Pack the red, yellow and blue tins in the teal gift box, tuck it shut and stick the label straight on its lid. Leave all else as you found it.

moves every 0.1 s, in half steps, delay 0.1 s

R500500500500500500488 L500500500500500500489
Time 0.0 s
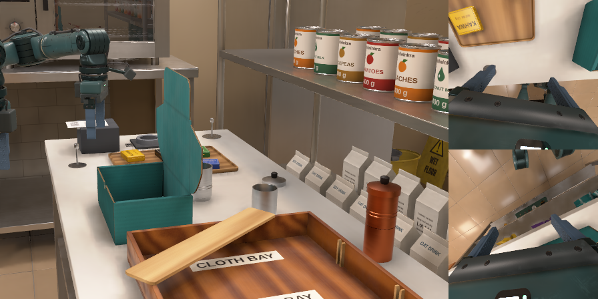C516 R399587500501600501498499600110e371545431 L422592604499600500502500400110e368547655

R507494504503508505500 L499502518501490498500
R520484512507520512483 L499504549501474496479
R529480516510526515500 L500508568501466496500
R531478517510528517486 L499508572503464497486
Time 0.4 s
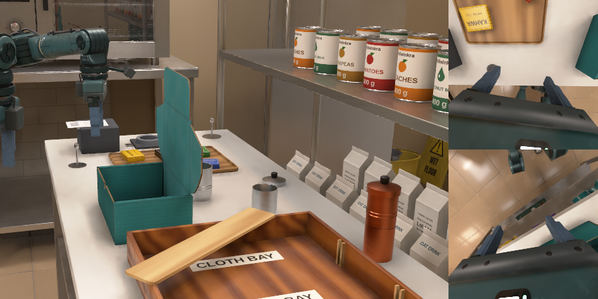C516 R402585502495600504508496600087e372544433 L422592611501600500515500401087e365548657

R529478516510528517500 L497506570503464497500
R528478518512530516485 L497506572501462496491
R530478519512530516500 L499506572501462496500
R531478517510528515485 L499506572503464497500e467502522
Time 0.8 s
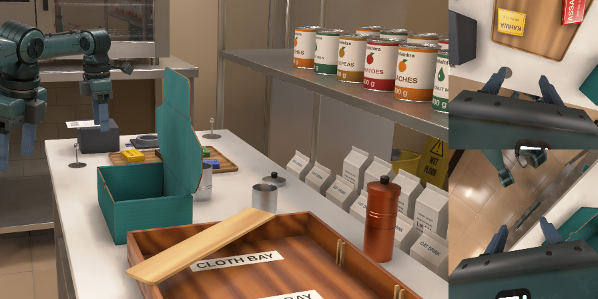C516 R407580505485598514528491596066e375544437 L421594624503600502539500408069e357550664

R531478517510528517500 L499506572504464495500e467502520
R531476517510528517487 L499506572504462495500e470500517
R530476519510528515500 L497506570503464497500
R530476519510528515500 L497506570503464497500
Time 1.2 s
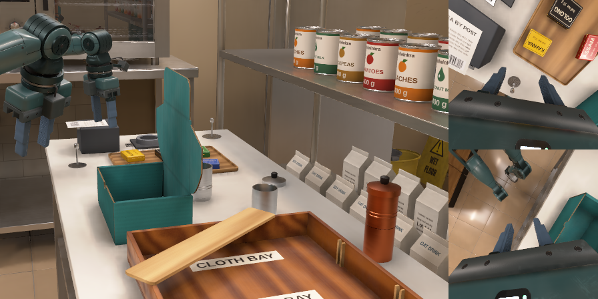C516 R414575509476594526549489586043e379543441 L421595640506600505563501423069e350551668

R533478517512530518500 L498504551501472496500
R533478517512530518500 L500502523
R533476517510528515500
R533476517510528515500
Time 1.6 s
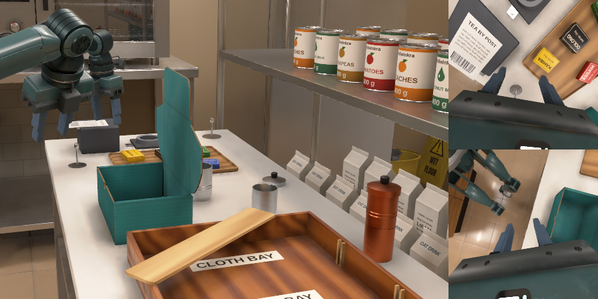C516 R422569514471586541571491570041e382543445 L420596651507600507577500436069e346552670

R533476517510528515500
R533478517510528515500
R534476518510530517500
R534476520512530518500
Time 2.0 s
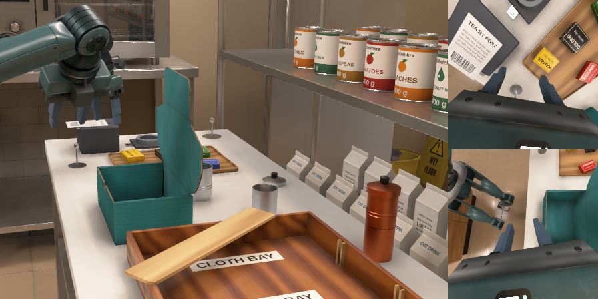C516 R429564518471579554585496552041e384543450 L420596651507600507577500436069e346552670

R525482513509520511500
R511492505503508505500
R502498501500502500500
hold
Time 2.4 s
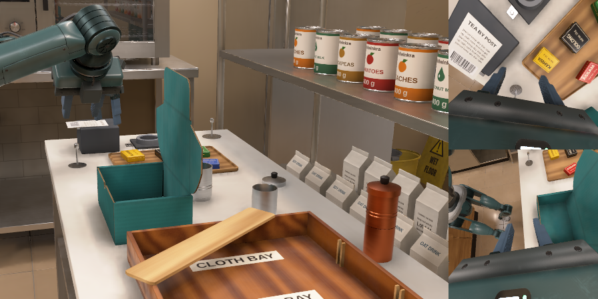C516 R434561520472574561591501541041e386543453 L420596651507600507577500436069e346552670

hold
B503498499
B512491495
B523483491
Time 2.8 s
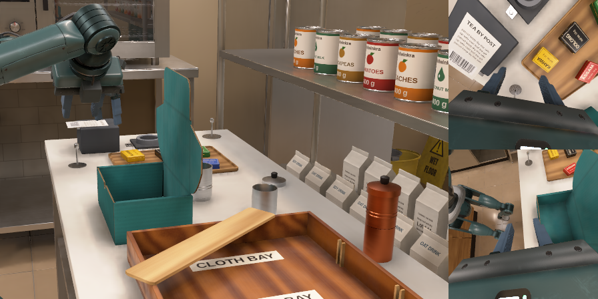C516 R434561519473574561591500541041e386543452 L421596650507600507577499436069e346552670

B533476487
B540471485
B542469484
B541470484
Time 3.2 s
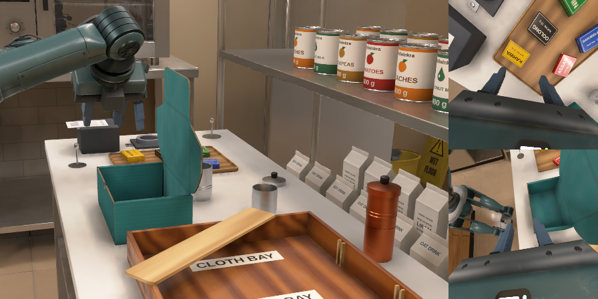C516 R449561503475574562593500537041e396543440 L441596634507600507574500433069e365552659

B537473485
B529479488
B519486492
B508494497
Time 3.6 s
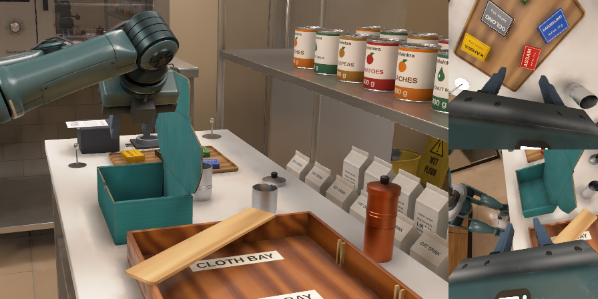C516 R463561486478574563594500533041e408543424 L461596617507600507571500430069e386552644

hold
hold
hold
hold
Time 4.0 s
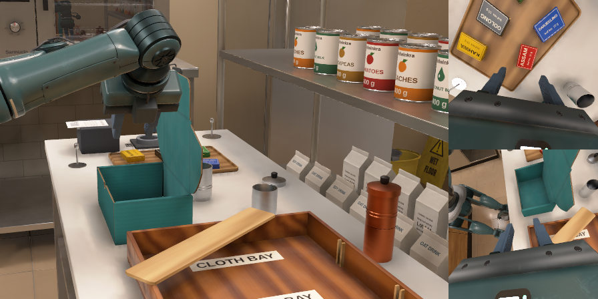C516 R463561485478574563594500533041e409543422 L461596617507600507571500430069e389552642

hold
hold
L506536500
L510570501500502500500
L512580501
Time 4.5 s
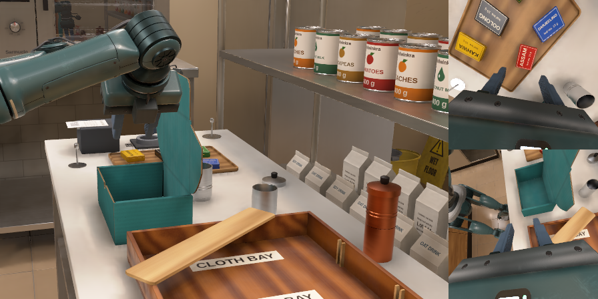C516 R463561485478574563594500533041e409543422 L462599617507599507571500430069e389553642

L510570501
L508560502
L505546504
L502526501
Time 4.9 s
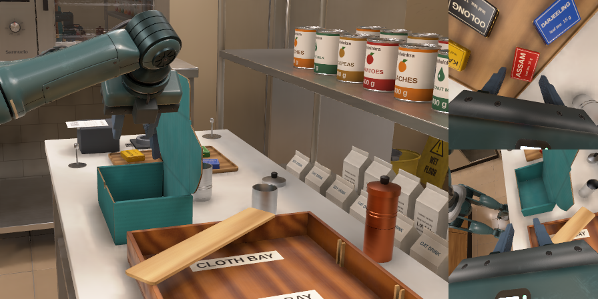C516 R463561485478574563594500533041e409543422 L464615617507600507570500429069e391557642

hold
hold
L500498500500500500475
hold
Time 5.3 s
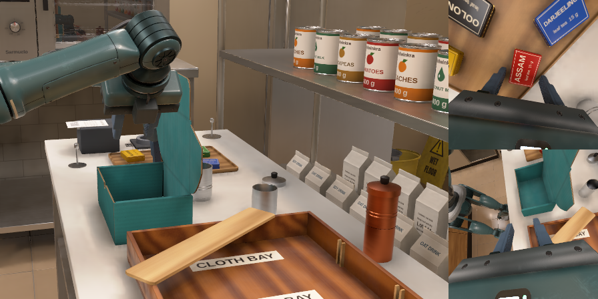C516 R463561485478574563594500533041e409543422 L464618617507600507570500429069e391558641

hold
hold
L500500500
hold
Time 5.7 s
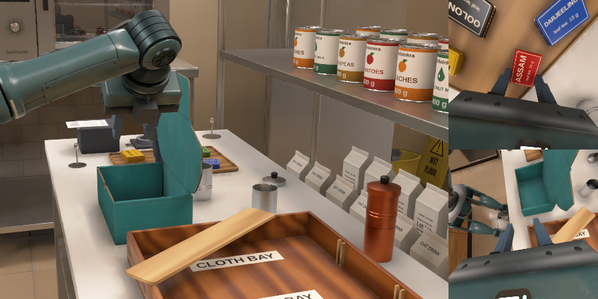C516 R463561485478574563594500533041e409543422 L464618617507600507570500429049e391558641

L500500500500500500493
L500500500500500500504
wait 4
L496456499
L487414496500502500500e488470505
L462410494500506500500
L438428491500508500500
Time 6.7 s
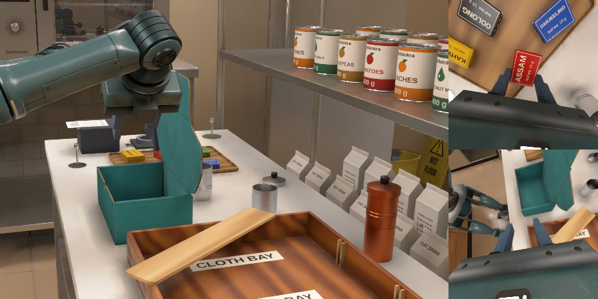C516 R463561485478574563594500533041e409543422 L462606616508599507569499428049e389555642

L423442485499510502500
L416448475501514502500
L421452457502516501500
L429454441499516502500
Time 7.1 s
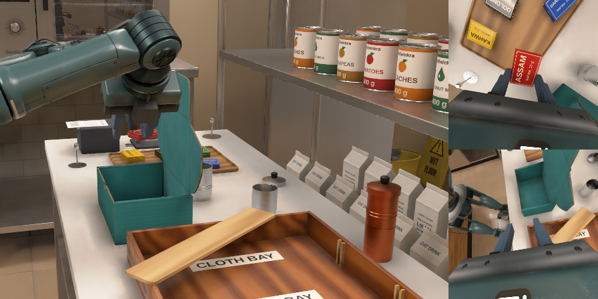C516 R463561485478574563594500533041e409543422 L445593612508599507562500422049e379553647

L449464422499516502500
L470474405499516502500
L491486396499516502500e560474471
L507494394498514499500e569468459
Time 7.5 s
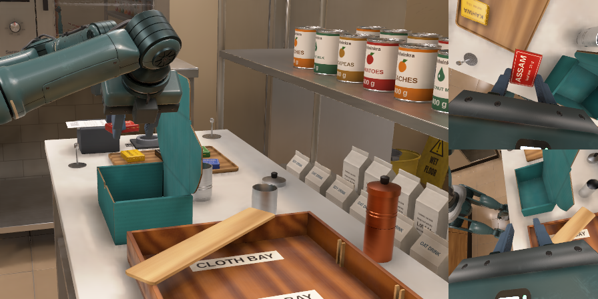C516 R463561485478574563594500533041e409543422 L436586593508599506552501415049e381551646

L519500393498512499500e578478449
L529506396498512499500e582482438
L537508398498512499500
L538510401500510500500
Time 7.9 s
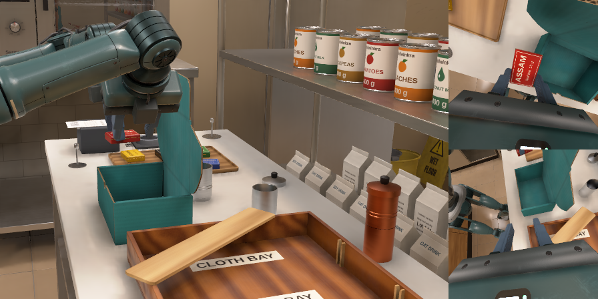C516 R463561485478574563594500533041e409543422 L441586570509600505544500410049e398545635

L540512401500508500500
L545514405498508499500
L547516405498508499500
L549516406499508498500e547498413
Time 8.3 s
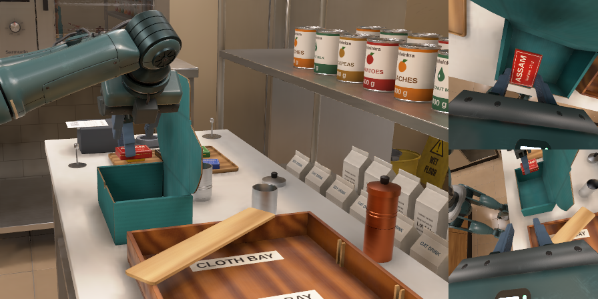C516 R463561485478574563594500533041e409543422 L450589549508600504538501407049e414544617

L550516408501508498500e540496409
L546516415500508500500e532502413
L529510448
L511502484
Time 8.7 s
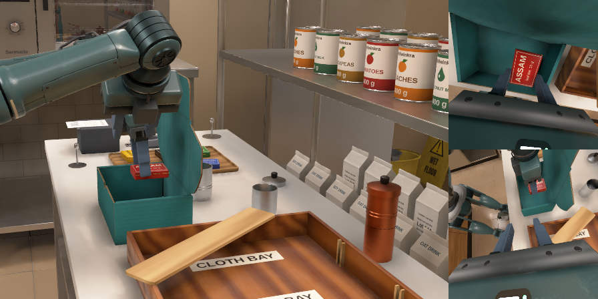C516 R463561485478574563594500533041e409543422 L460593531508600504533501406049e424544597

L501500502499500498500
L501500502
hold
hold
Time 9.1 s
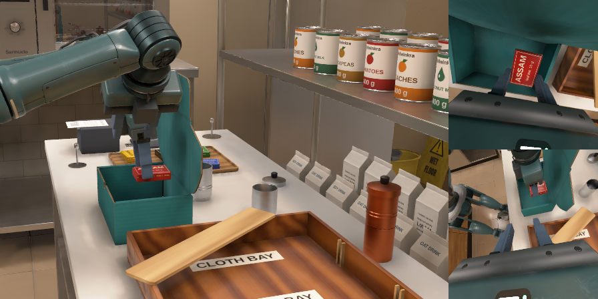C516 R463561485478574563594500533041e409543422 L461593529509599503532500405049e424544595

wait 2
L509542505
L518586509
L518602509
L513592506e504542499
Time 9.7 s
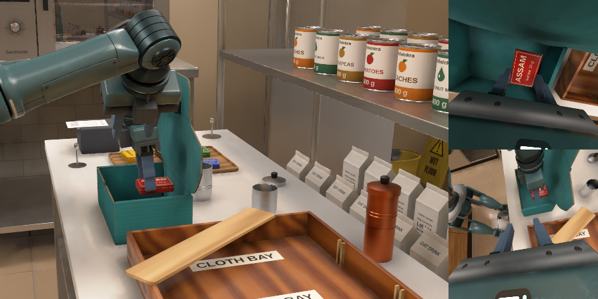C516 R463561485478574563594500533041e409543422 L463602530509600503532500405049e425549596

L510570503e503530497
L506546502500500500510e500518500
L504522501500500500507
L500504500
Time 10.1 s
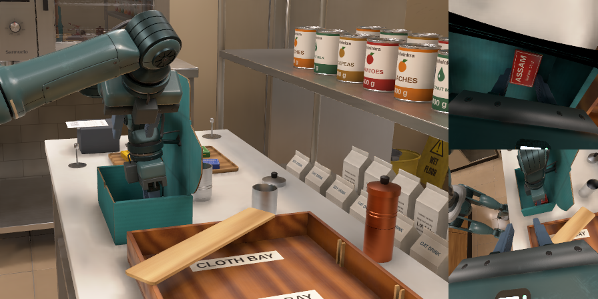C516 R463561485478574563594500533041e409543422 L465618531509600503532500405050e426556595

hold
hold
hold
L496456499
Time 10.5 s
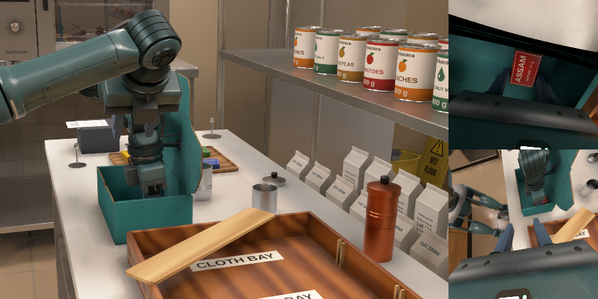C516 R463561485478574563594500533041e409543422 L465619531509600503532500405056e426557595

L490410497
L488392497
L487402503
L480420526e487458525
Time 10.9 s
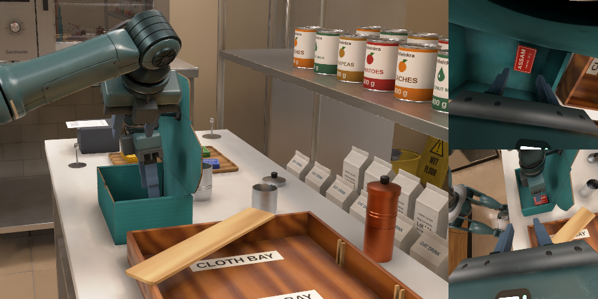C516 R463561485478574563594500533041e409543422 L464603530509599503532500405056e425550596

L473442551500502500503e477466552
L468462576
L465476590500504500504
L465482596
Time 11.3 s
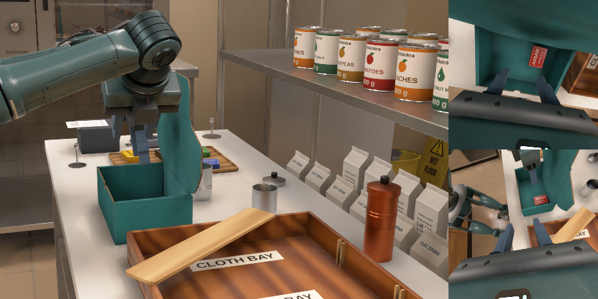C516 R463561485478574563594500533041e409543422 L457589543510599503531500405060e420543606

L466484599501504502500
L470486602501504502500
L476488603500504500504
L480490602500506500500e434506567
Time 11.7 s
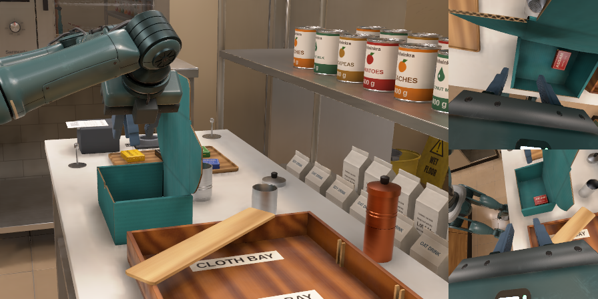C516 R463561485478574563594500533041e409543422 L450585565510600502528500404064e408544625

L482490603502506501503
L490494605502506501500
L500500604501506502500
L513506603501506502500
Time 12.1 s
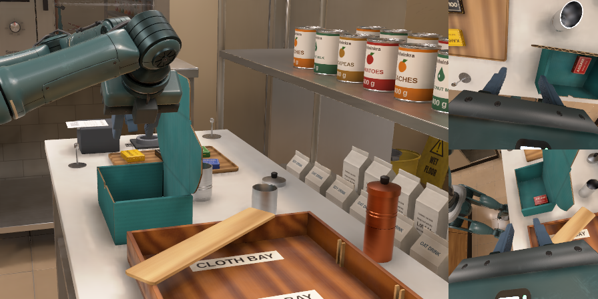C516 R463561485478574563594500533041e409543422 L446584588510599502523500403067e393547639

L526510601502506501503
L541518592500506500500
L554526583500506500500
L565530574502506501500e512498493
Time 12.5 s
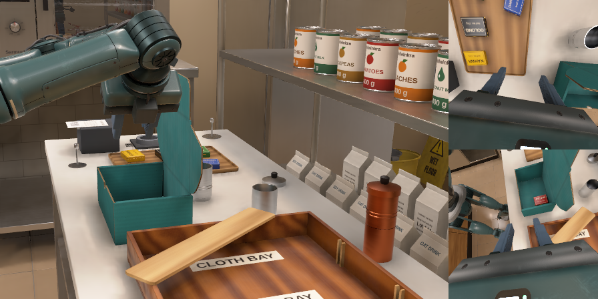C516 R463561485478574563594500533041e409543422 L453587610509600501519499402070e385551644

L576534563502506499500
L584538548501508498500
L589542539
L593542532502506499500
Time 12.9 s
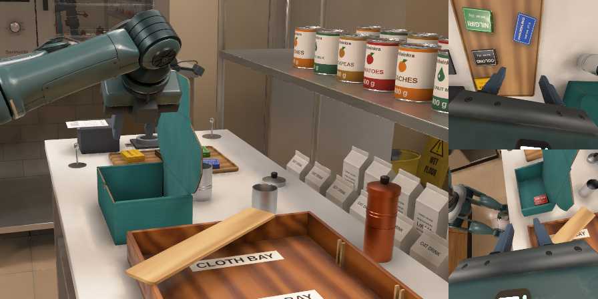C516 R463561485478574563594500533041e409543422 L470595623509600500514499401070e391552641

L589540525502506499500
L555526513
L520510501
hold
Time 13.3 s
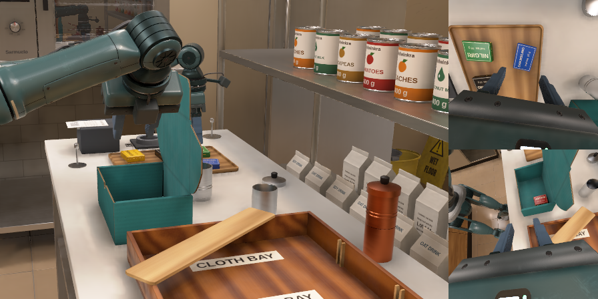C516 R463561485478574563594500533041e409543422 L484601629509600501511500401070e404553631

hold
hold
hold
hold
L506538502
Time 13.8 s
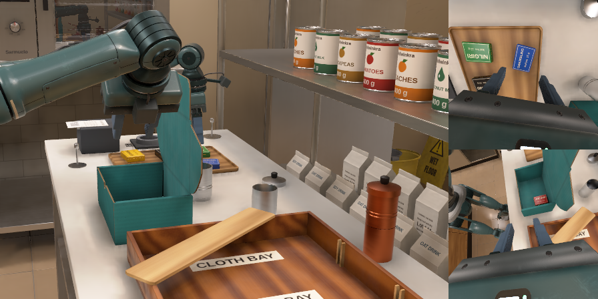C516 R463561485478574563594500533041e409543422 L484601628510599501511500401070e404553631

L509576505
L509582505
L508560502
L504530499
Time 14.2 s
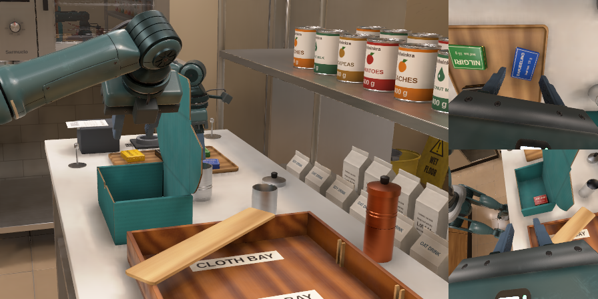C516 R463561485478574563594500533041e409543422 L486614629510600501511500401070e405559630

L502508501500502500500
L500500500
L498500499500500500475
hold
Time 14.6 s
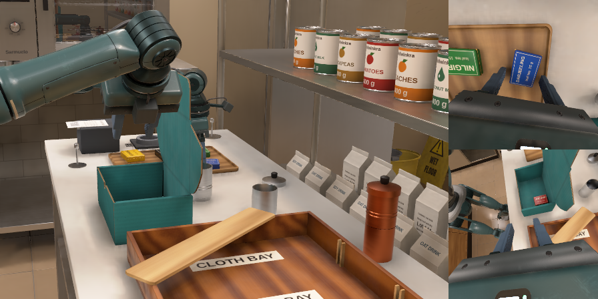C516 R463561485478574563594500533041e409543422 L486618629510600501510500401070e406560630

L500500500
Le500492500
hold
L500500500500500500492
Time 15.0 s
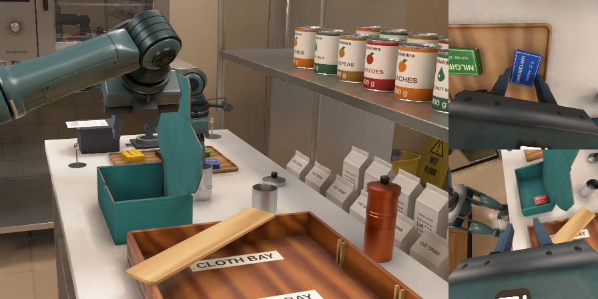C516 R463561485478574563594500533041e409543422 L486618629510599501510500401049e406560630

hold
hold
L496458499500500500504
L487418496
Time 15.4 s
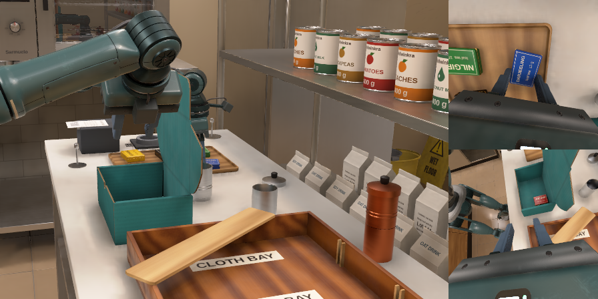C516 R463561485478574563594500533041e409543422 L486617629510600501510500401049e406559630

L463416490500498500500
L440438483500496500500
L423454477500496500500
L413462470499496502500
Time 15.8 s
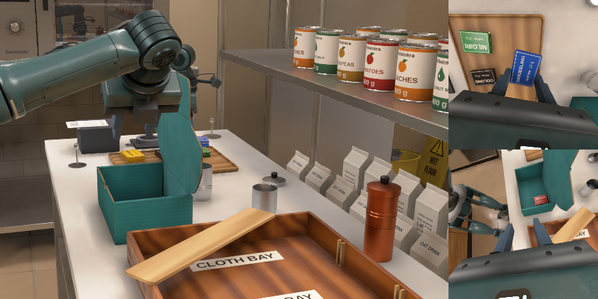C516 R463561485478574563594500533041e409543422 L479602626510599502512501401049e399554636

L411466463498496501500e440492537
L410468458498494501500e439492533
L413468453499494502500
L417470448499494502500
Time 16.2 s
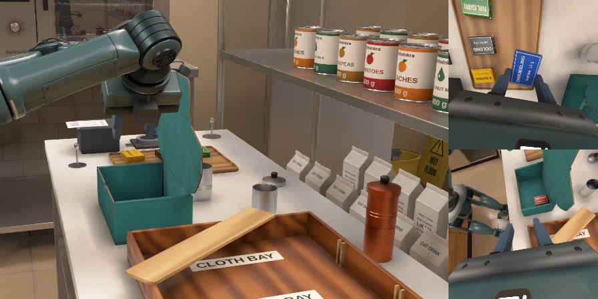C516 R463561485478574563594500533041e409543422 L457593617510599502516500401049e385553644

L424472437499494502500
L431476427498492501500
L447482415498492501500
L464490407499492502500
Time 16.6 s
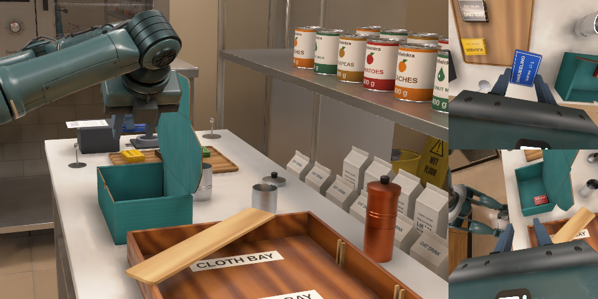C516 R463561485478574563594500533041e409543422 L441587603510599502521500402049e379552647

L484498400500492500500
L503506399498492499500e568474459
L518510399498494501500
L529514402498494499500
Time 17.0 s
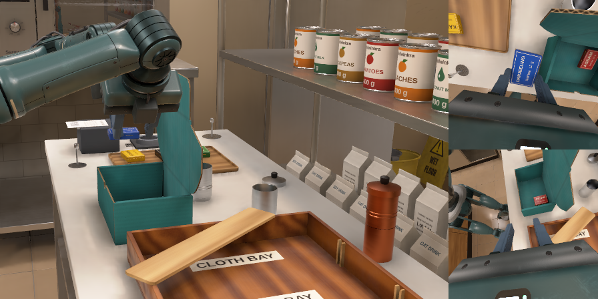C516 R463561485478574563594500533041e409543422 L439587581510599503527500404049e390548641

L540520407498494499500
L549522412500496500500
L553524415500496500500
L551522421499496498500
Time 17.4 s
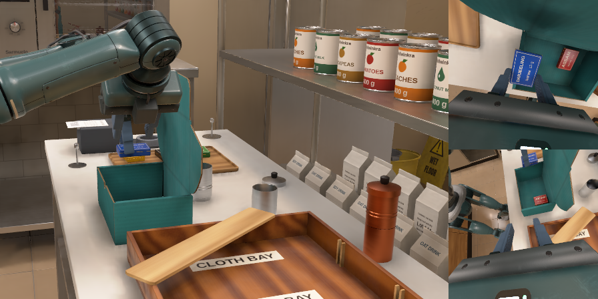C516 R463561485478574563594500533041e409543422 L447591563509600504530501405049e407546627

L532512453499496498500
L510504486
hold
hold
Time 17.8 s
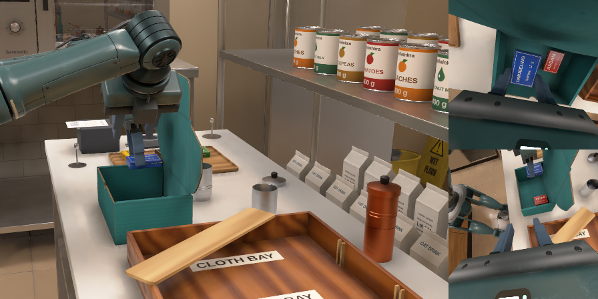C516 R463561485478574563594500533041e409543422 L454594552509599504533500406049e415547617

hold
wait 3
L499498502
hold
hold
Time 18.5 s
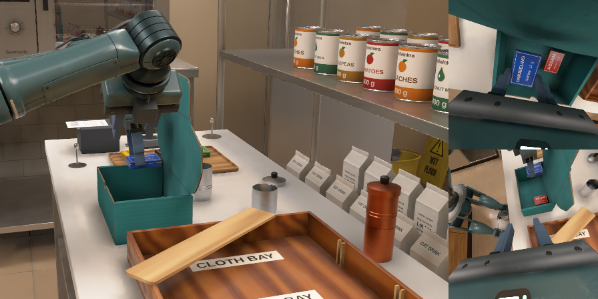C516 R463561485478574563594500533041e409543422 L454594553510599503533500406049e415547617

hold
L508542502e502514501
L513586506e504532501
L513598506e503540503
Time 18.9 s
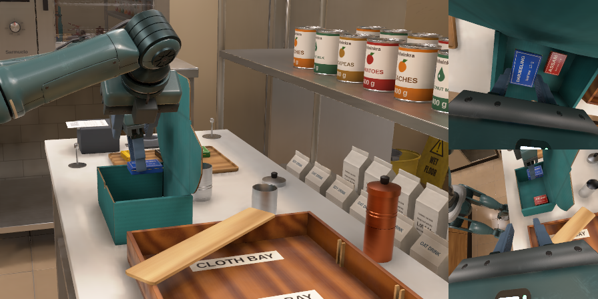C516 R463561485478574563594500533041e409543422 L455600553509599504533500406049e415548617

L511588505e504540499
L509566505e502526499
L506544502500500500510e503520497
L502520501500500500507e500508500
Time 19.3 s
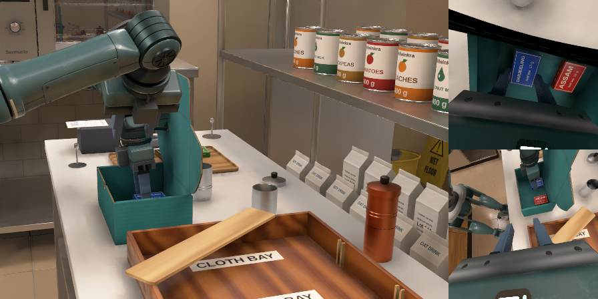C516 R463561485478574563594500533041e409543422 L457617554509600504533500406049e416556618

hold
L500500500
hold
L500500500
hold
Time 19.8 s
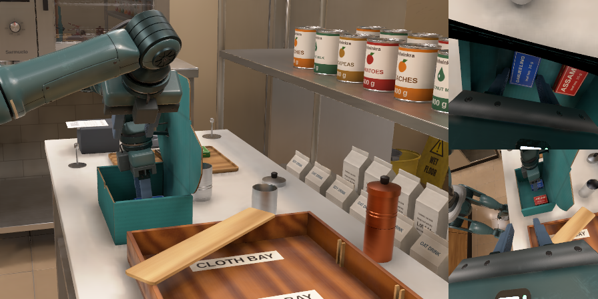C516 R463561485478574563594500533041e409543422 L458619554509600503533500406056e416557617

hold
L496456499
L490414497
L488398497
L489404501500500500503
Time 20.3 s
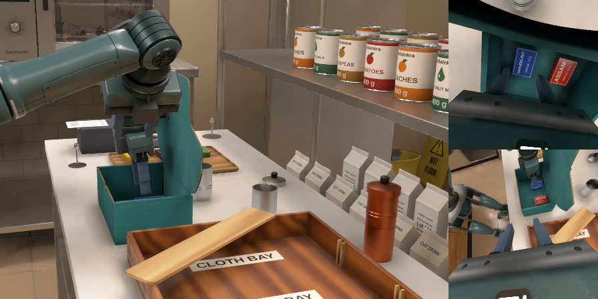C516 R463561485478574563594500533041e409543422 L457610554509600503533500406056e415553618

L486424519
L480444542500498500507
L474468570e456488552
L472486588500496500507e443498565
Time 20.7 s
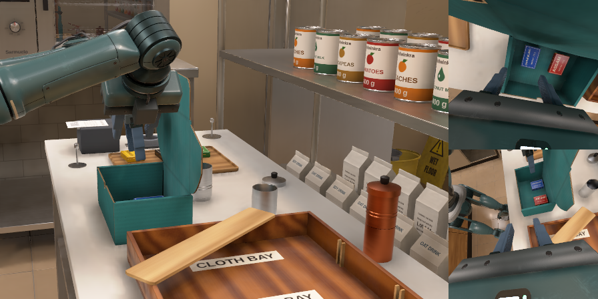C516 R463561485478574563594500533041e409543422 L452591560510599503534500406065e412547622

L471496596e436508565
L473500596501496502506
L475502597
L477504597500496500507
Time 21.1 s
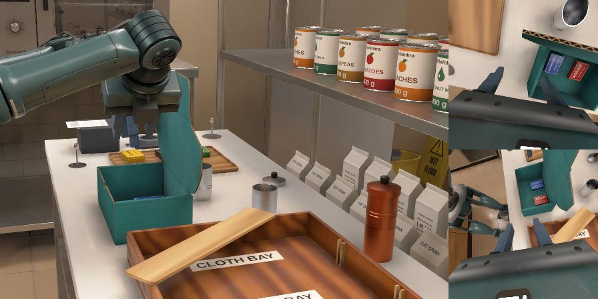C516 R463561485478574563594500533041e409543422 L446590581509600503536500407078e397548636

L479506598500496500500
L479510598502496501500
L481512599502496501500
L485514598502496501500
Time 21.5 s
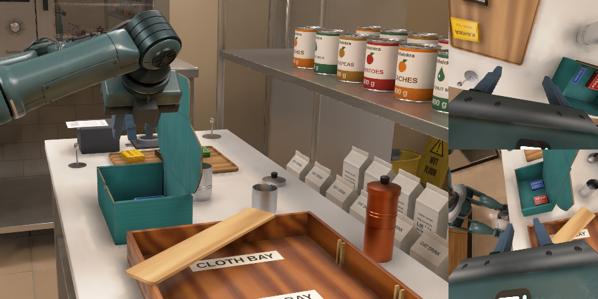C516 R463561485478574563594500533041e409543422 L441592603509599504539500408085e381553646

L487516598502496501500
L487520598500496500503
L490522597500496500500
L492522595502496501500
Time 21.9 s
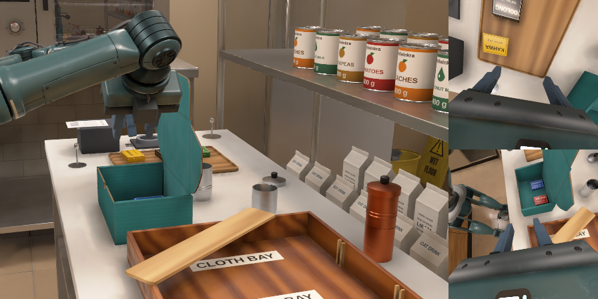C516 R463561485478574563594500533041e409543422 L438595622509599504541500409088e366556651

L494524596502496501500
L494524590500496500500
L495514555
L500504516
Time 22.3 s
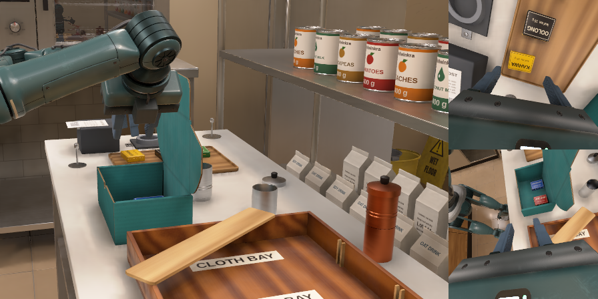C516 R463561485478574563594500533041e409543422 L436601643509600504544500410088e358558652

L500500500
hold
hold
hold
hold
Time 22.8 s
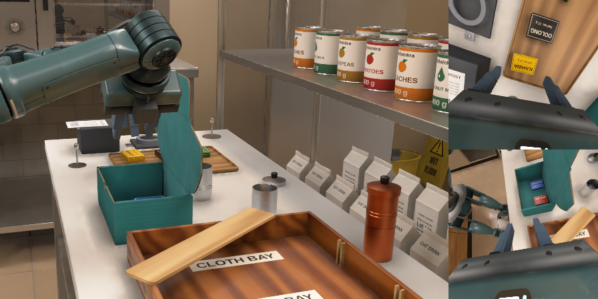C516 R463561485478574563594500533041e409543422 L436601645509599504544500410088e357558652

hold
L501500498
hold
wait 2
L506540500
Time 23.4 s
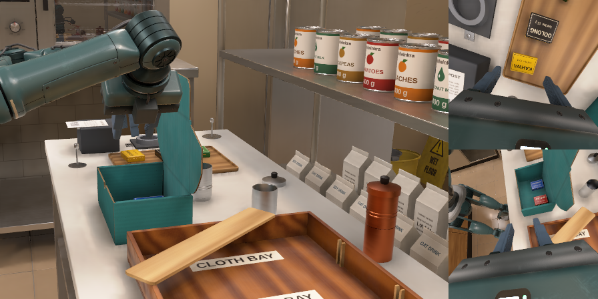C516 R463561485478574563594500533041e409543422 L436601645509599504544500410088e358558652

L512578501
L509580505
L505560504
L504532501
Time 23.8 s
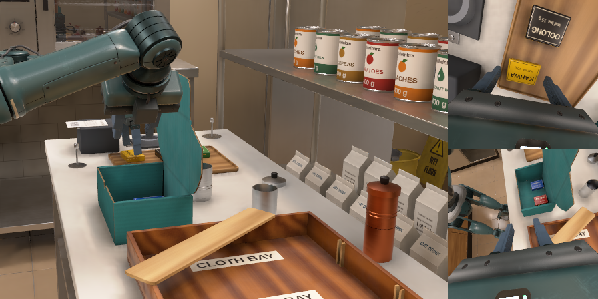C516 R463561485478574563594500533041e409543422 L438616645509600504544500410088e358559652

hold
hold
L498500499500500500474
hold
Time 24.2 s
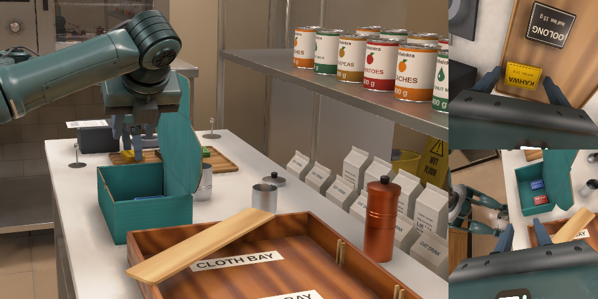C516 R463561485478574563594500533041e409543422 L438618645509599504544500410088e359559652

hold
hold
hold
hold
L500500500500500500493
L500500500500500500504
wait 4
L499456498
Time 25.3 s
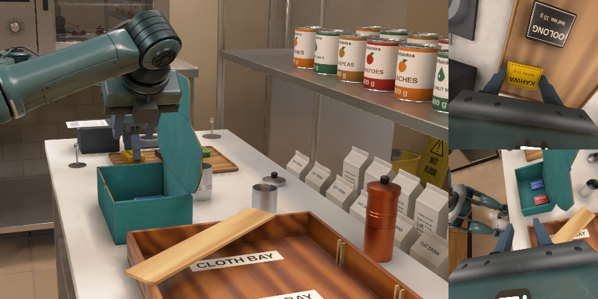C516 R463561485478574563594500533041e409543422 L438618645509600504544500410067e359559652

L497416489
L496418463
L494438438500502500500
L493452419
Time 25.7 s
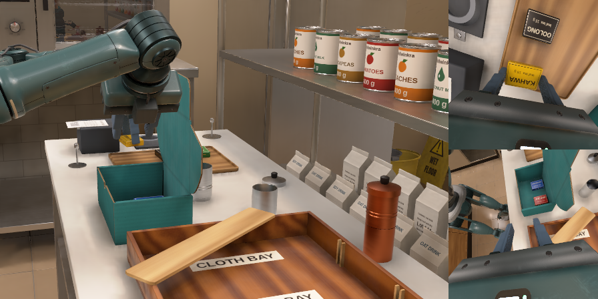C516 R463561485478574563594500533041e409543422 L438607643509599504544500410067e359558652

L494458409500502500500
L498464404500504500500
L498468402
L498470402498502501500
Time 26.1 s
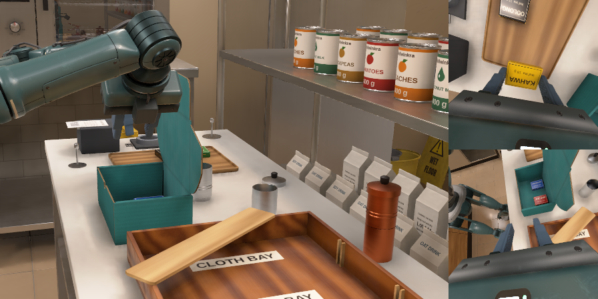C516 R463561485478574563594500533041e409543422 L437596625510599505543500410067e365557651

L500472402498504501500
L503476399e565480476
L505480398500504500500
L507482398
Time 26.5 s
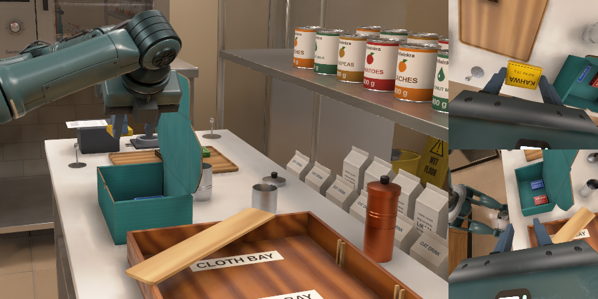C516 R463561485478574563594500533041e409543422 L437589600509600504540500409067e379554647

L509488399498504499500
L512494397498504499500
L516498398498504499500
L520504400e572486435
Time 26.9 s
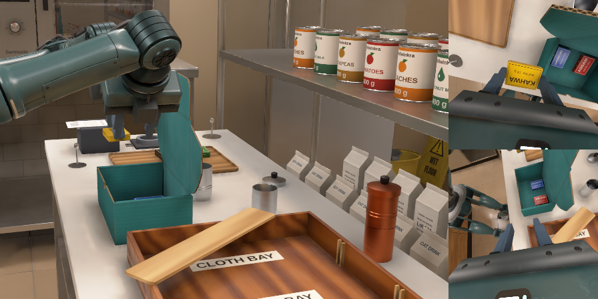C516 R463561485478574563594500533041e409543422 L439586580509600504538500408067e396550637

L521512400500504500500e567486431
L523516401e562490428
L527520404498504499500
L530526407498504499500
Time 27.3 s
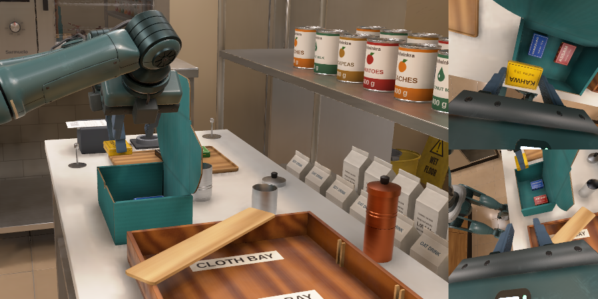C516 R463561485478574563594500533041e409543422 L443588558509600504536501407067e412548622

L528530414498504499500
L517520447
L507506483501502498500
hold
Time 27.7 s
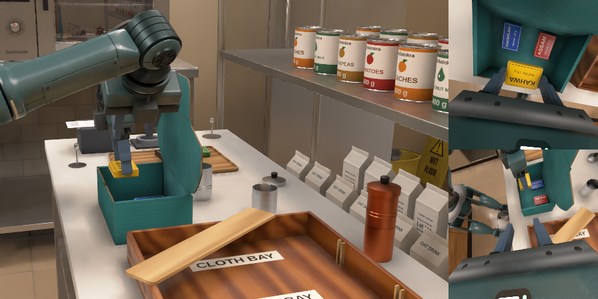C516 R463561485478574563594500533041e409543422 L449594538509600503533500406067e421549607

hold
hold
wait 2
L499500502
hold
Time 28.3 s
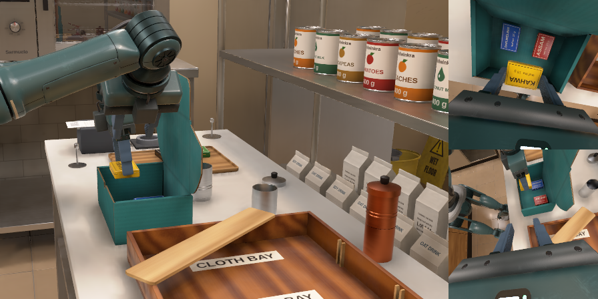C516 R463561485478574563594500533041e409543422 L450594538510599504533500406067e421549607

L499500502
hold
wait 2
L500542500
L502586501
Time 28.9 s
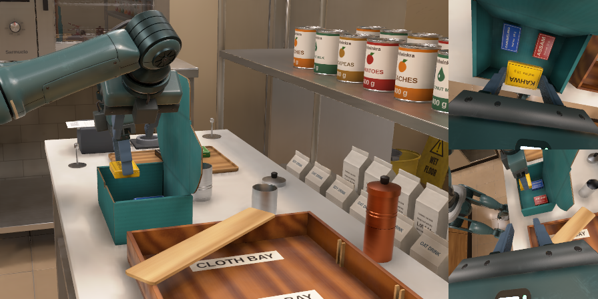C516 R463561485478574563594500533041e409543422 L450594539510599504533500406067e421549607

L502598501e500540506
L500588500
L500566500
L500544500500500500510
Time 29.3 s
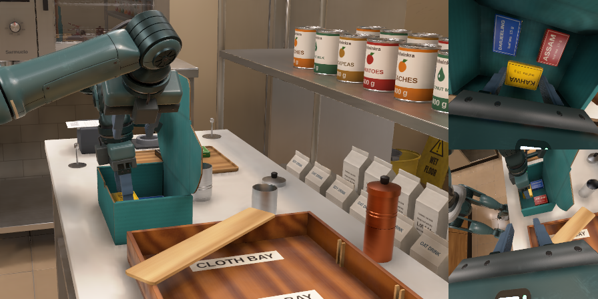C516 R463561485478574563594500533041e409543422 L450613539509599504533500406067e421558608

L500520500500500500507
hold
L500500500
hold
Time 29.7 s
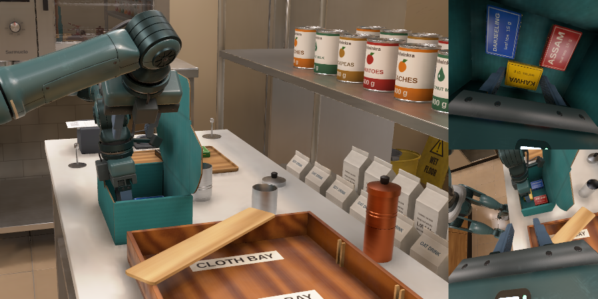C516 R463561485478574563594500533041e409543422 L450619539509599504533500406074e421561608

hold
R523504475500516500500 L500454500
R545508450501530498500 L500410500
R553510438501536498500 L498394499
R552510440501536498500 L499398504500502500497e495446503
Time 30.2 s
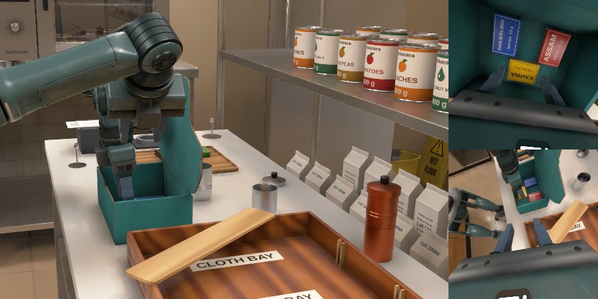C516 R468562480485574565597499522041e408544420 L450609539510599504533500406074e421557608

R554510440499536498500 L502406521498508499500
R549508443499534498500 L505416543497518497497
R530504467501520498500 L506426562495526495500
R509502490500506500500 L507432572496530493496
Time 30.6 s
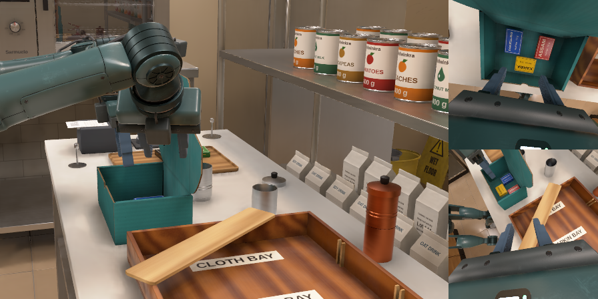C516 R480564466504574567600498495041e406544417 L450588543511599501526498403068e418547612

R502500501 L508436577496532493500
L508440575496534493496
L510444567496534493500
L512448561496534493496
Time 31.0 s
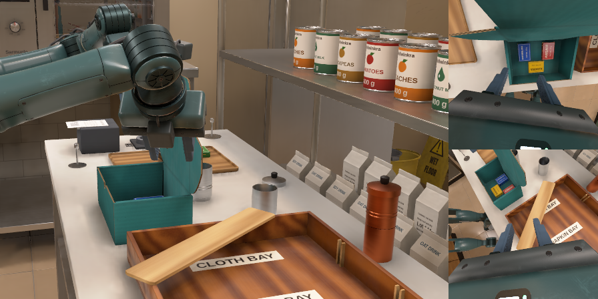C516 R481564465506574567600498493041e406544417 L452574560517598494501493400060e408545625

L513452558496534493500
L514454554496534493496
L515458550496536493500
L516462546496536493496
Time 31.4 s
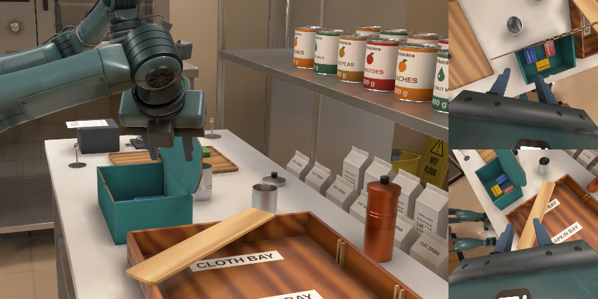C516 R481564465506574567600498493041e406544417 L454564571519597486478490403052e401545632

L518468540494534492500
L520472533494534492497e490496508
L521478529496534493500
L523482523496534493496
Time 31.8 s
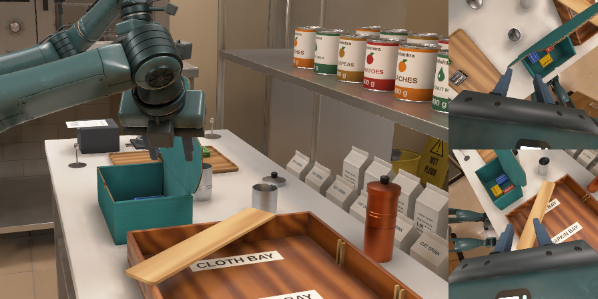C516 R481564465506574567600498493041e406544417 L458555582520595475449488415045e398545635

L524486517496534493500
L525488513496534493500
L526494509494534492500
L530498504494534492500
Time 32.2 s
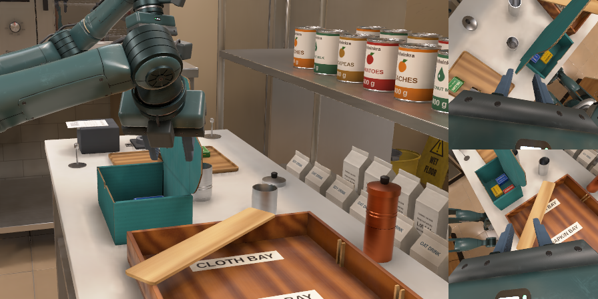C516 R481564465506574567600498493041e406544417 L463551586517593466428489431041e400545633

L532504498494534492500
L531508492496534491500
L534512491496534491500
L535514487494534492500
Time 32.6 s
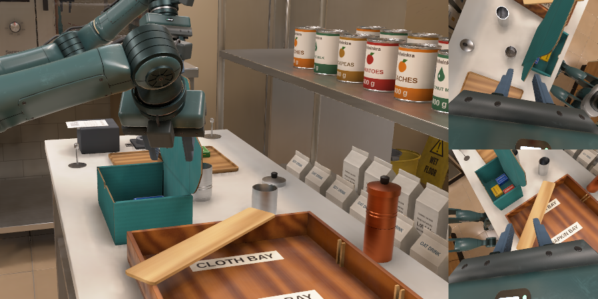C516 R481564465506574567600498493041e406544417 L469552586514590459414490450041e405545629

L534518480494534492500
L536522477496536493500
L539526471496536493500
L540532468494534492500
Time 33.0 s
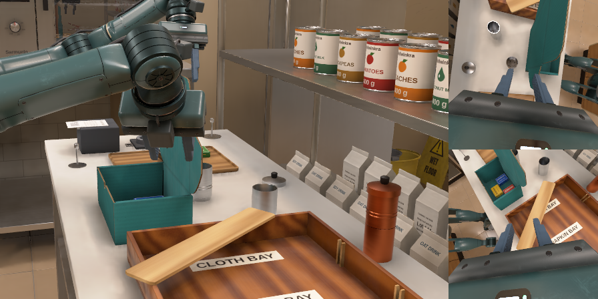C516 R481564465506574567600498493041e406544417 L478556582506587452402495479041e411546622

L541534466494534492500
L538532467494532492500
L522518479498518493500
L508506494
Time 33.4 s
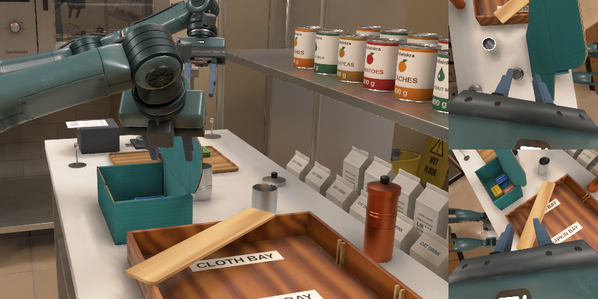C516 R481564465506574566600498493041e406544417 L486562576498585447400499502041e420546609

hold
L500500500500500500500
hold
B500500501
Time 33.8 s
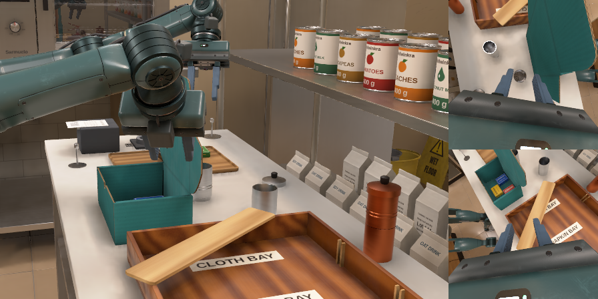C516 R481564465506574567600498493041e406544417 L488564574498585447400502507041e420546608

B499496509
B499489523
L500498500 B499482540
B499476553
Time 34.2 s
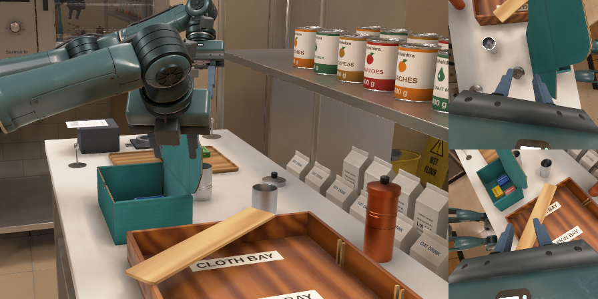C516 R482564468504574567600498496041e409544417 L486564577499585447400502504041e417546608

B499472562
B500470567
B500470566
B500472562
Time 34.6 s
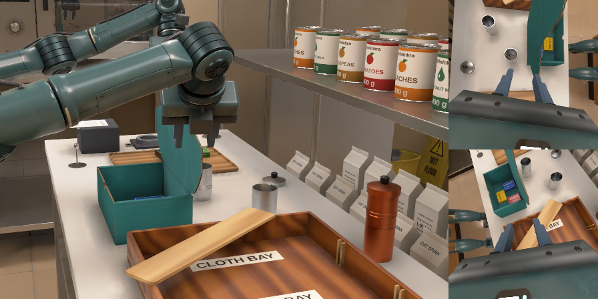C516 R488564484492574566599498514041e426544421 L472563592509585448401502486041e398546610

B499476553
R500500500 B499481541
B500488525
B500496509
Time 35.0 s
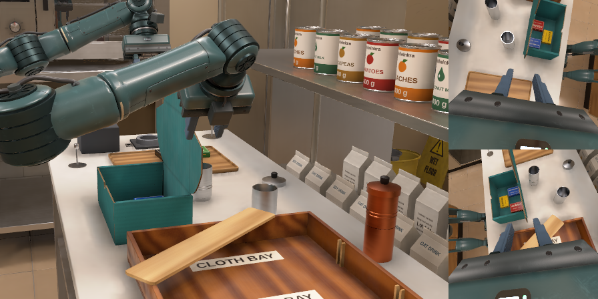C516 R491564500480574564595498532041e440544426 L456563603518585450405502468041e382546608

hold
hold
hold
hold
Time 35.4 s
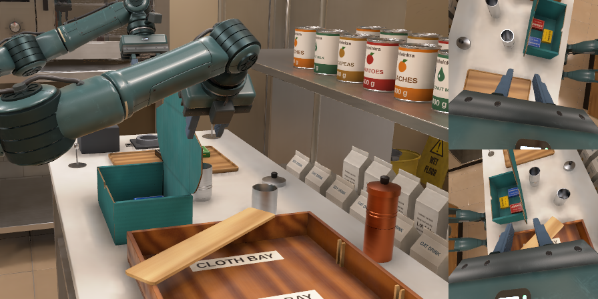C516 R491564500480574564595498532041e441544427 L456563604518585450405502468041e380546608

hold
R501500502499500502500 L509498475
R503502503499500504500 L520498451499500502500
R503502503 L524498442
L521498448
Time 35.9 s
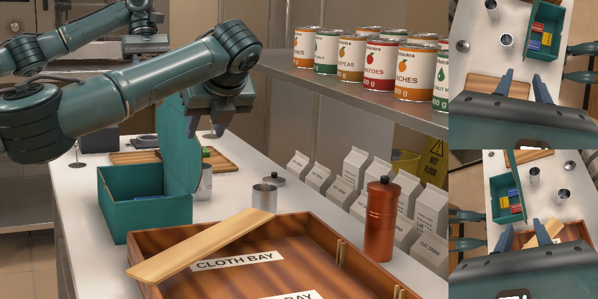C516 R492564501479574564595499532041e442544428 L457563600518585450405502468041e382546607

L511500468
R500500500
L500500500
hold
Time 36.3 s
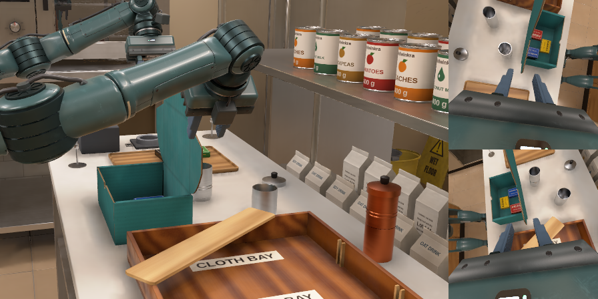C516 R492564501479574563595500532041e442544429 L461563591518585450405501468041e384547605

hold
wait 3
L502500501
hold
hold
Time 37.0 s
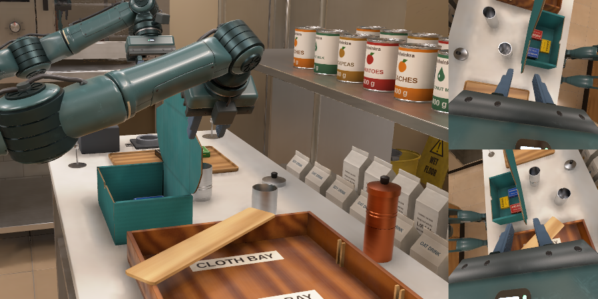C516 R492564501479574563595500532041e442544429 L461563591518585450405501468041e384547605

hold
R496518515500500500497 L504520487500500500497
R490536530 L509538475
R488540536500498500497 L509542474500500500497
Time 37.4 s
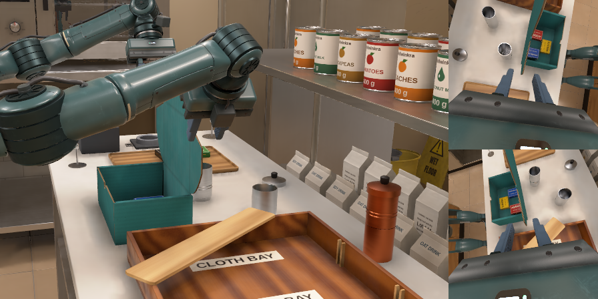C516 R492566502479574563595500532040e442545429 L461564590518585450405501468040e384548605

R490534530500498500497 L509538475500500500497
R490534528500500500497 L508536477
R493532527500500500497 L508534479498500499497
R495518517500500500497 L504522487
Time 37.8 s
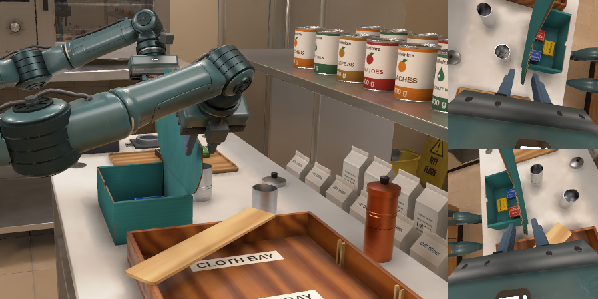C516 R489575510478574563595500533032e443549430 L464574584517585450405501468032e384554606

R498506506500500500497 L501508496500500500497e499498502
R500500500501500498497 L500500500
R501500498500500500497 L500498500500500500497
R500498500500500500497
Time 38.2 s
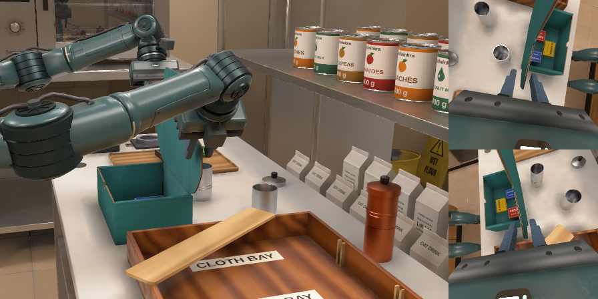C516 R488577511478575563594500533026e443550430 L464576583517585450405500468026e384555606

R500498500502500501497 L500500500500500500497
R500500500500500500497
R500500500500500500497 L500500500500500500497
R500500500500500500497
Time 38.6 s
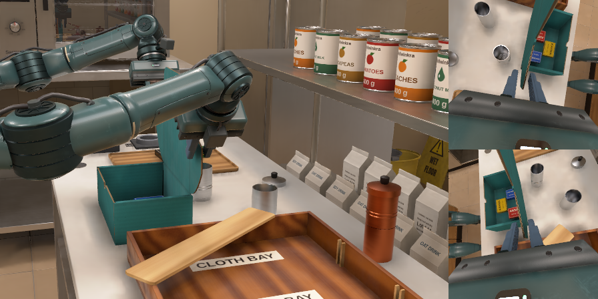C516 R488577511478574563594500533020e443550430 L464576583517585450405500468020e384555606

R500500500500500500497 L500500500500500500497
R500500500500500500497
R500500500500500500497 L500500500500500500497
R500500500500500500497
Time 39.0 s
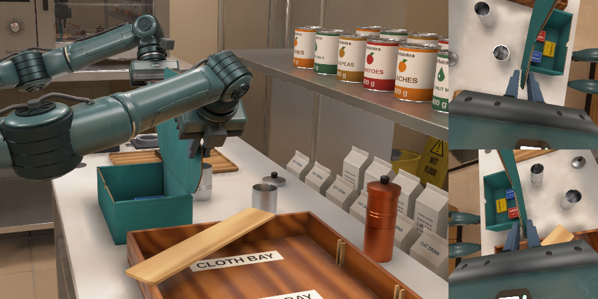C516 R488576511478574563594500533014e443550430 L464576583517585450405500468014e384555606

R500500500500500500497 L500500500500500500497
R500500500500500500497
L500500500500500500497
R500500500500500500497
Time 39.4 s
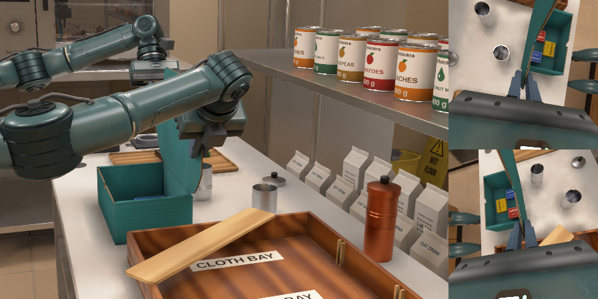C516 R488576511478574563594500533009e443550430 L464576583517585450405500468007e384555606

L500500500500500500497
R500500500500500500497
hold
hold
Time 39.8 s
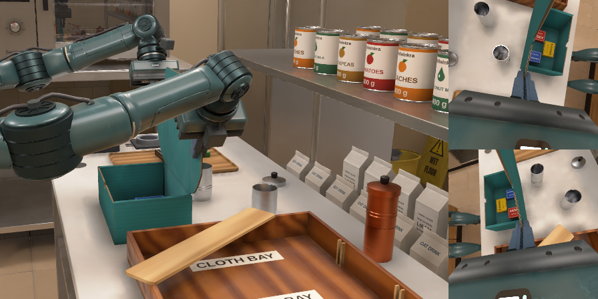C516 R488576511478574563594500533002e443550430 L464576583517585450405500468002e384555606

R500500500500500500506
L500500500500500500506
hold
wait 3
R492500498500516500500 L494500498500482500500
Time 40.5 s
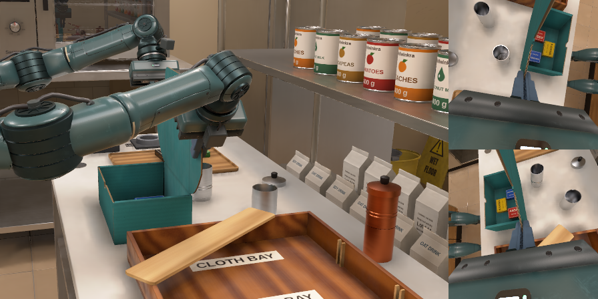C516 R488576511478574563594500533003e443550430 L464576583517585450405500468002e384555606

R487500496500532500500 L488500497501466498500
R482500497500538500500 L485500494501462498500
R482502497499538502500 L487500494500462500500
R482502499499536502500 L488498492500464500500
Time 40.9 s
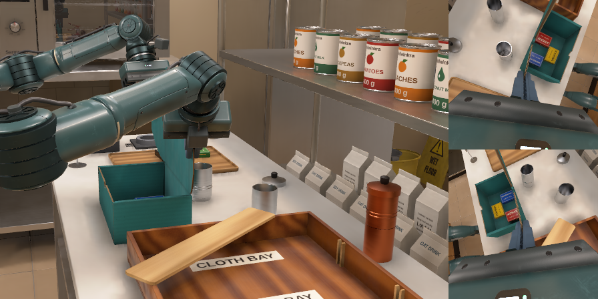C516 R486576511492574566599499514003e441550420 L462576582527585454413501450002e377558612

R484502500499536502506 L488498490500462500500
R483502502499538502500e482474468 L489498489500462500500e471496521
R483502502499538502500e486474477 L491500489500462500500e476492518
R482502503498538501500 L491500487500462500500
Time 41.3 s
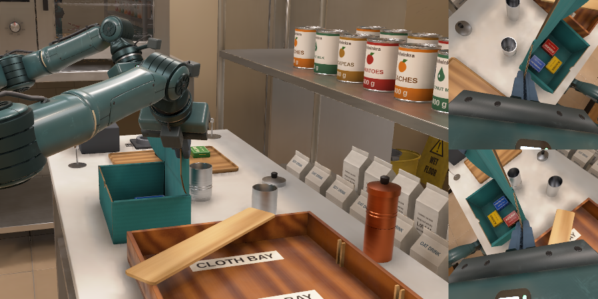C516 R482576511513574566598499482003e437547411 L459576579540585465434501425002e370559617

R484502506498538501500 L491500487500462500500
R486502506499538502500 L493498488500462500500
R486502506499536502500 L494498486500464500500
R485502508499536502500 L495500486498464499500
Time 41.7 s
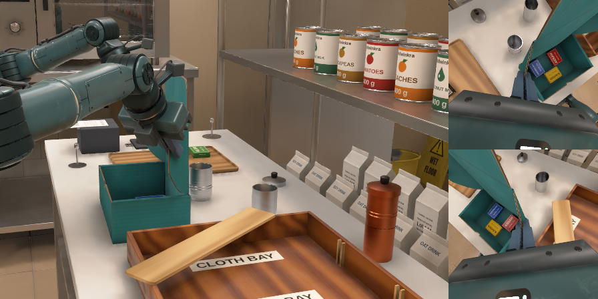C516 R479576512531573560589499454003e434542409 L457576576549585478458501409002e367557619

R487502511499538502500 L496500484498462499500
R487502511499538502500 L496498484500462500500
R487502511499536502500 L497498482500464500500
R488502513500536500500e506472539 L498500483499464498500
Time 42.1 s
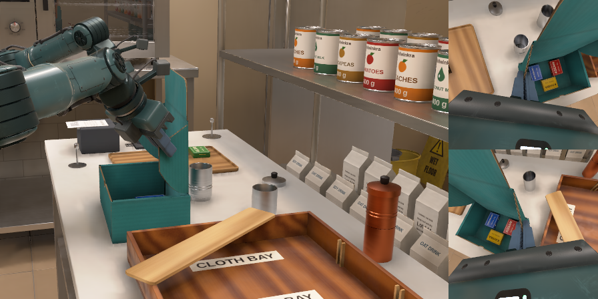C516 R475576514547573549572500431003e435536412 L456576573553585493486501401002e368556618

R488504513501536498500 L498500483499464496500e515486490
R486504513501536498500 L497500482499464496500
R486504513503536497500 L497502481500464494500
R486506513504536493500 L497504482501466490500
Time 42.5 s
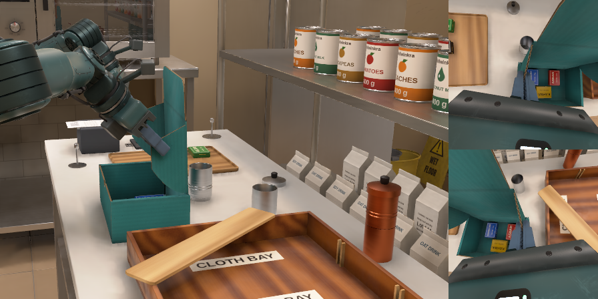C516 R473577517561572535550499413003e436531421 L455577570555583509515501401002e373553615

R484508512505534491500 L495506482499468487500
R483512510506530487500 L491508481500470484500
R479516507509524482500 L486512482504474478500
R477520500511514474500 L481516484506486472500
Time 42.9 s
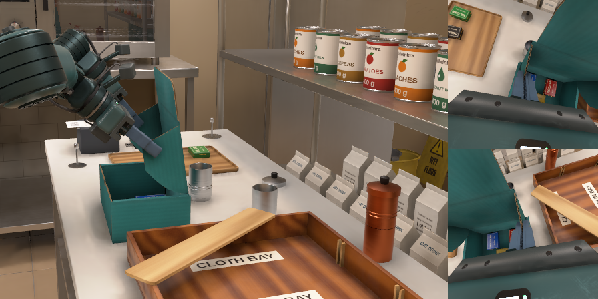C516 R469578519574563521527501404003e438528433 L454578566560576525539499408002e377553612

R476526496510504470500e506510524 L478522490509498469500
R477530494511500468500 L475526491512502466500e484522514
R477532494512500466500 L475528491512502466500
R479534494511500468500 L479530492512502466500
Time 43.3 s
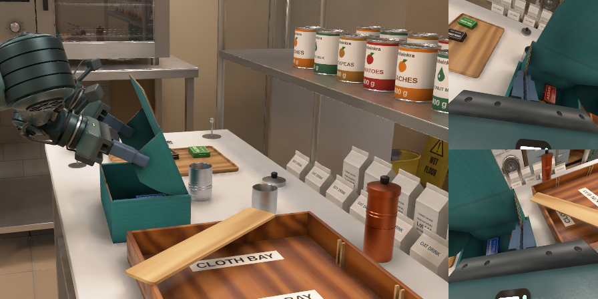C516 R464583518588541523524504403003e439530439 L449583564576556533542496409002e375558613

R483532495509500469500 L481528493510500470500
R490522497505498483500 L489518495507500483500
R496510499
R498506501499500502500
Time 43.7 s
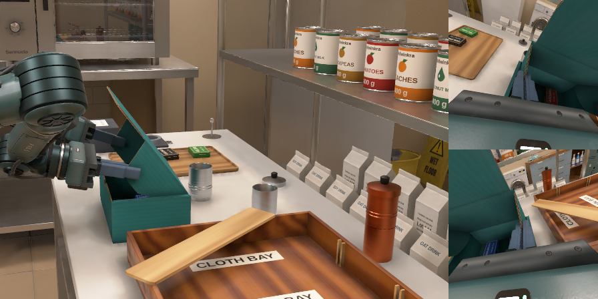C516 R461588517594522526525506403003e441537446 L446587563585539536541493409002e374564614

hold
hold
R500504500498496501490 L499500498501502502517
R501506498496494501500 L491498495
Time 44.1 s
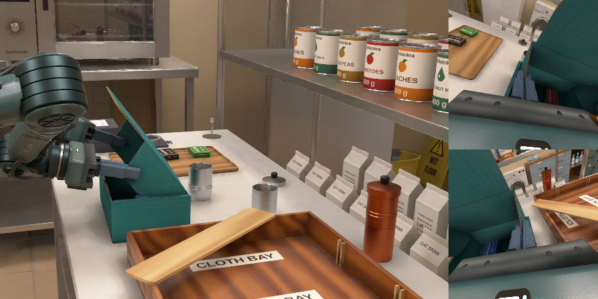C516 R461588517594522525525506403003e442537447 L446587562585539536541493409002e374564614

R501504496494492500500 L472488490
R502504494494492500500 L458480488501502502507e499484502
R504504495494494500500 L464480502506510508500
R504504495494496500500 L474484520512520518503
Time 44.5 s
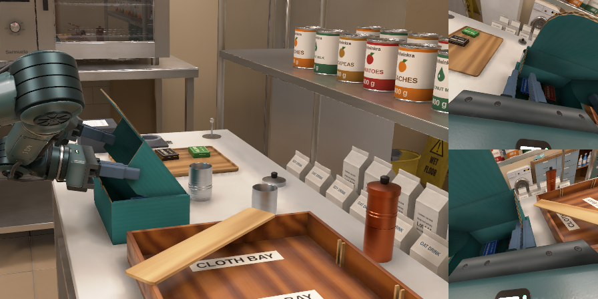C516 R461588516593521531531503405002e441536444 L439584560585540534539495408023e374563614

L481486530515526521500
L485488531515526521500
L487488534514526523500
L488486534514526523508
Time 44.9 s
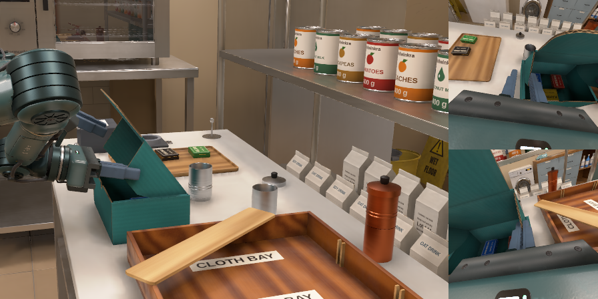C516 R461588516592522532533501406002e441536442 L435581566584549524523508403026e360557622

L496480530515526521500
L504472524515528521510
L516462517514526523500
L523454513514526523511
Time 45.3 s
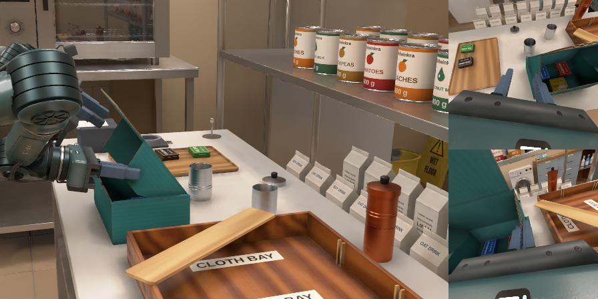C516 R461588516592521532533501406002e441536442 L434576573578562512497522402044e347552626

L529450508515528521500e515464492
L529448506515526521511
L529448506514526523500
L530448504514528523511
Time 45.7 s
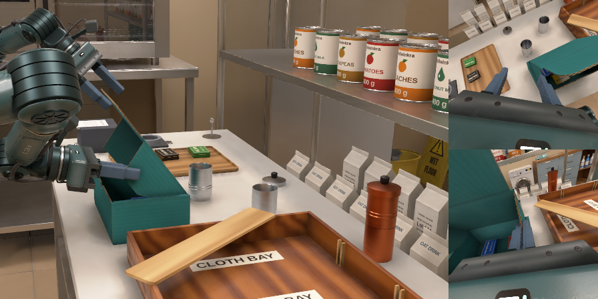C516 R461588516592522532533501406002e441536442 L440565575570571505477529407062e351545624

L530454498515528521500
L530464488515526521500
L532474476515526521500
L533484463515526521500
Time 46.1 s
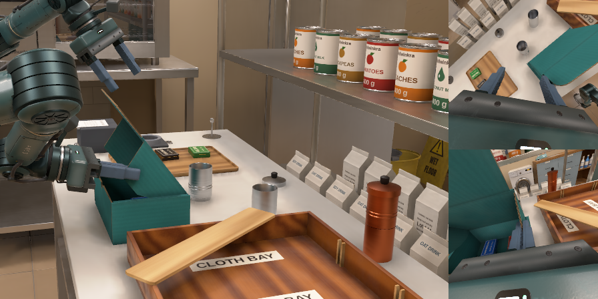C516 R461588516592521532533501405002e441536442 L447554573555583499450532420073e361538619

L532494451515526521500
L533504441515526521500
L534506437513526520500e561476436
L534506439513526520500
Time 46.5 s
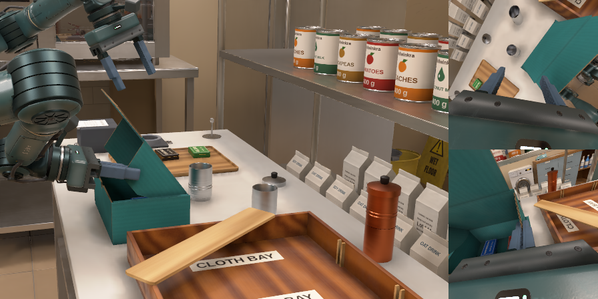C516 R461588516592521532533501405002e441536442 L455554562541591499430530436073e376532607

L534504439515526521500
L534504439515528521500
L533504441516528519500
L528508443514524518500
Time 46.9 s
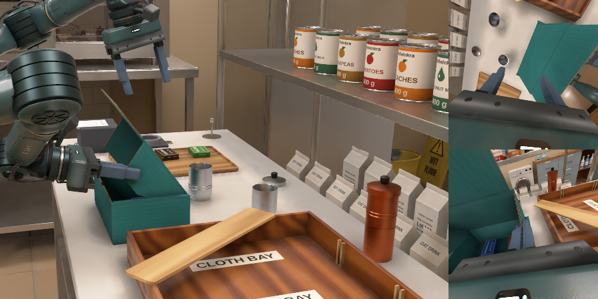C516 R461588516592521532533501405002e441536443 L462554548525597502413523456073e389528590

L509516453509518513500
L487524465506510508500
L469534477503504503500
L463542484e491510533
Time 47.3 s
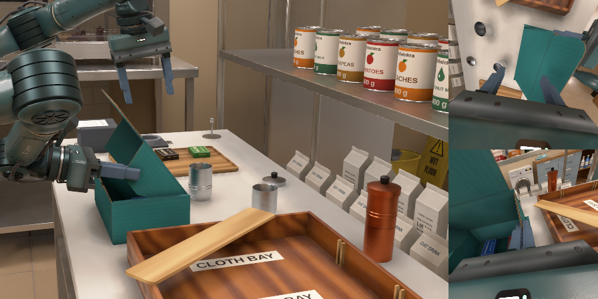C516 R461588516592521532533501405002e441536442 L462558539516598506407517468073e396528577

L469546491
R502504499 L479552494
L488562497
L498562501
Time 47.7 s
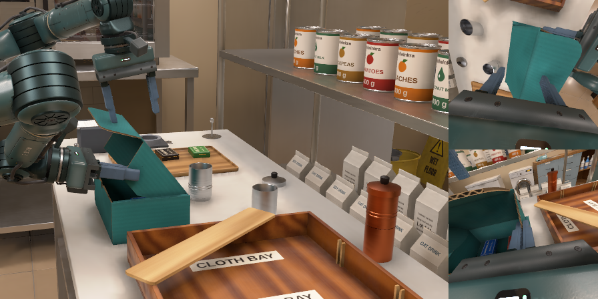C516 R461588516592521532533501406002e441536443 L456568536516598506407517468073e394531583

L501542502
hold
hold
hold
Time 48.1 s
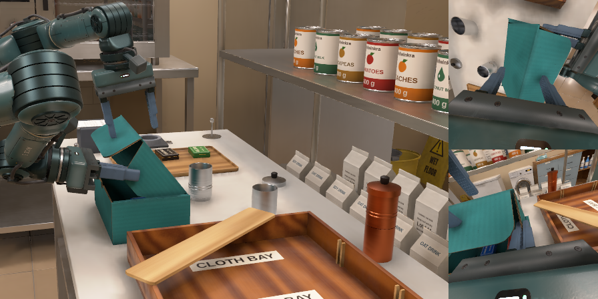C516 R461588516592521532533501406002e441536443 L455574536516598506407517468073e395535585

R499500498499500504518 L500502500
R491498495e495490503 L498496499
R466490487 L498494499
R450486478499500504503 L498496499
R467488470500496515500
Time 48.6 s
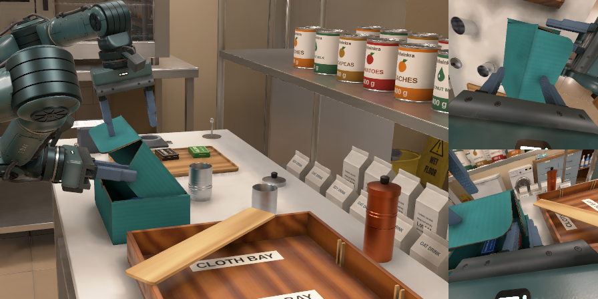C516 R457587514592522532533501406020e440534443 L455573536516599506407517468073e394534585

R493494465501490525495
R509496461502486532500 L501502502
R515496463501486535500e459484372 L500504500
R519496468502486536495e452492381 L498506499
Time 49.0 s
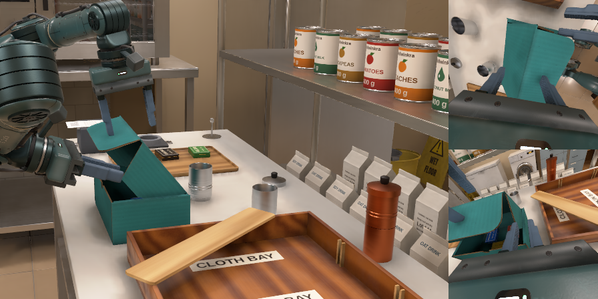C516 R454585507586534537537506407020e437531425 L454573536516599506407517468073e394534585

R522498473502484536495e449500399 L496510499
R534504489502484536500e460502433 L494516498
R546508506502484536500e477498469 L492520498
R553512519501484535500e495498495 L492520498
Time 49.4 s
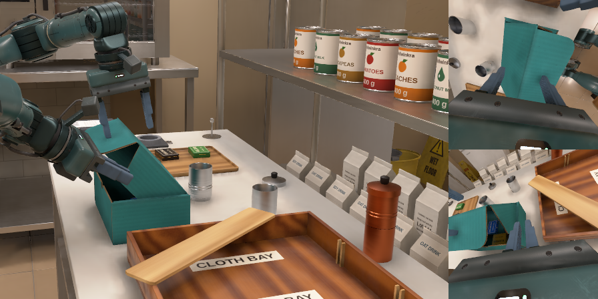C516 R458585501570555546545518412010e428531403 L453574535516599506407517468073e394535586

R557512526501486534500e511508511 L490520497
R558514529503486534500 L490520497
R559514527502484536497 L492518500
R559512527503484534500 L496512501
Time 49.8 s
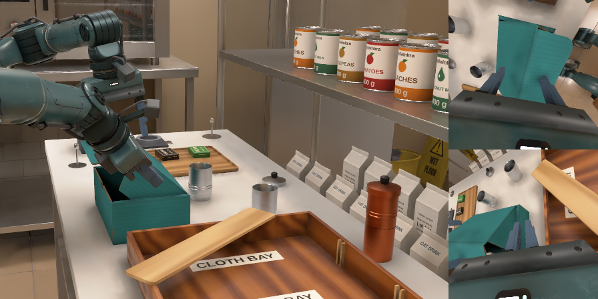C516 R472587506544571554548533418010e429531405 L450578534516599506407517468073e394536588

R558510529503484534493
R557510528501484534500
R552510529501484534500
R540514536503486534500 L502502501
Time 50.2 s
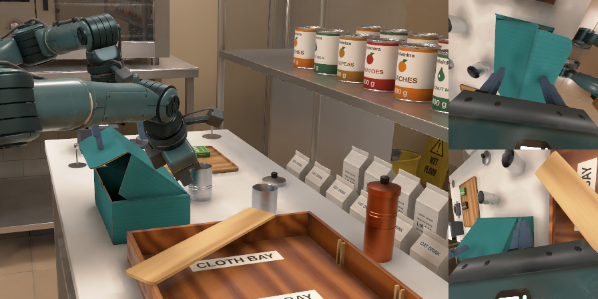C516 R484589511521578559547545424000e437538416 L449579534516599506407517468074e394537589

R525518546503486534500
R504522561503486534500
R487526571501486534500
R478532573502488530500
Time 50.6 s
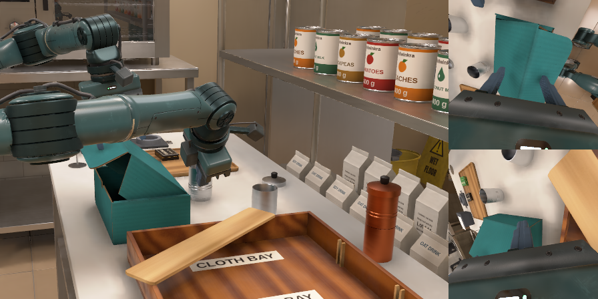C516 R490594523488579560541559431000e443548436 L449579534516599506407517468073e394537588

R477536568501490525500
R479544552500494515500
R483548539 L504504501
R489530518 L510514503
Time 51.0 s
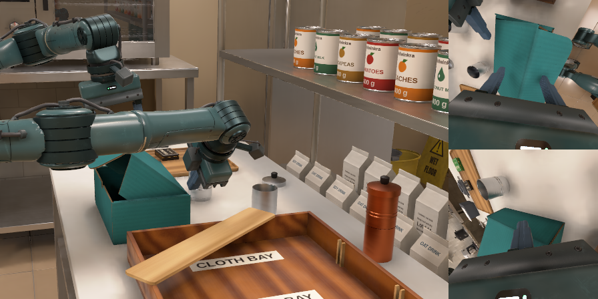C516 R484602537469574559534567434000e443557458 L449579534516599506407517468073e394537588

R489510503 L517528505
R495502496 L523532508e504510499
L528532510
L530534510
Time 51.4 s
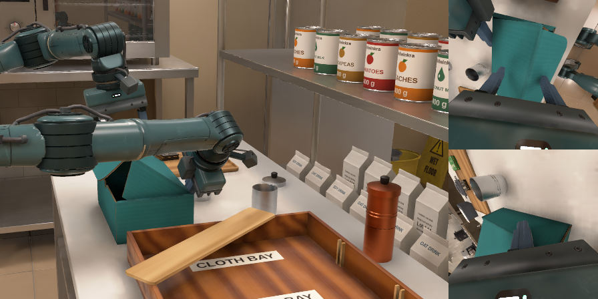C516 R482606540469574559534567434000e443558457 L451583535516599506407517468074e394539588

L526534509
L519530507
L509530505
L502528501
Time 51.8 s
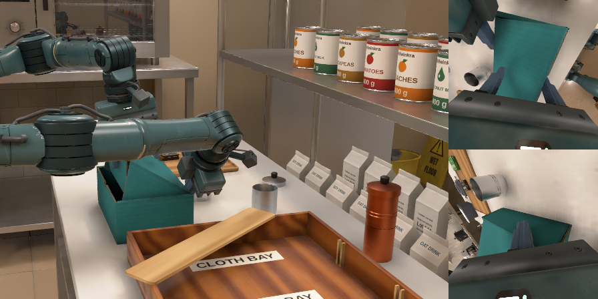C516 R482606540470574560534567434000e443558457 L456590536515599506407516468074e396542587

L498526499
L492522498
L485522496
L483506495
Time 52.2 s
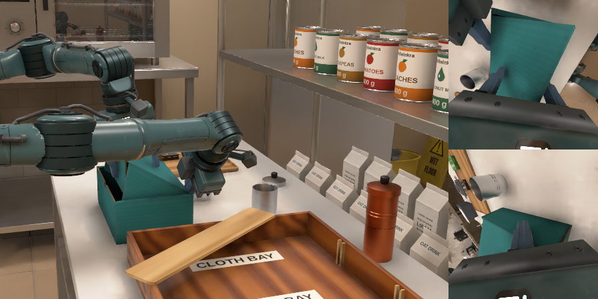C516 R482606539470574559534567434000e443558457 L456595536517598506407518468074e396545589

L479486494
L462476487
L447478483e489480511
L462488487e489484511
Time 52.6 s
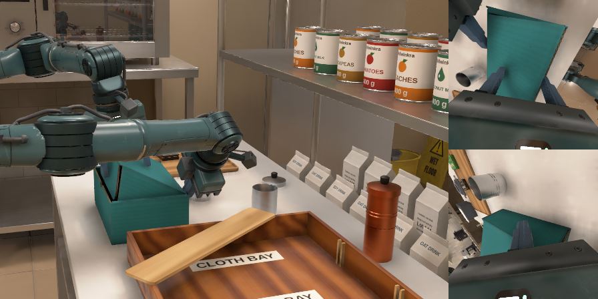C516 R482606539469574559534567434000e443558457 L450593534517598506407518468074e395543590

L487496496
hold
hold
hold
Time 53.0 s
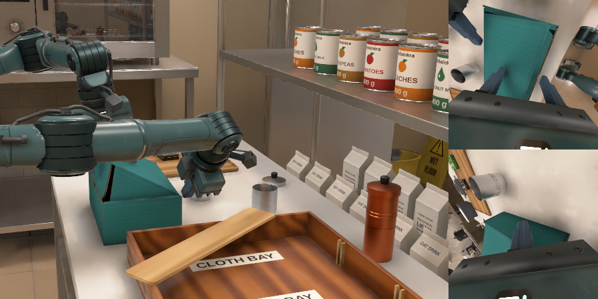C516 R482606539469575559534567434000e443559457 L445591533517598506407518468074e393541591

L498506499
L497510497
L495514496
L495514496
L497514497
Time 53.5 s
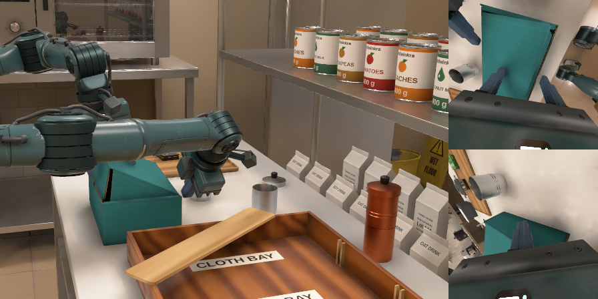C516 R482606539469575559534567434000e443558457 L444593533517598506407518467074e393542591

L497514497
L494514498
L494514498
L495514496
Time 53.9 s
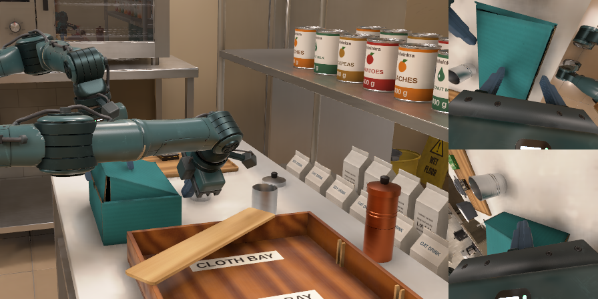C516 R482606539469575559534567434000e443559457 L443595532517598506407518468074e393543592

L497514497
L495514496
L494514498
L496514499
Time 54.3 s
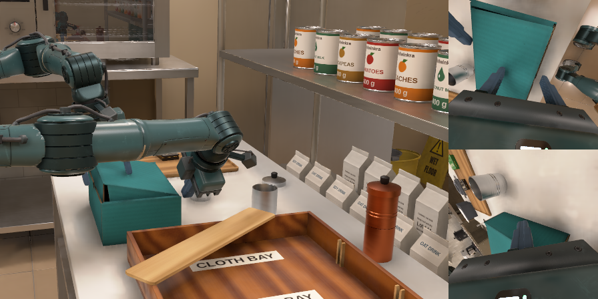C516 R482606539469575559534567434000e443559457 L442597532517598506407518467074e393544592

L498514499
L500514500
L500514500
L500514500
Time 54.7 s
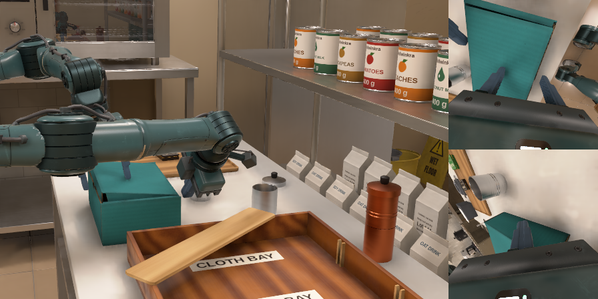C516 R482606539469575559534567434000e443559457 L442599532517598506407518468073e394545592

L500514500
L500514500
L500516500
L500516500
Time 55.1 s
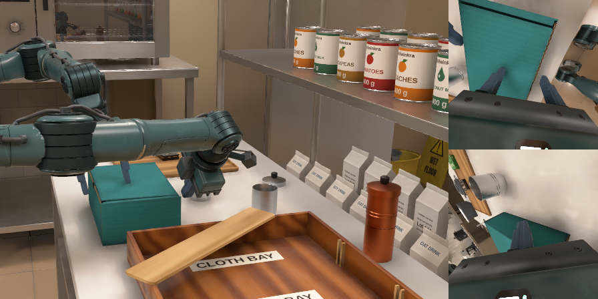C516 R482606539469575559534567434000e443559457 L442602532517598506407518468073e394547592

L500514500
L500516500
L500520500
L502500501500500500500
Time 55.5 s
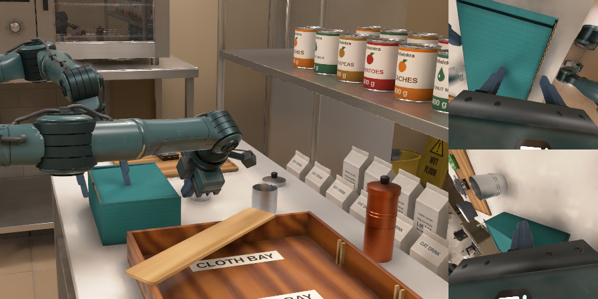C516 R482606539469575559534567434000e443558457 L442603532518598507407519468074e394547593

L502500501499500504500
hold
hold
hold
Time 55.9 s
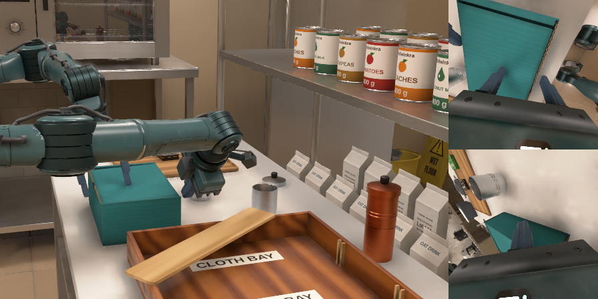C516 R482606539469575559534567434000e443559457 L442603532517598506407518468074e394547593

hold
R495464482500502500500 L496466507
R488428461498504499510 L491434518500502500495
R482422445491506495509 L479444546502502492500
R477440440480506490515 L467478576504500487491
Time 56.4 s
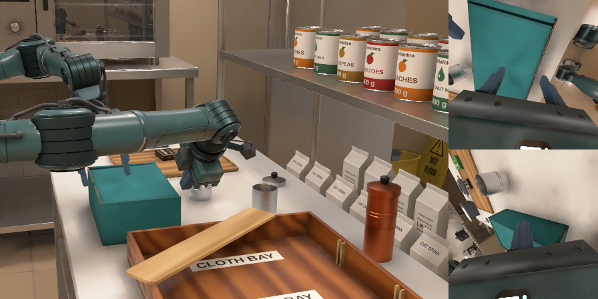C516 R481598535470575559533566433002e444553449 L441596533517598506407518468073e392544594

R476452437475506487500 L460498593504498485500e428498580
R476458437473506486515 L460500593506500485494e420500578
R477464440470506488500 L460500593506500485500e413508574
R480470447468506487508 L459502595506500485495e407514568
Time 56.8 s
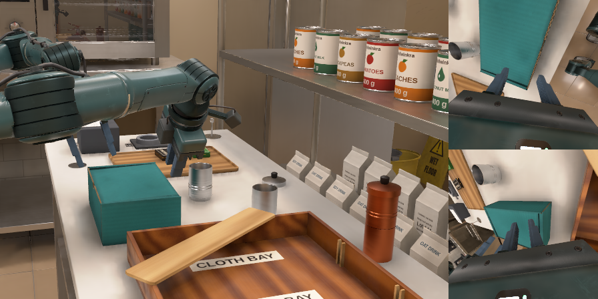C516 R476588523480585549535553423022e442539435 L434593549527596509409528469059e377543610

R483476450469506485500 L459502596506500485500e396516562
R486478455471506486500 L457502594506500485495
R490484460471508486500 L457502594506500485500
R493490467469508485500 L459502596506500487495
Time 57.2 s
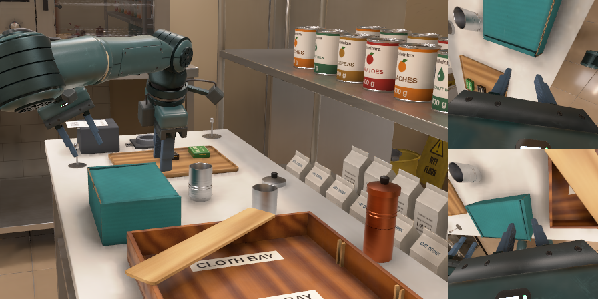C516 R472580510493596526535527410034e437528431 L423593573540591513414542471048e354547624

R493494471469506485500 L457502594506498487500
R494496476473506486500 L457502594506498485495
R497498487483504493500 L457500596506500485500
R499500496 L457500596506500485497
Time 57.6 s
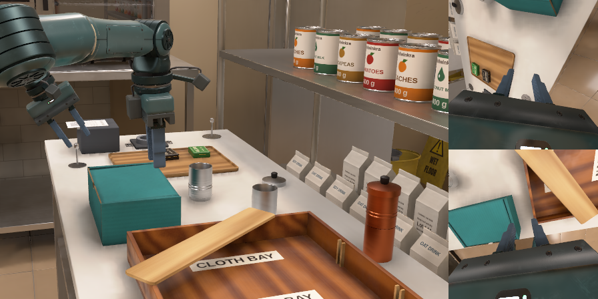C516 R471579504506600504531502405034e434521434 L414594593550585517419552472038e326554628

L457502594506500485500
R500500500 L457500594506500485500
L457500596504500485500e402526456
L457500596504500485500
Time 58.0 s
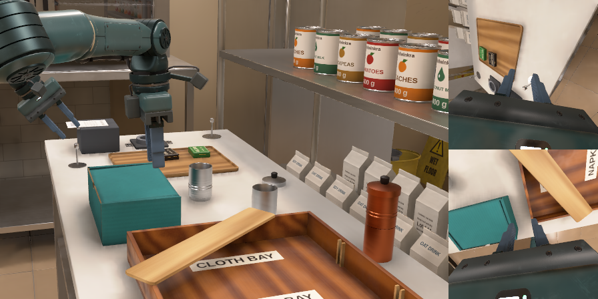C516 R471579503506600502531500405034e434520434 L405594612558579520425561475035e299559622

L458500592506500485500
L456502592506500485500
L455502593506500485500e451514461
L455502593506500487500e463518469
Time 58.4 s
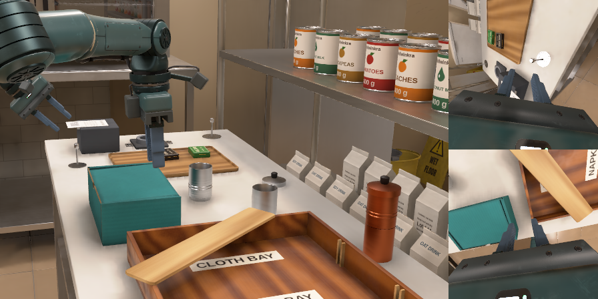C516 R471579503506600502531500405034e434520434 L395594632567570523433571477035e282564613

L458500592504500485500e473516476
L458500592504500485500e484520483
L457498594506500485500
L459500586506500487500
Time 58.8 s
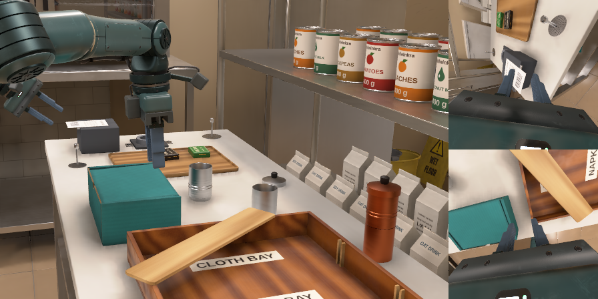C516 R471579503506600502531500405034e434520434 L384594656576560525444580480035e276568607

L475500553505500491500
hold
L500500500
hold
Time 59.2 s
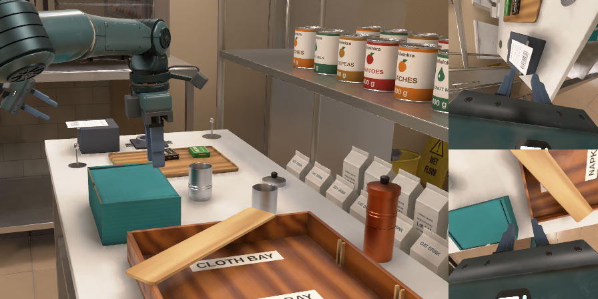C516 R471579503506600502531500405034e434520434 L379594668580553527450585483035e276570606

hold
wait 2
L501500498
hold
hold
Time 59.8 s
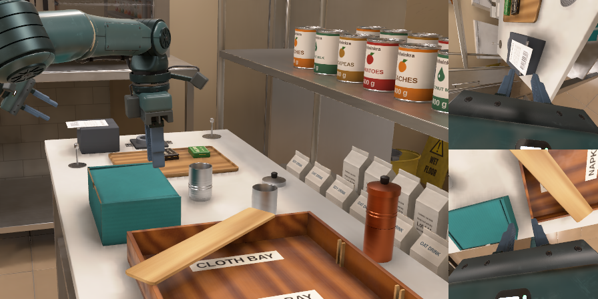C516 R471579503506600502531500405034e434520434 L379594668580553527449585483035e276570606

hold
L523524500
L543544502500502500496
L545540504
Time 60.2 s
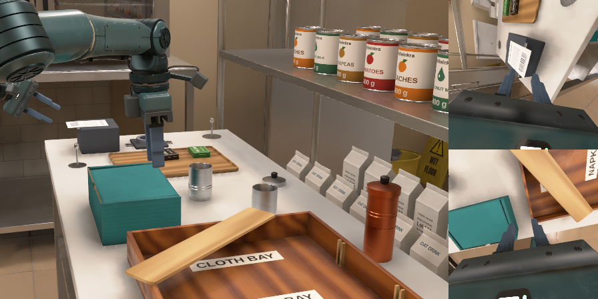C516 R470579503506600502531500405034e434520434 L382597668580554527449584483033e277570607

L536526506500500500497
L531516507
L527510507500500500490
L517496507
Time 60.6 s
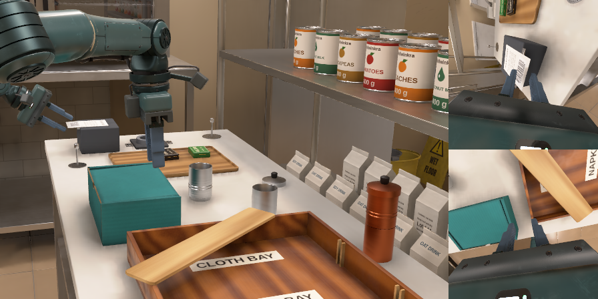C516 R471579503506600502531500405034e434520434 L389602669580554527449584483028e283568612

L507482504
hold
L500496500
hold
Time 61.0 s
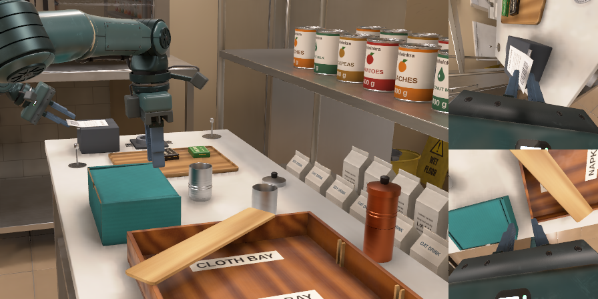C516 R471579503506600502531500405034e434520434 L391601670580554527449584483018e285567614

L500500500500500500482
hold
L500500500
hold
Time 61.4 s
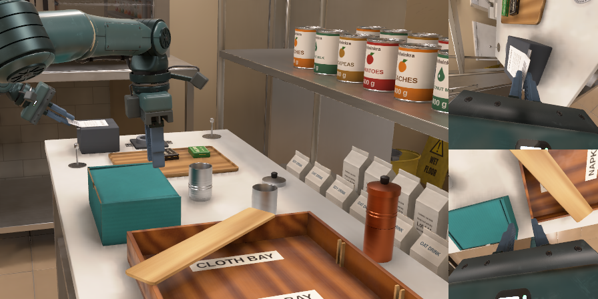C516 R471579503506600502531500405034e434520434 L391601670580554527449584483003e285567614

hold
hold
hold
hold
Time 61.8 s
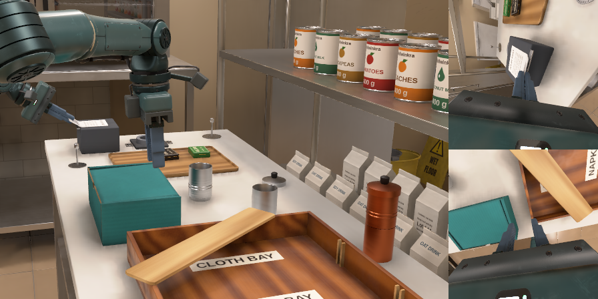C516 R471579503506600502531500405034e434520434 L392600670581553527450585483000e285567614

L500480500
L500452500e500502500
L485422494e491506493
L473414486e483506487
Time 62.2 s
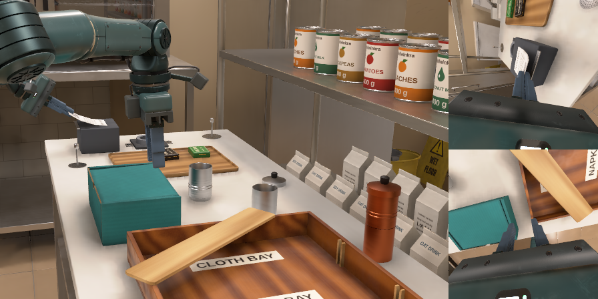C516 R471579503506600502531500405034e434521434 L392593670580553527449585483000e285567614

L479424471e483504487
L496442455
L518468436
L535488420
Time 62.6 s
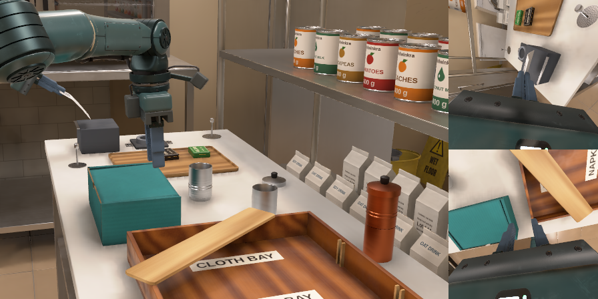C516 R471579503506600502531500405034e434520434 L389578662580554527449584483000e282568612

L545496411
L550500408e513494512
Re496494501 L551504406e522496517
L551502406e529492523
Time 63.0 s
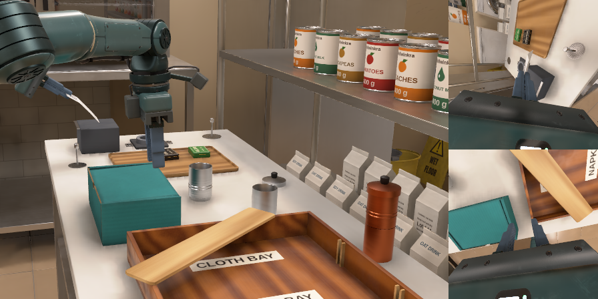C516 R471579503506600502531500405034e434521434 L399577642580554527449584483000e283566613

L549500406e538486527
L551502406
L550502408
L548504408
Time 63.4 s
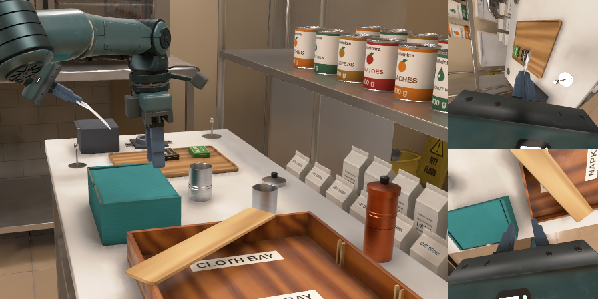C516 R471579503506600502531500405034e433520435 L410578622580554527449584484000e292563619

L549502406499500498500
L551502406
L551502406e616464522
L551502406e624462516
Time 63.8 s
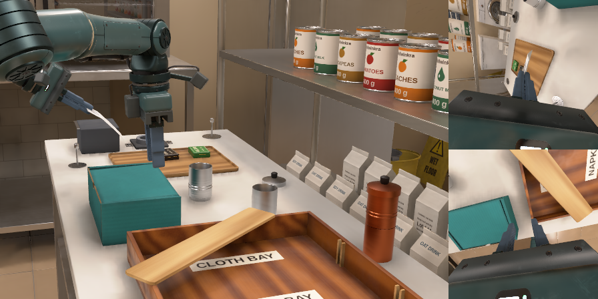C516 R471579503506600502531500405034e433520435 L421578601580554526449584483000e311558626

L549502406e632464501
L549504406e636470488
L549502406e636472473
L549502406e632474460
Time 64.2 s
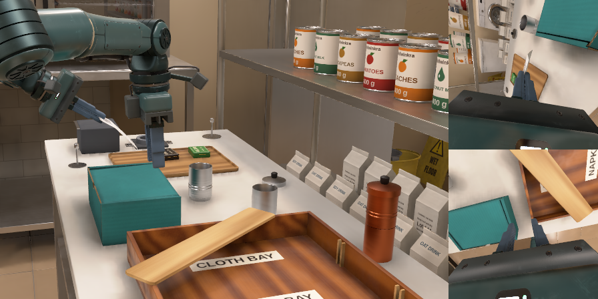C516 R471579503506600502531500405034e434520435 L432579580580554527449584483000e340550627

L549502406e624478449
L549502406e614482442
L549502406498502499500e604488431
L547504405e596494423
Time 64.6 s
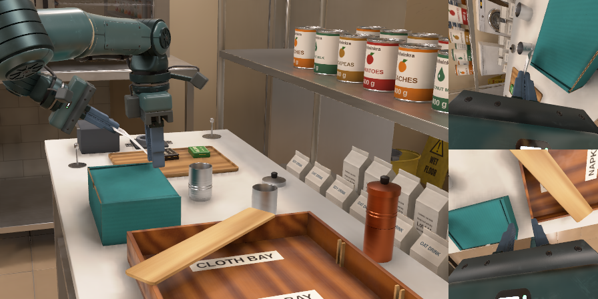C516 R471579503506600502531500405034e433520435 L442579562580554527449584483000e368545616

L547504405e587494418
L545502413
L528500445
hold
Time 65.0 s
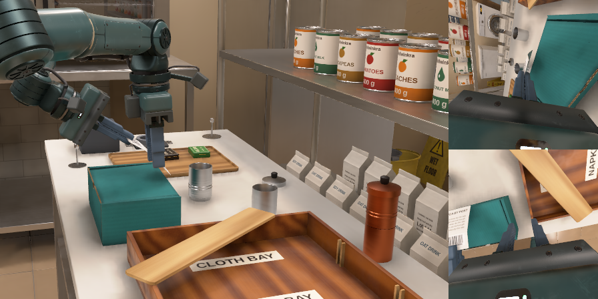C516 R471579503506600502531500405034e434519435 L454580541580554527449584483000e388543599

hold
hold
hold
L487510496501500496500
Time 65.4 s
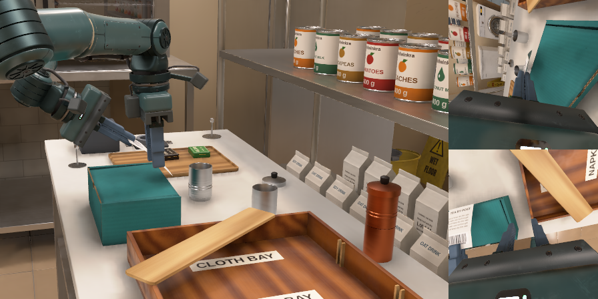C516 R471579503506600502531500405034e434520435 L454580540580554526449584483000e389543598

L475520491502500492500
L472526490503500490500
R498502506 L474528491503500490500
R494510536 L475528493502500492500
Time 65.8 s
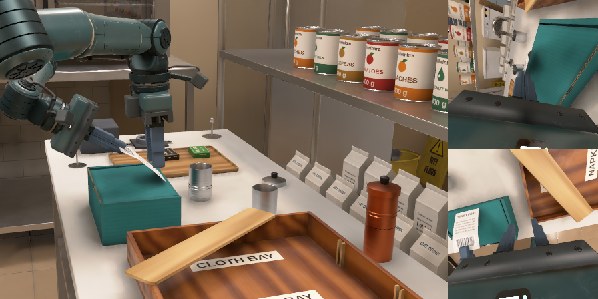C516 R471579503506600502531500405034e434520435 L449584538583549527454587485000e391546597

R491520568 L479530494502500492500
R489526586 L481534495504500493500
R488528590 L483536493504500493500
R487528592501498498500 L487536494503500490500e512516487
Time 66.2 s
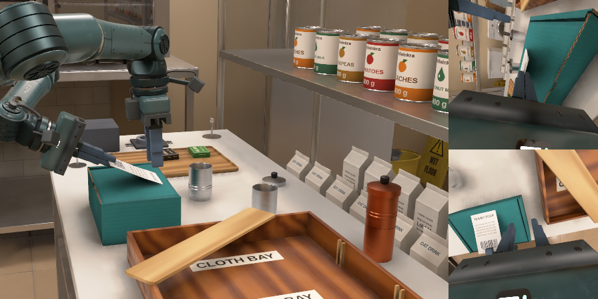C516 R468583518506600502531500405034e435521446 L444591537586543528459590487000e393550595

R486526594 L490534497502500492500e510516488
R487528592 L494522498501500496500
R487530584
R493532556
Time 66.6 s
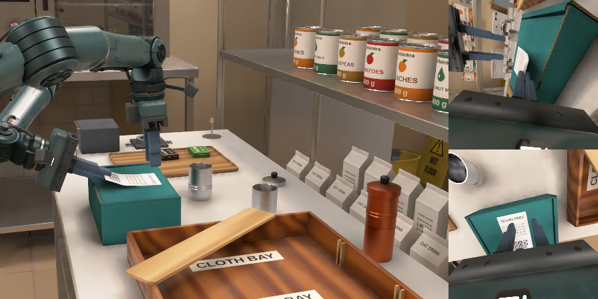C516 R465590539506600502532500405034e434527466 L442597536588538529464592488000e395554592

R496536528
R499540510 L500500500
R499538502
R501524498
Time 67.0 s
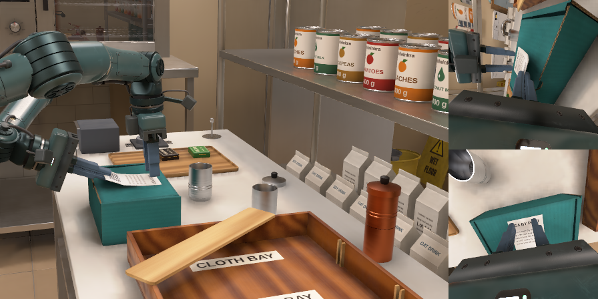C516 R464598545506600502532500405034e433533474 L443597536588538529463592488000e395554592

hold
hold
R500502500
L500500500500500500510
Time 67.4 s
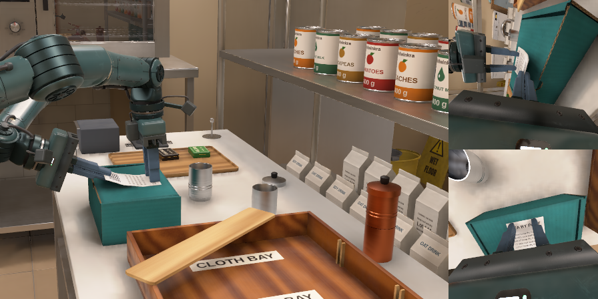C516 R464600544507600502532500405034e434534474 L442597536588538529463592488000e395554592

L498498499
L494498498500500500509
L479496494
L464498488
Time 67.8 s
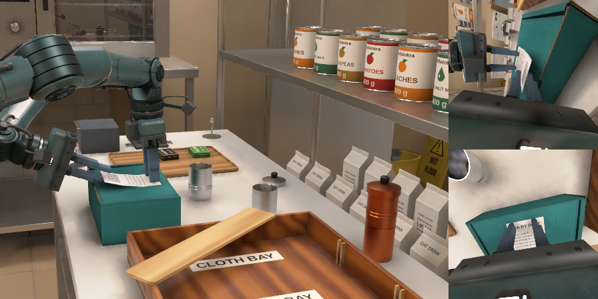C516 R464600544507600502532500405034e434534474 L441597536588538529464592488011e395554592

L454502485
L454510485500498500495
L471532494
Re499500502 L491554502500500500490e505526491
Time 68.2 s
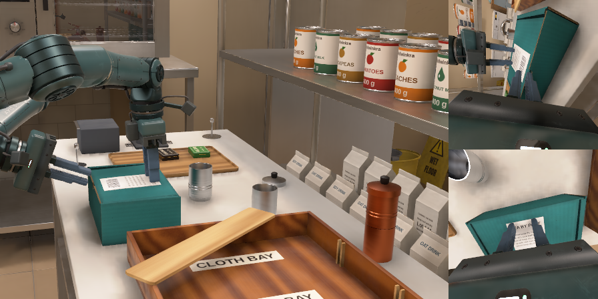C516 R464600544507600502532500405034e434534474 L432598533588538529464592488005e397557589

L506552508
L512538508
L509520507
L503506503
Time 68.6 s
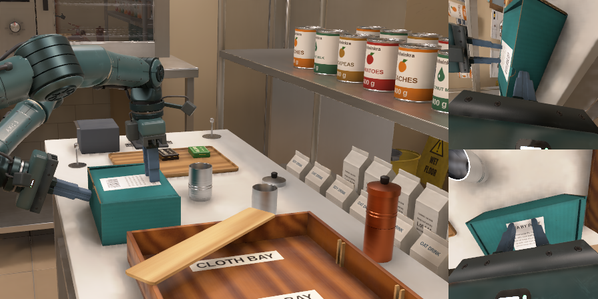C516 R464600544506600502532500405034e434534474 L433607534588538529464592488000e397562588

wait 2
R500504500
R500506500
R500508500
hold
R492510498
R479510494
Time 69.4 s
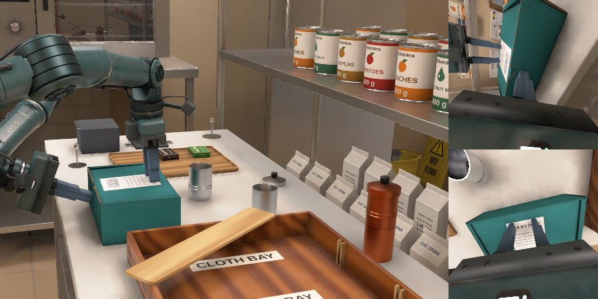C516 R464600544507600503532500405034e434534474 L433608534588538529464592488000e397562588

R466512488
R460512487
R458510486
R456510486
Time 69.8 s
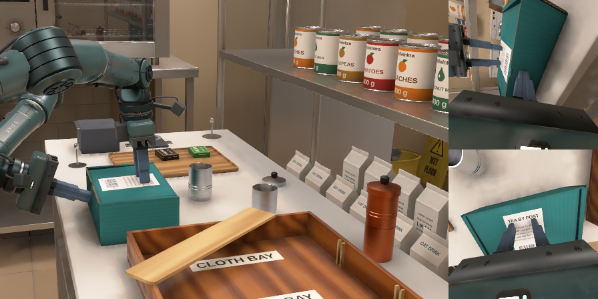C516 R458600542508600503531501405034e434531470 L433608534588538529463592488000e397562588

R456510486
R456512486
R456512486
R456512486
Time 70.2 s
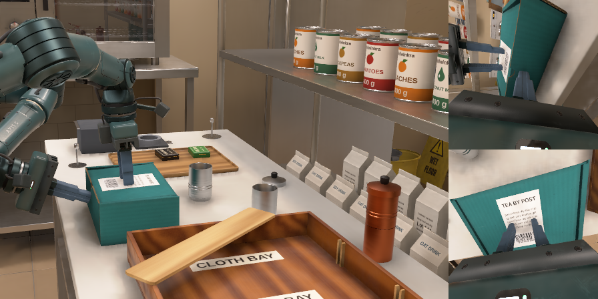C516 R450600540508600503531501405034e434528466 L433608534588539529463592488000e397562588

R454510485
R454510485
R466510488
R481508493
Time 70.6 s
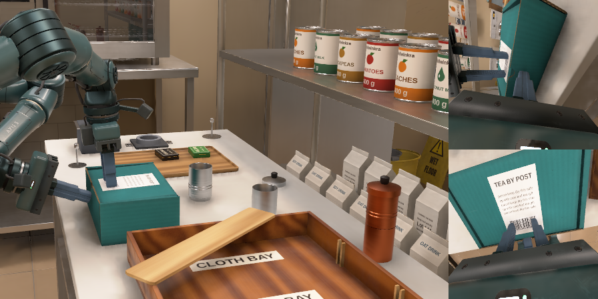C516 R442600537508600503532501405034e433524464 L433608534588538529463592488000e397562588

hold
R494508498
hold
R498490493498500501503 L495494503498500508510
R504456485 L479484507494500521508
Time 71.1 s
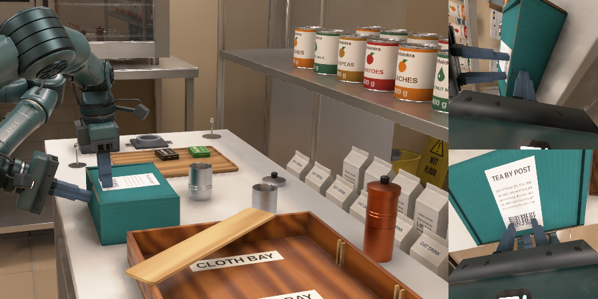C516 R441600537507600503532501405034e433524463 L433608534588538529464592488000e397562588

R517432467498500499514 L470468517491500533523
R528438443 L471448529488500534500
R536450431499500502513 L477440539488500534532e445444570
R539452428 L478438542490500535500e439422564
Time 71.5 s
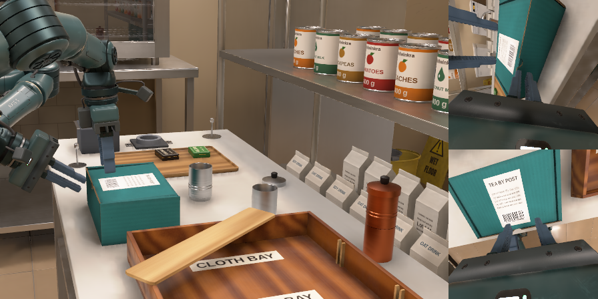C516 R445589529507600502532499405048e433519455 L428601538578558526445582482010e391556598

R539452428498500501513 L476436541490500535540e433426556
R537452425 L476434541488500534540e430448549
R530466444 L481450530491500526533
R513484475 L490478514496500513500
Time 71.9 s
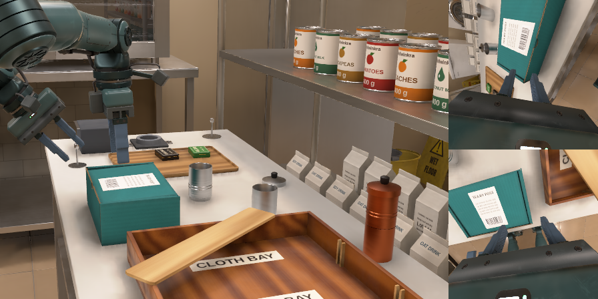C516 R453578513506600501532499405070e432516440 L422586547560578520426563476036e376542610

R504498495
hold
hold
hold
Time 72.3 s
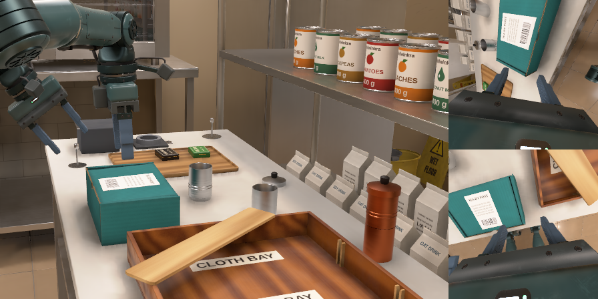C516 R455576510506600501532499405070e432516437 L421583549555581518423558475060e373540612

hold
hold
hold
hold
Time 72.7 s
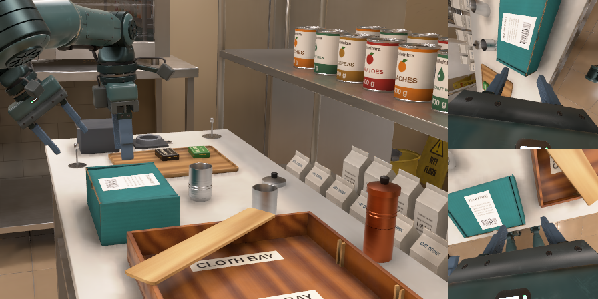C516 R455576510506600501532499405070e432516437 L421583549555581518423558475060e374540612

hold
hold
hold
hold
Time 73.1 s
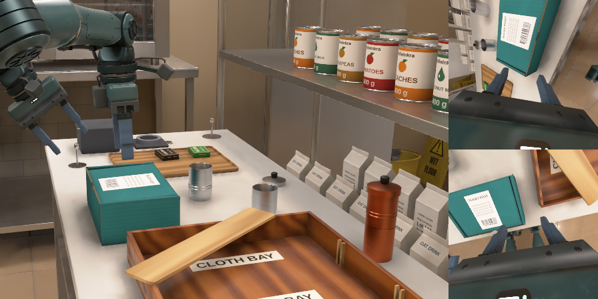C516 R455576510506600501532499405070e432516437 L421583549555581518423558475060e374540612

done
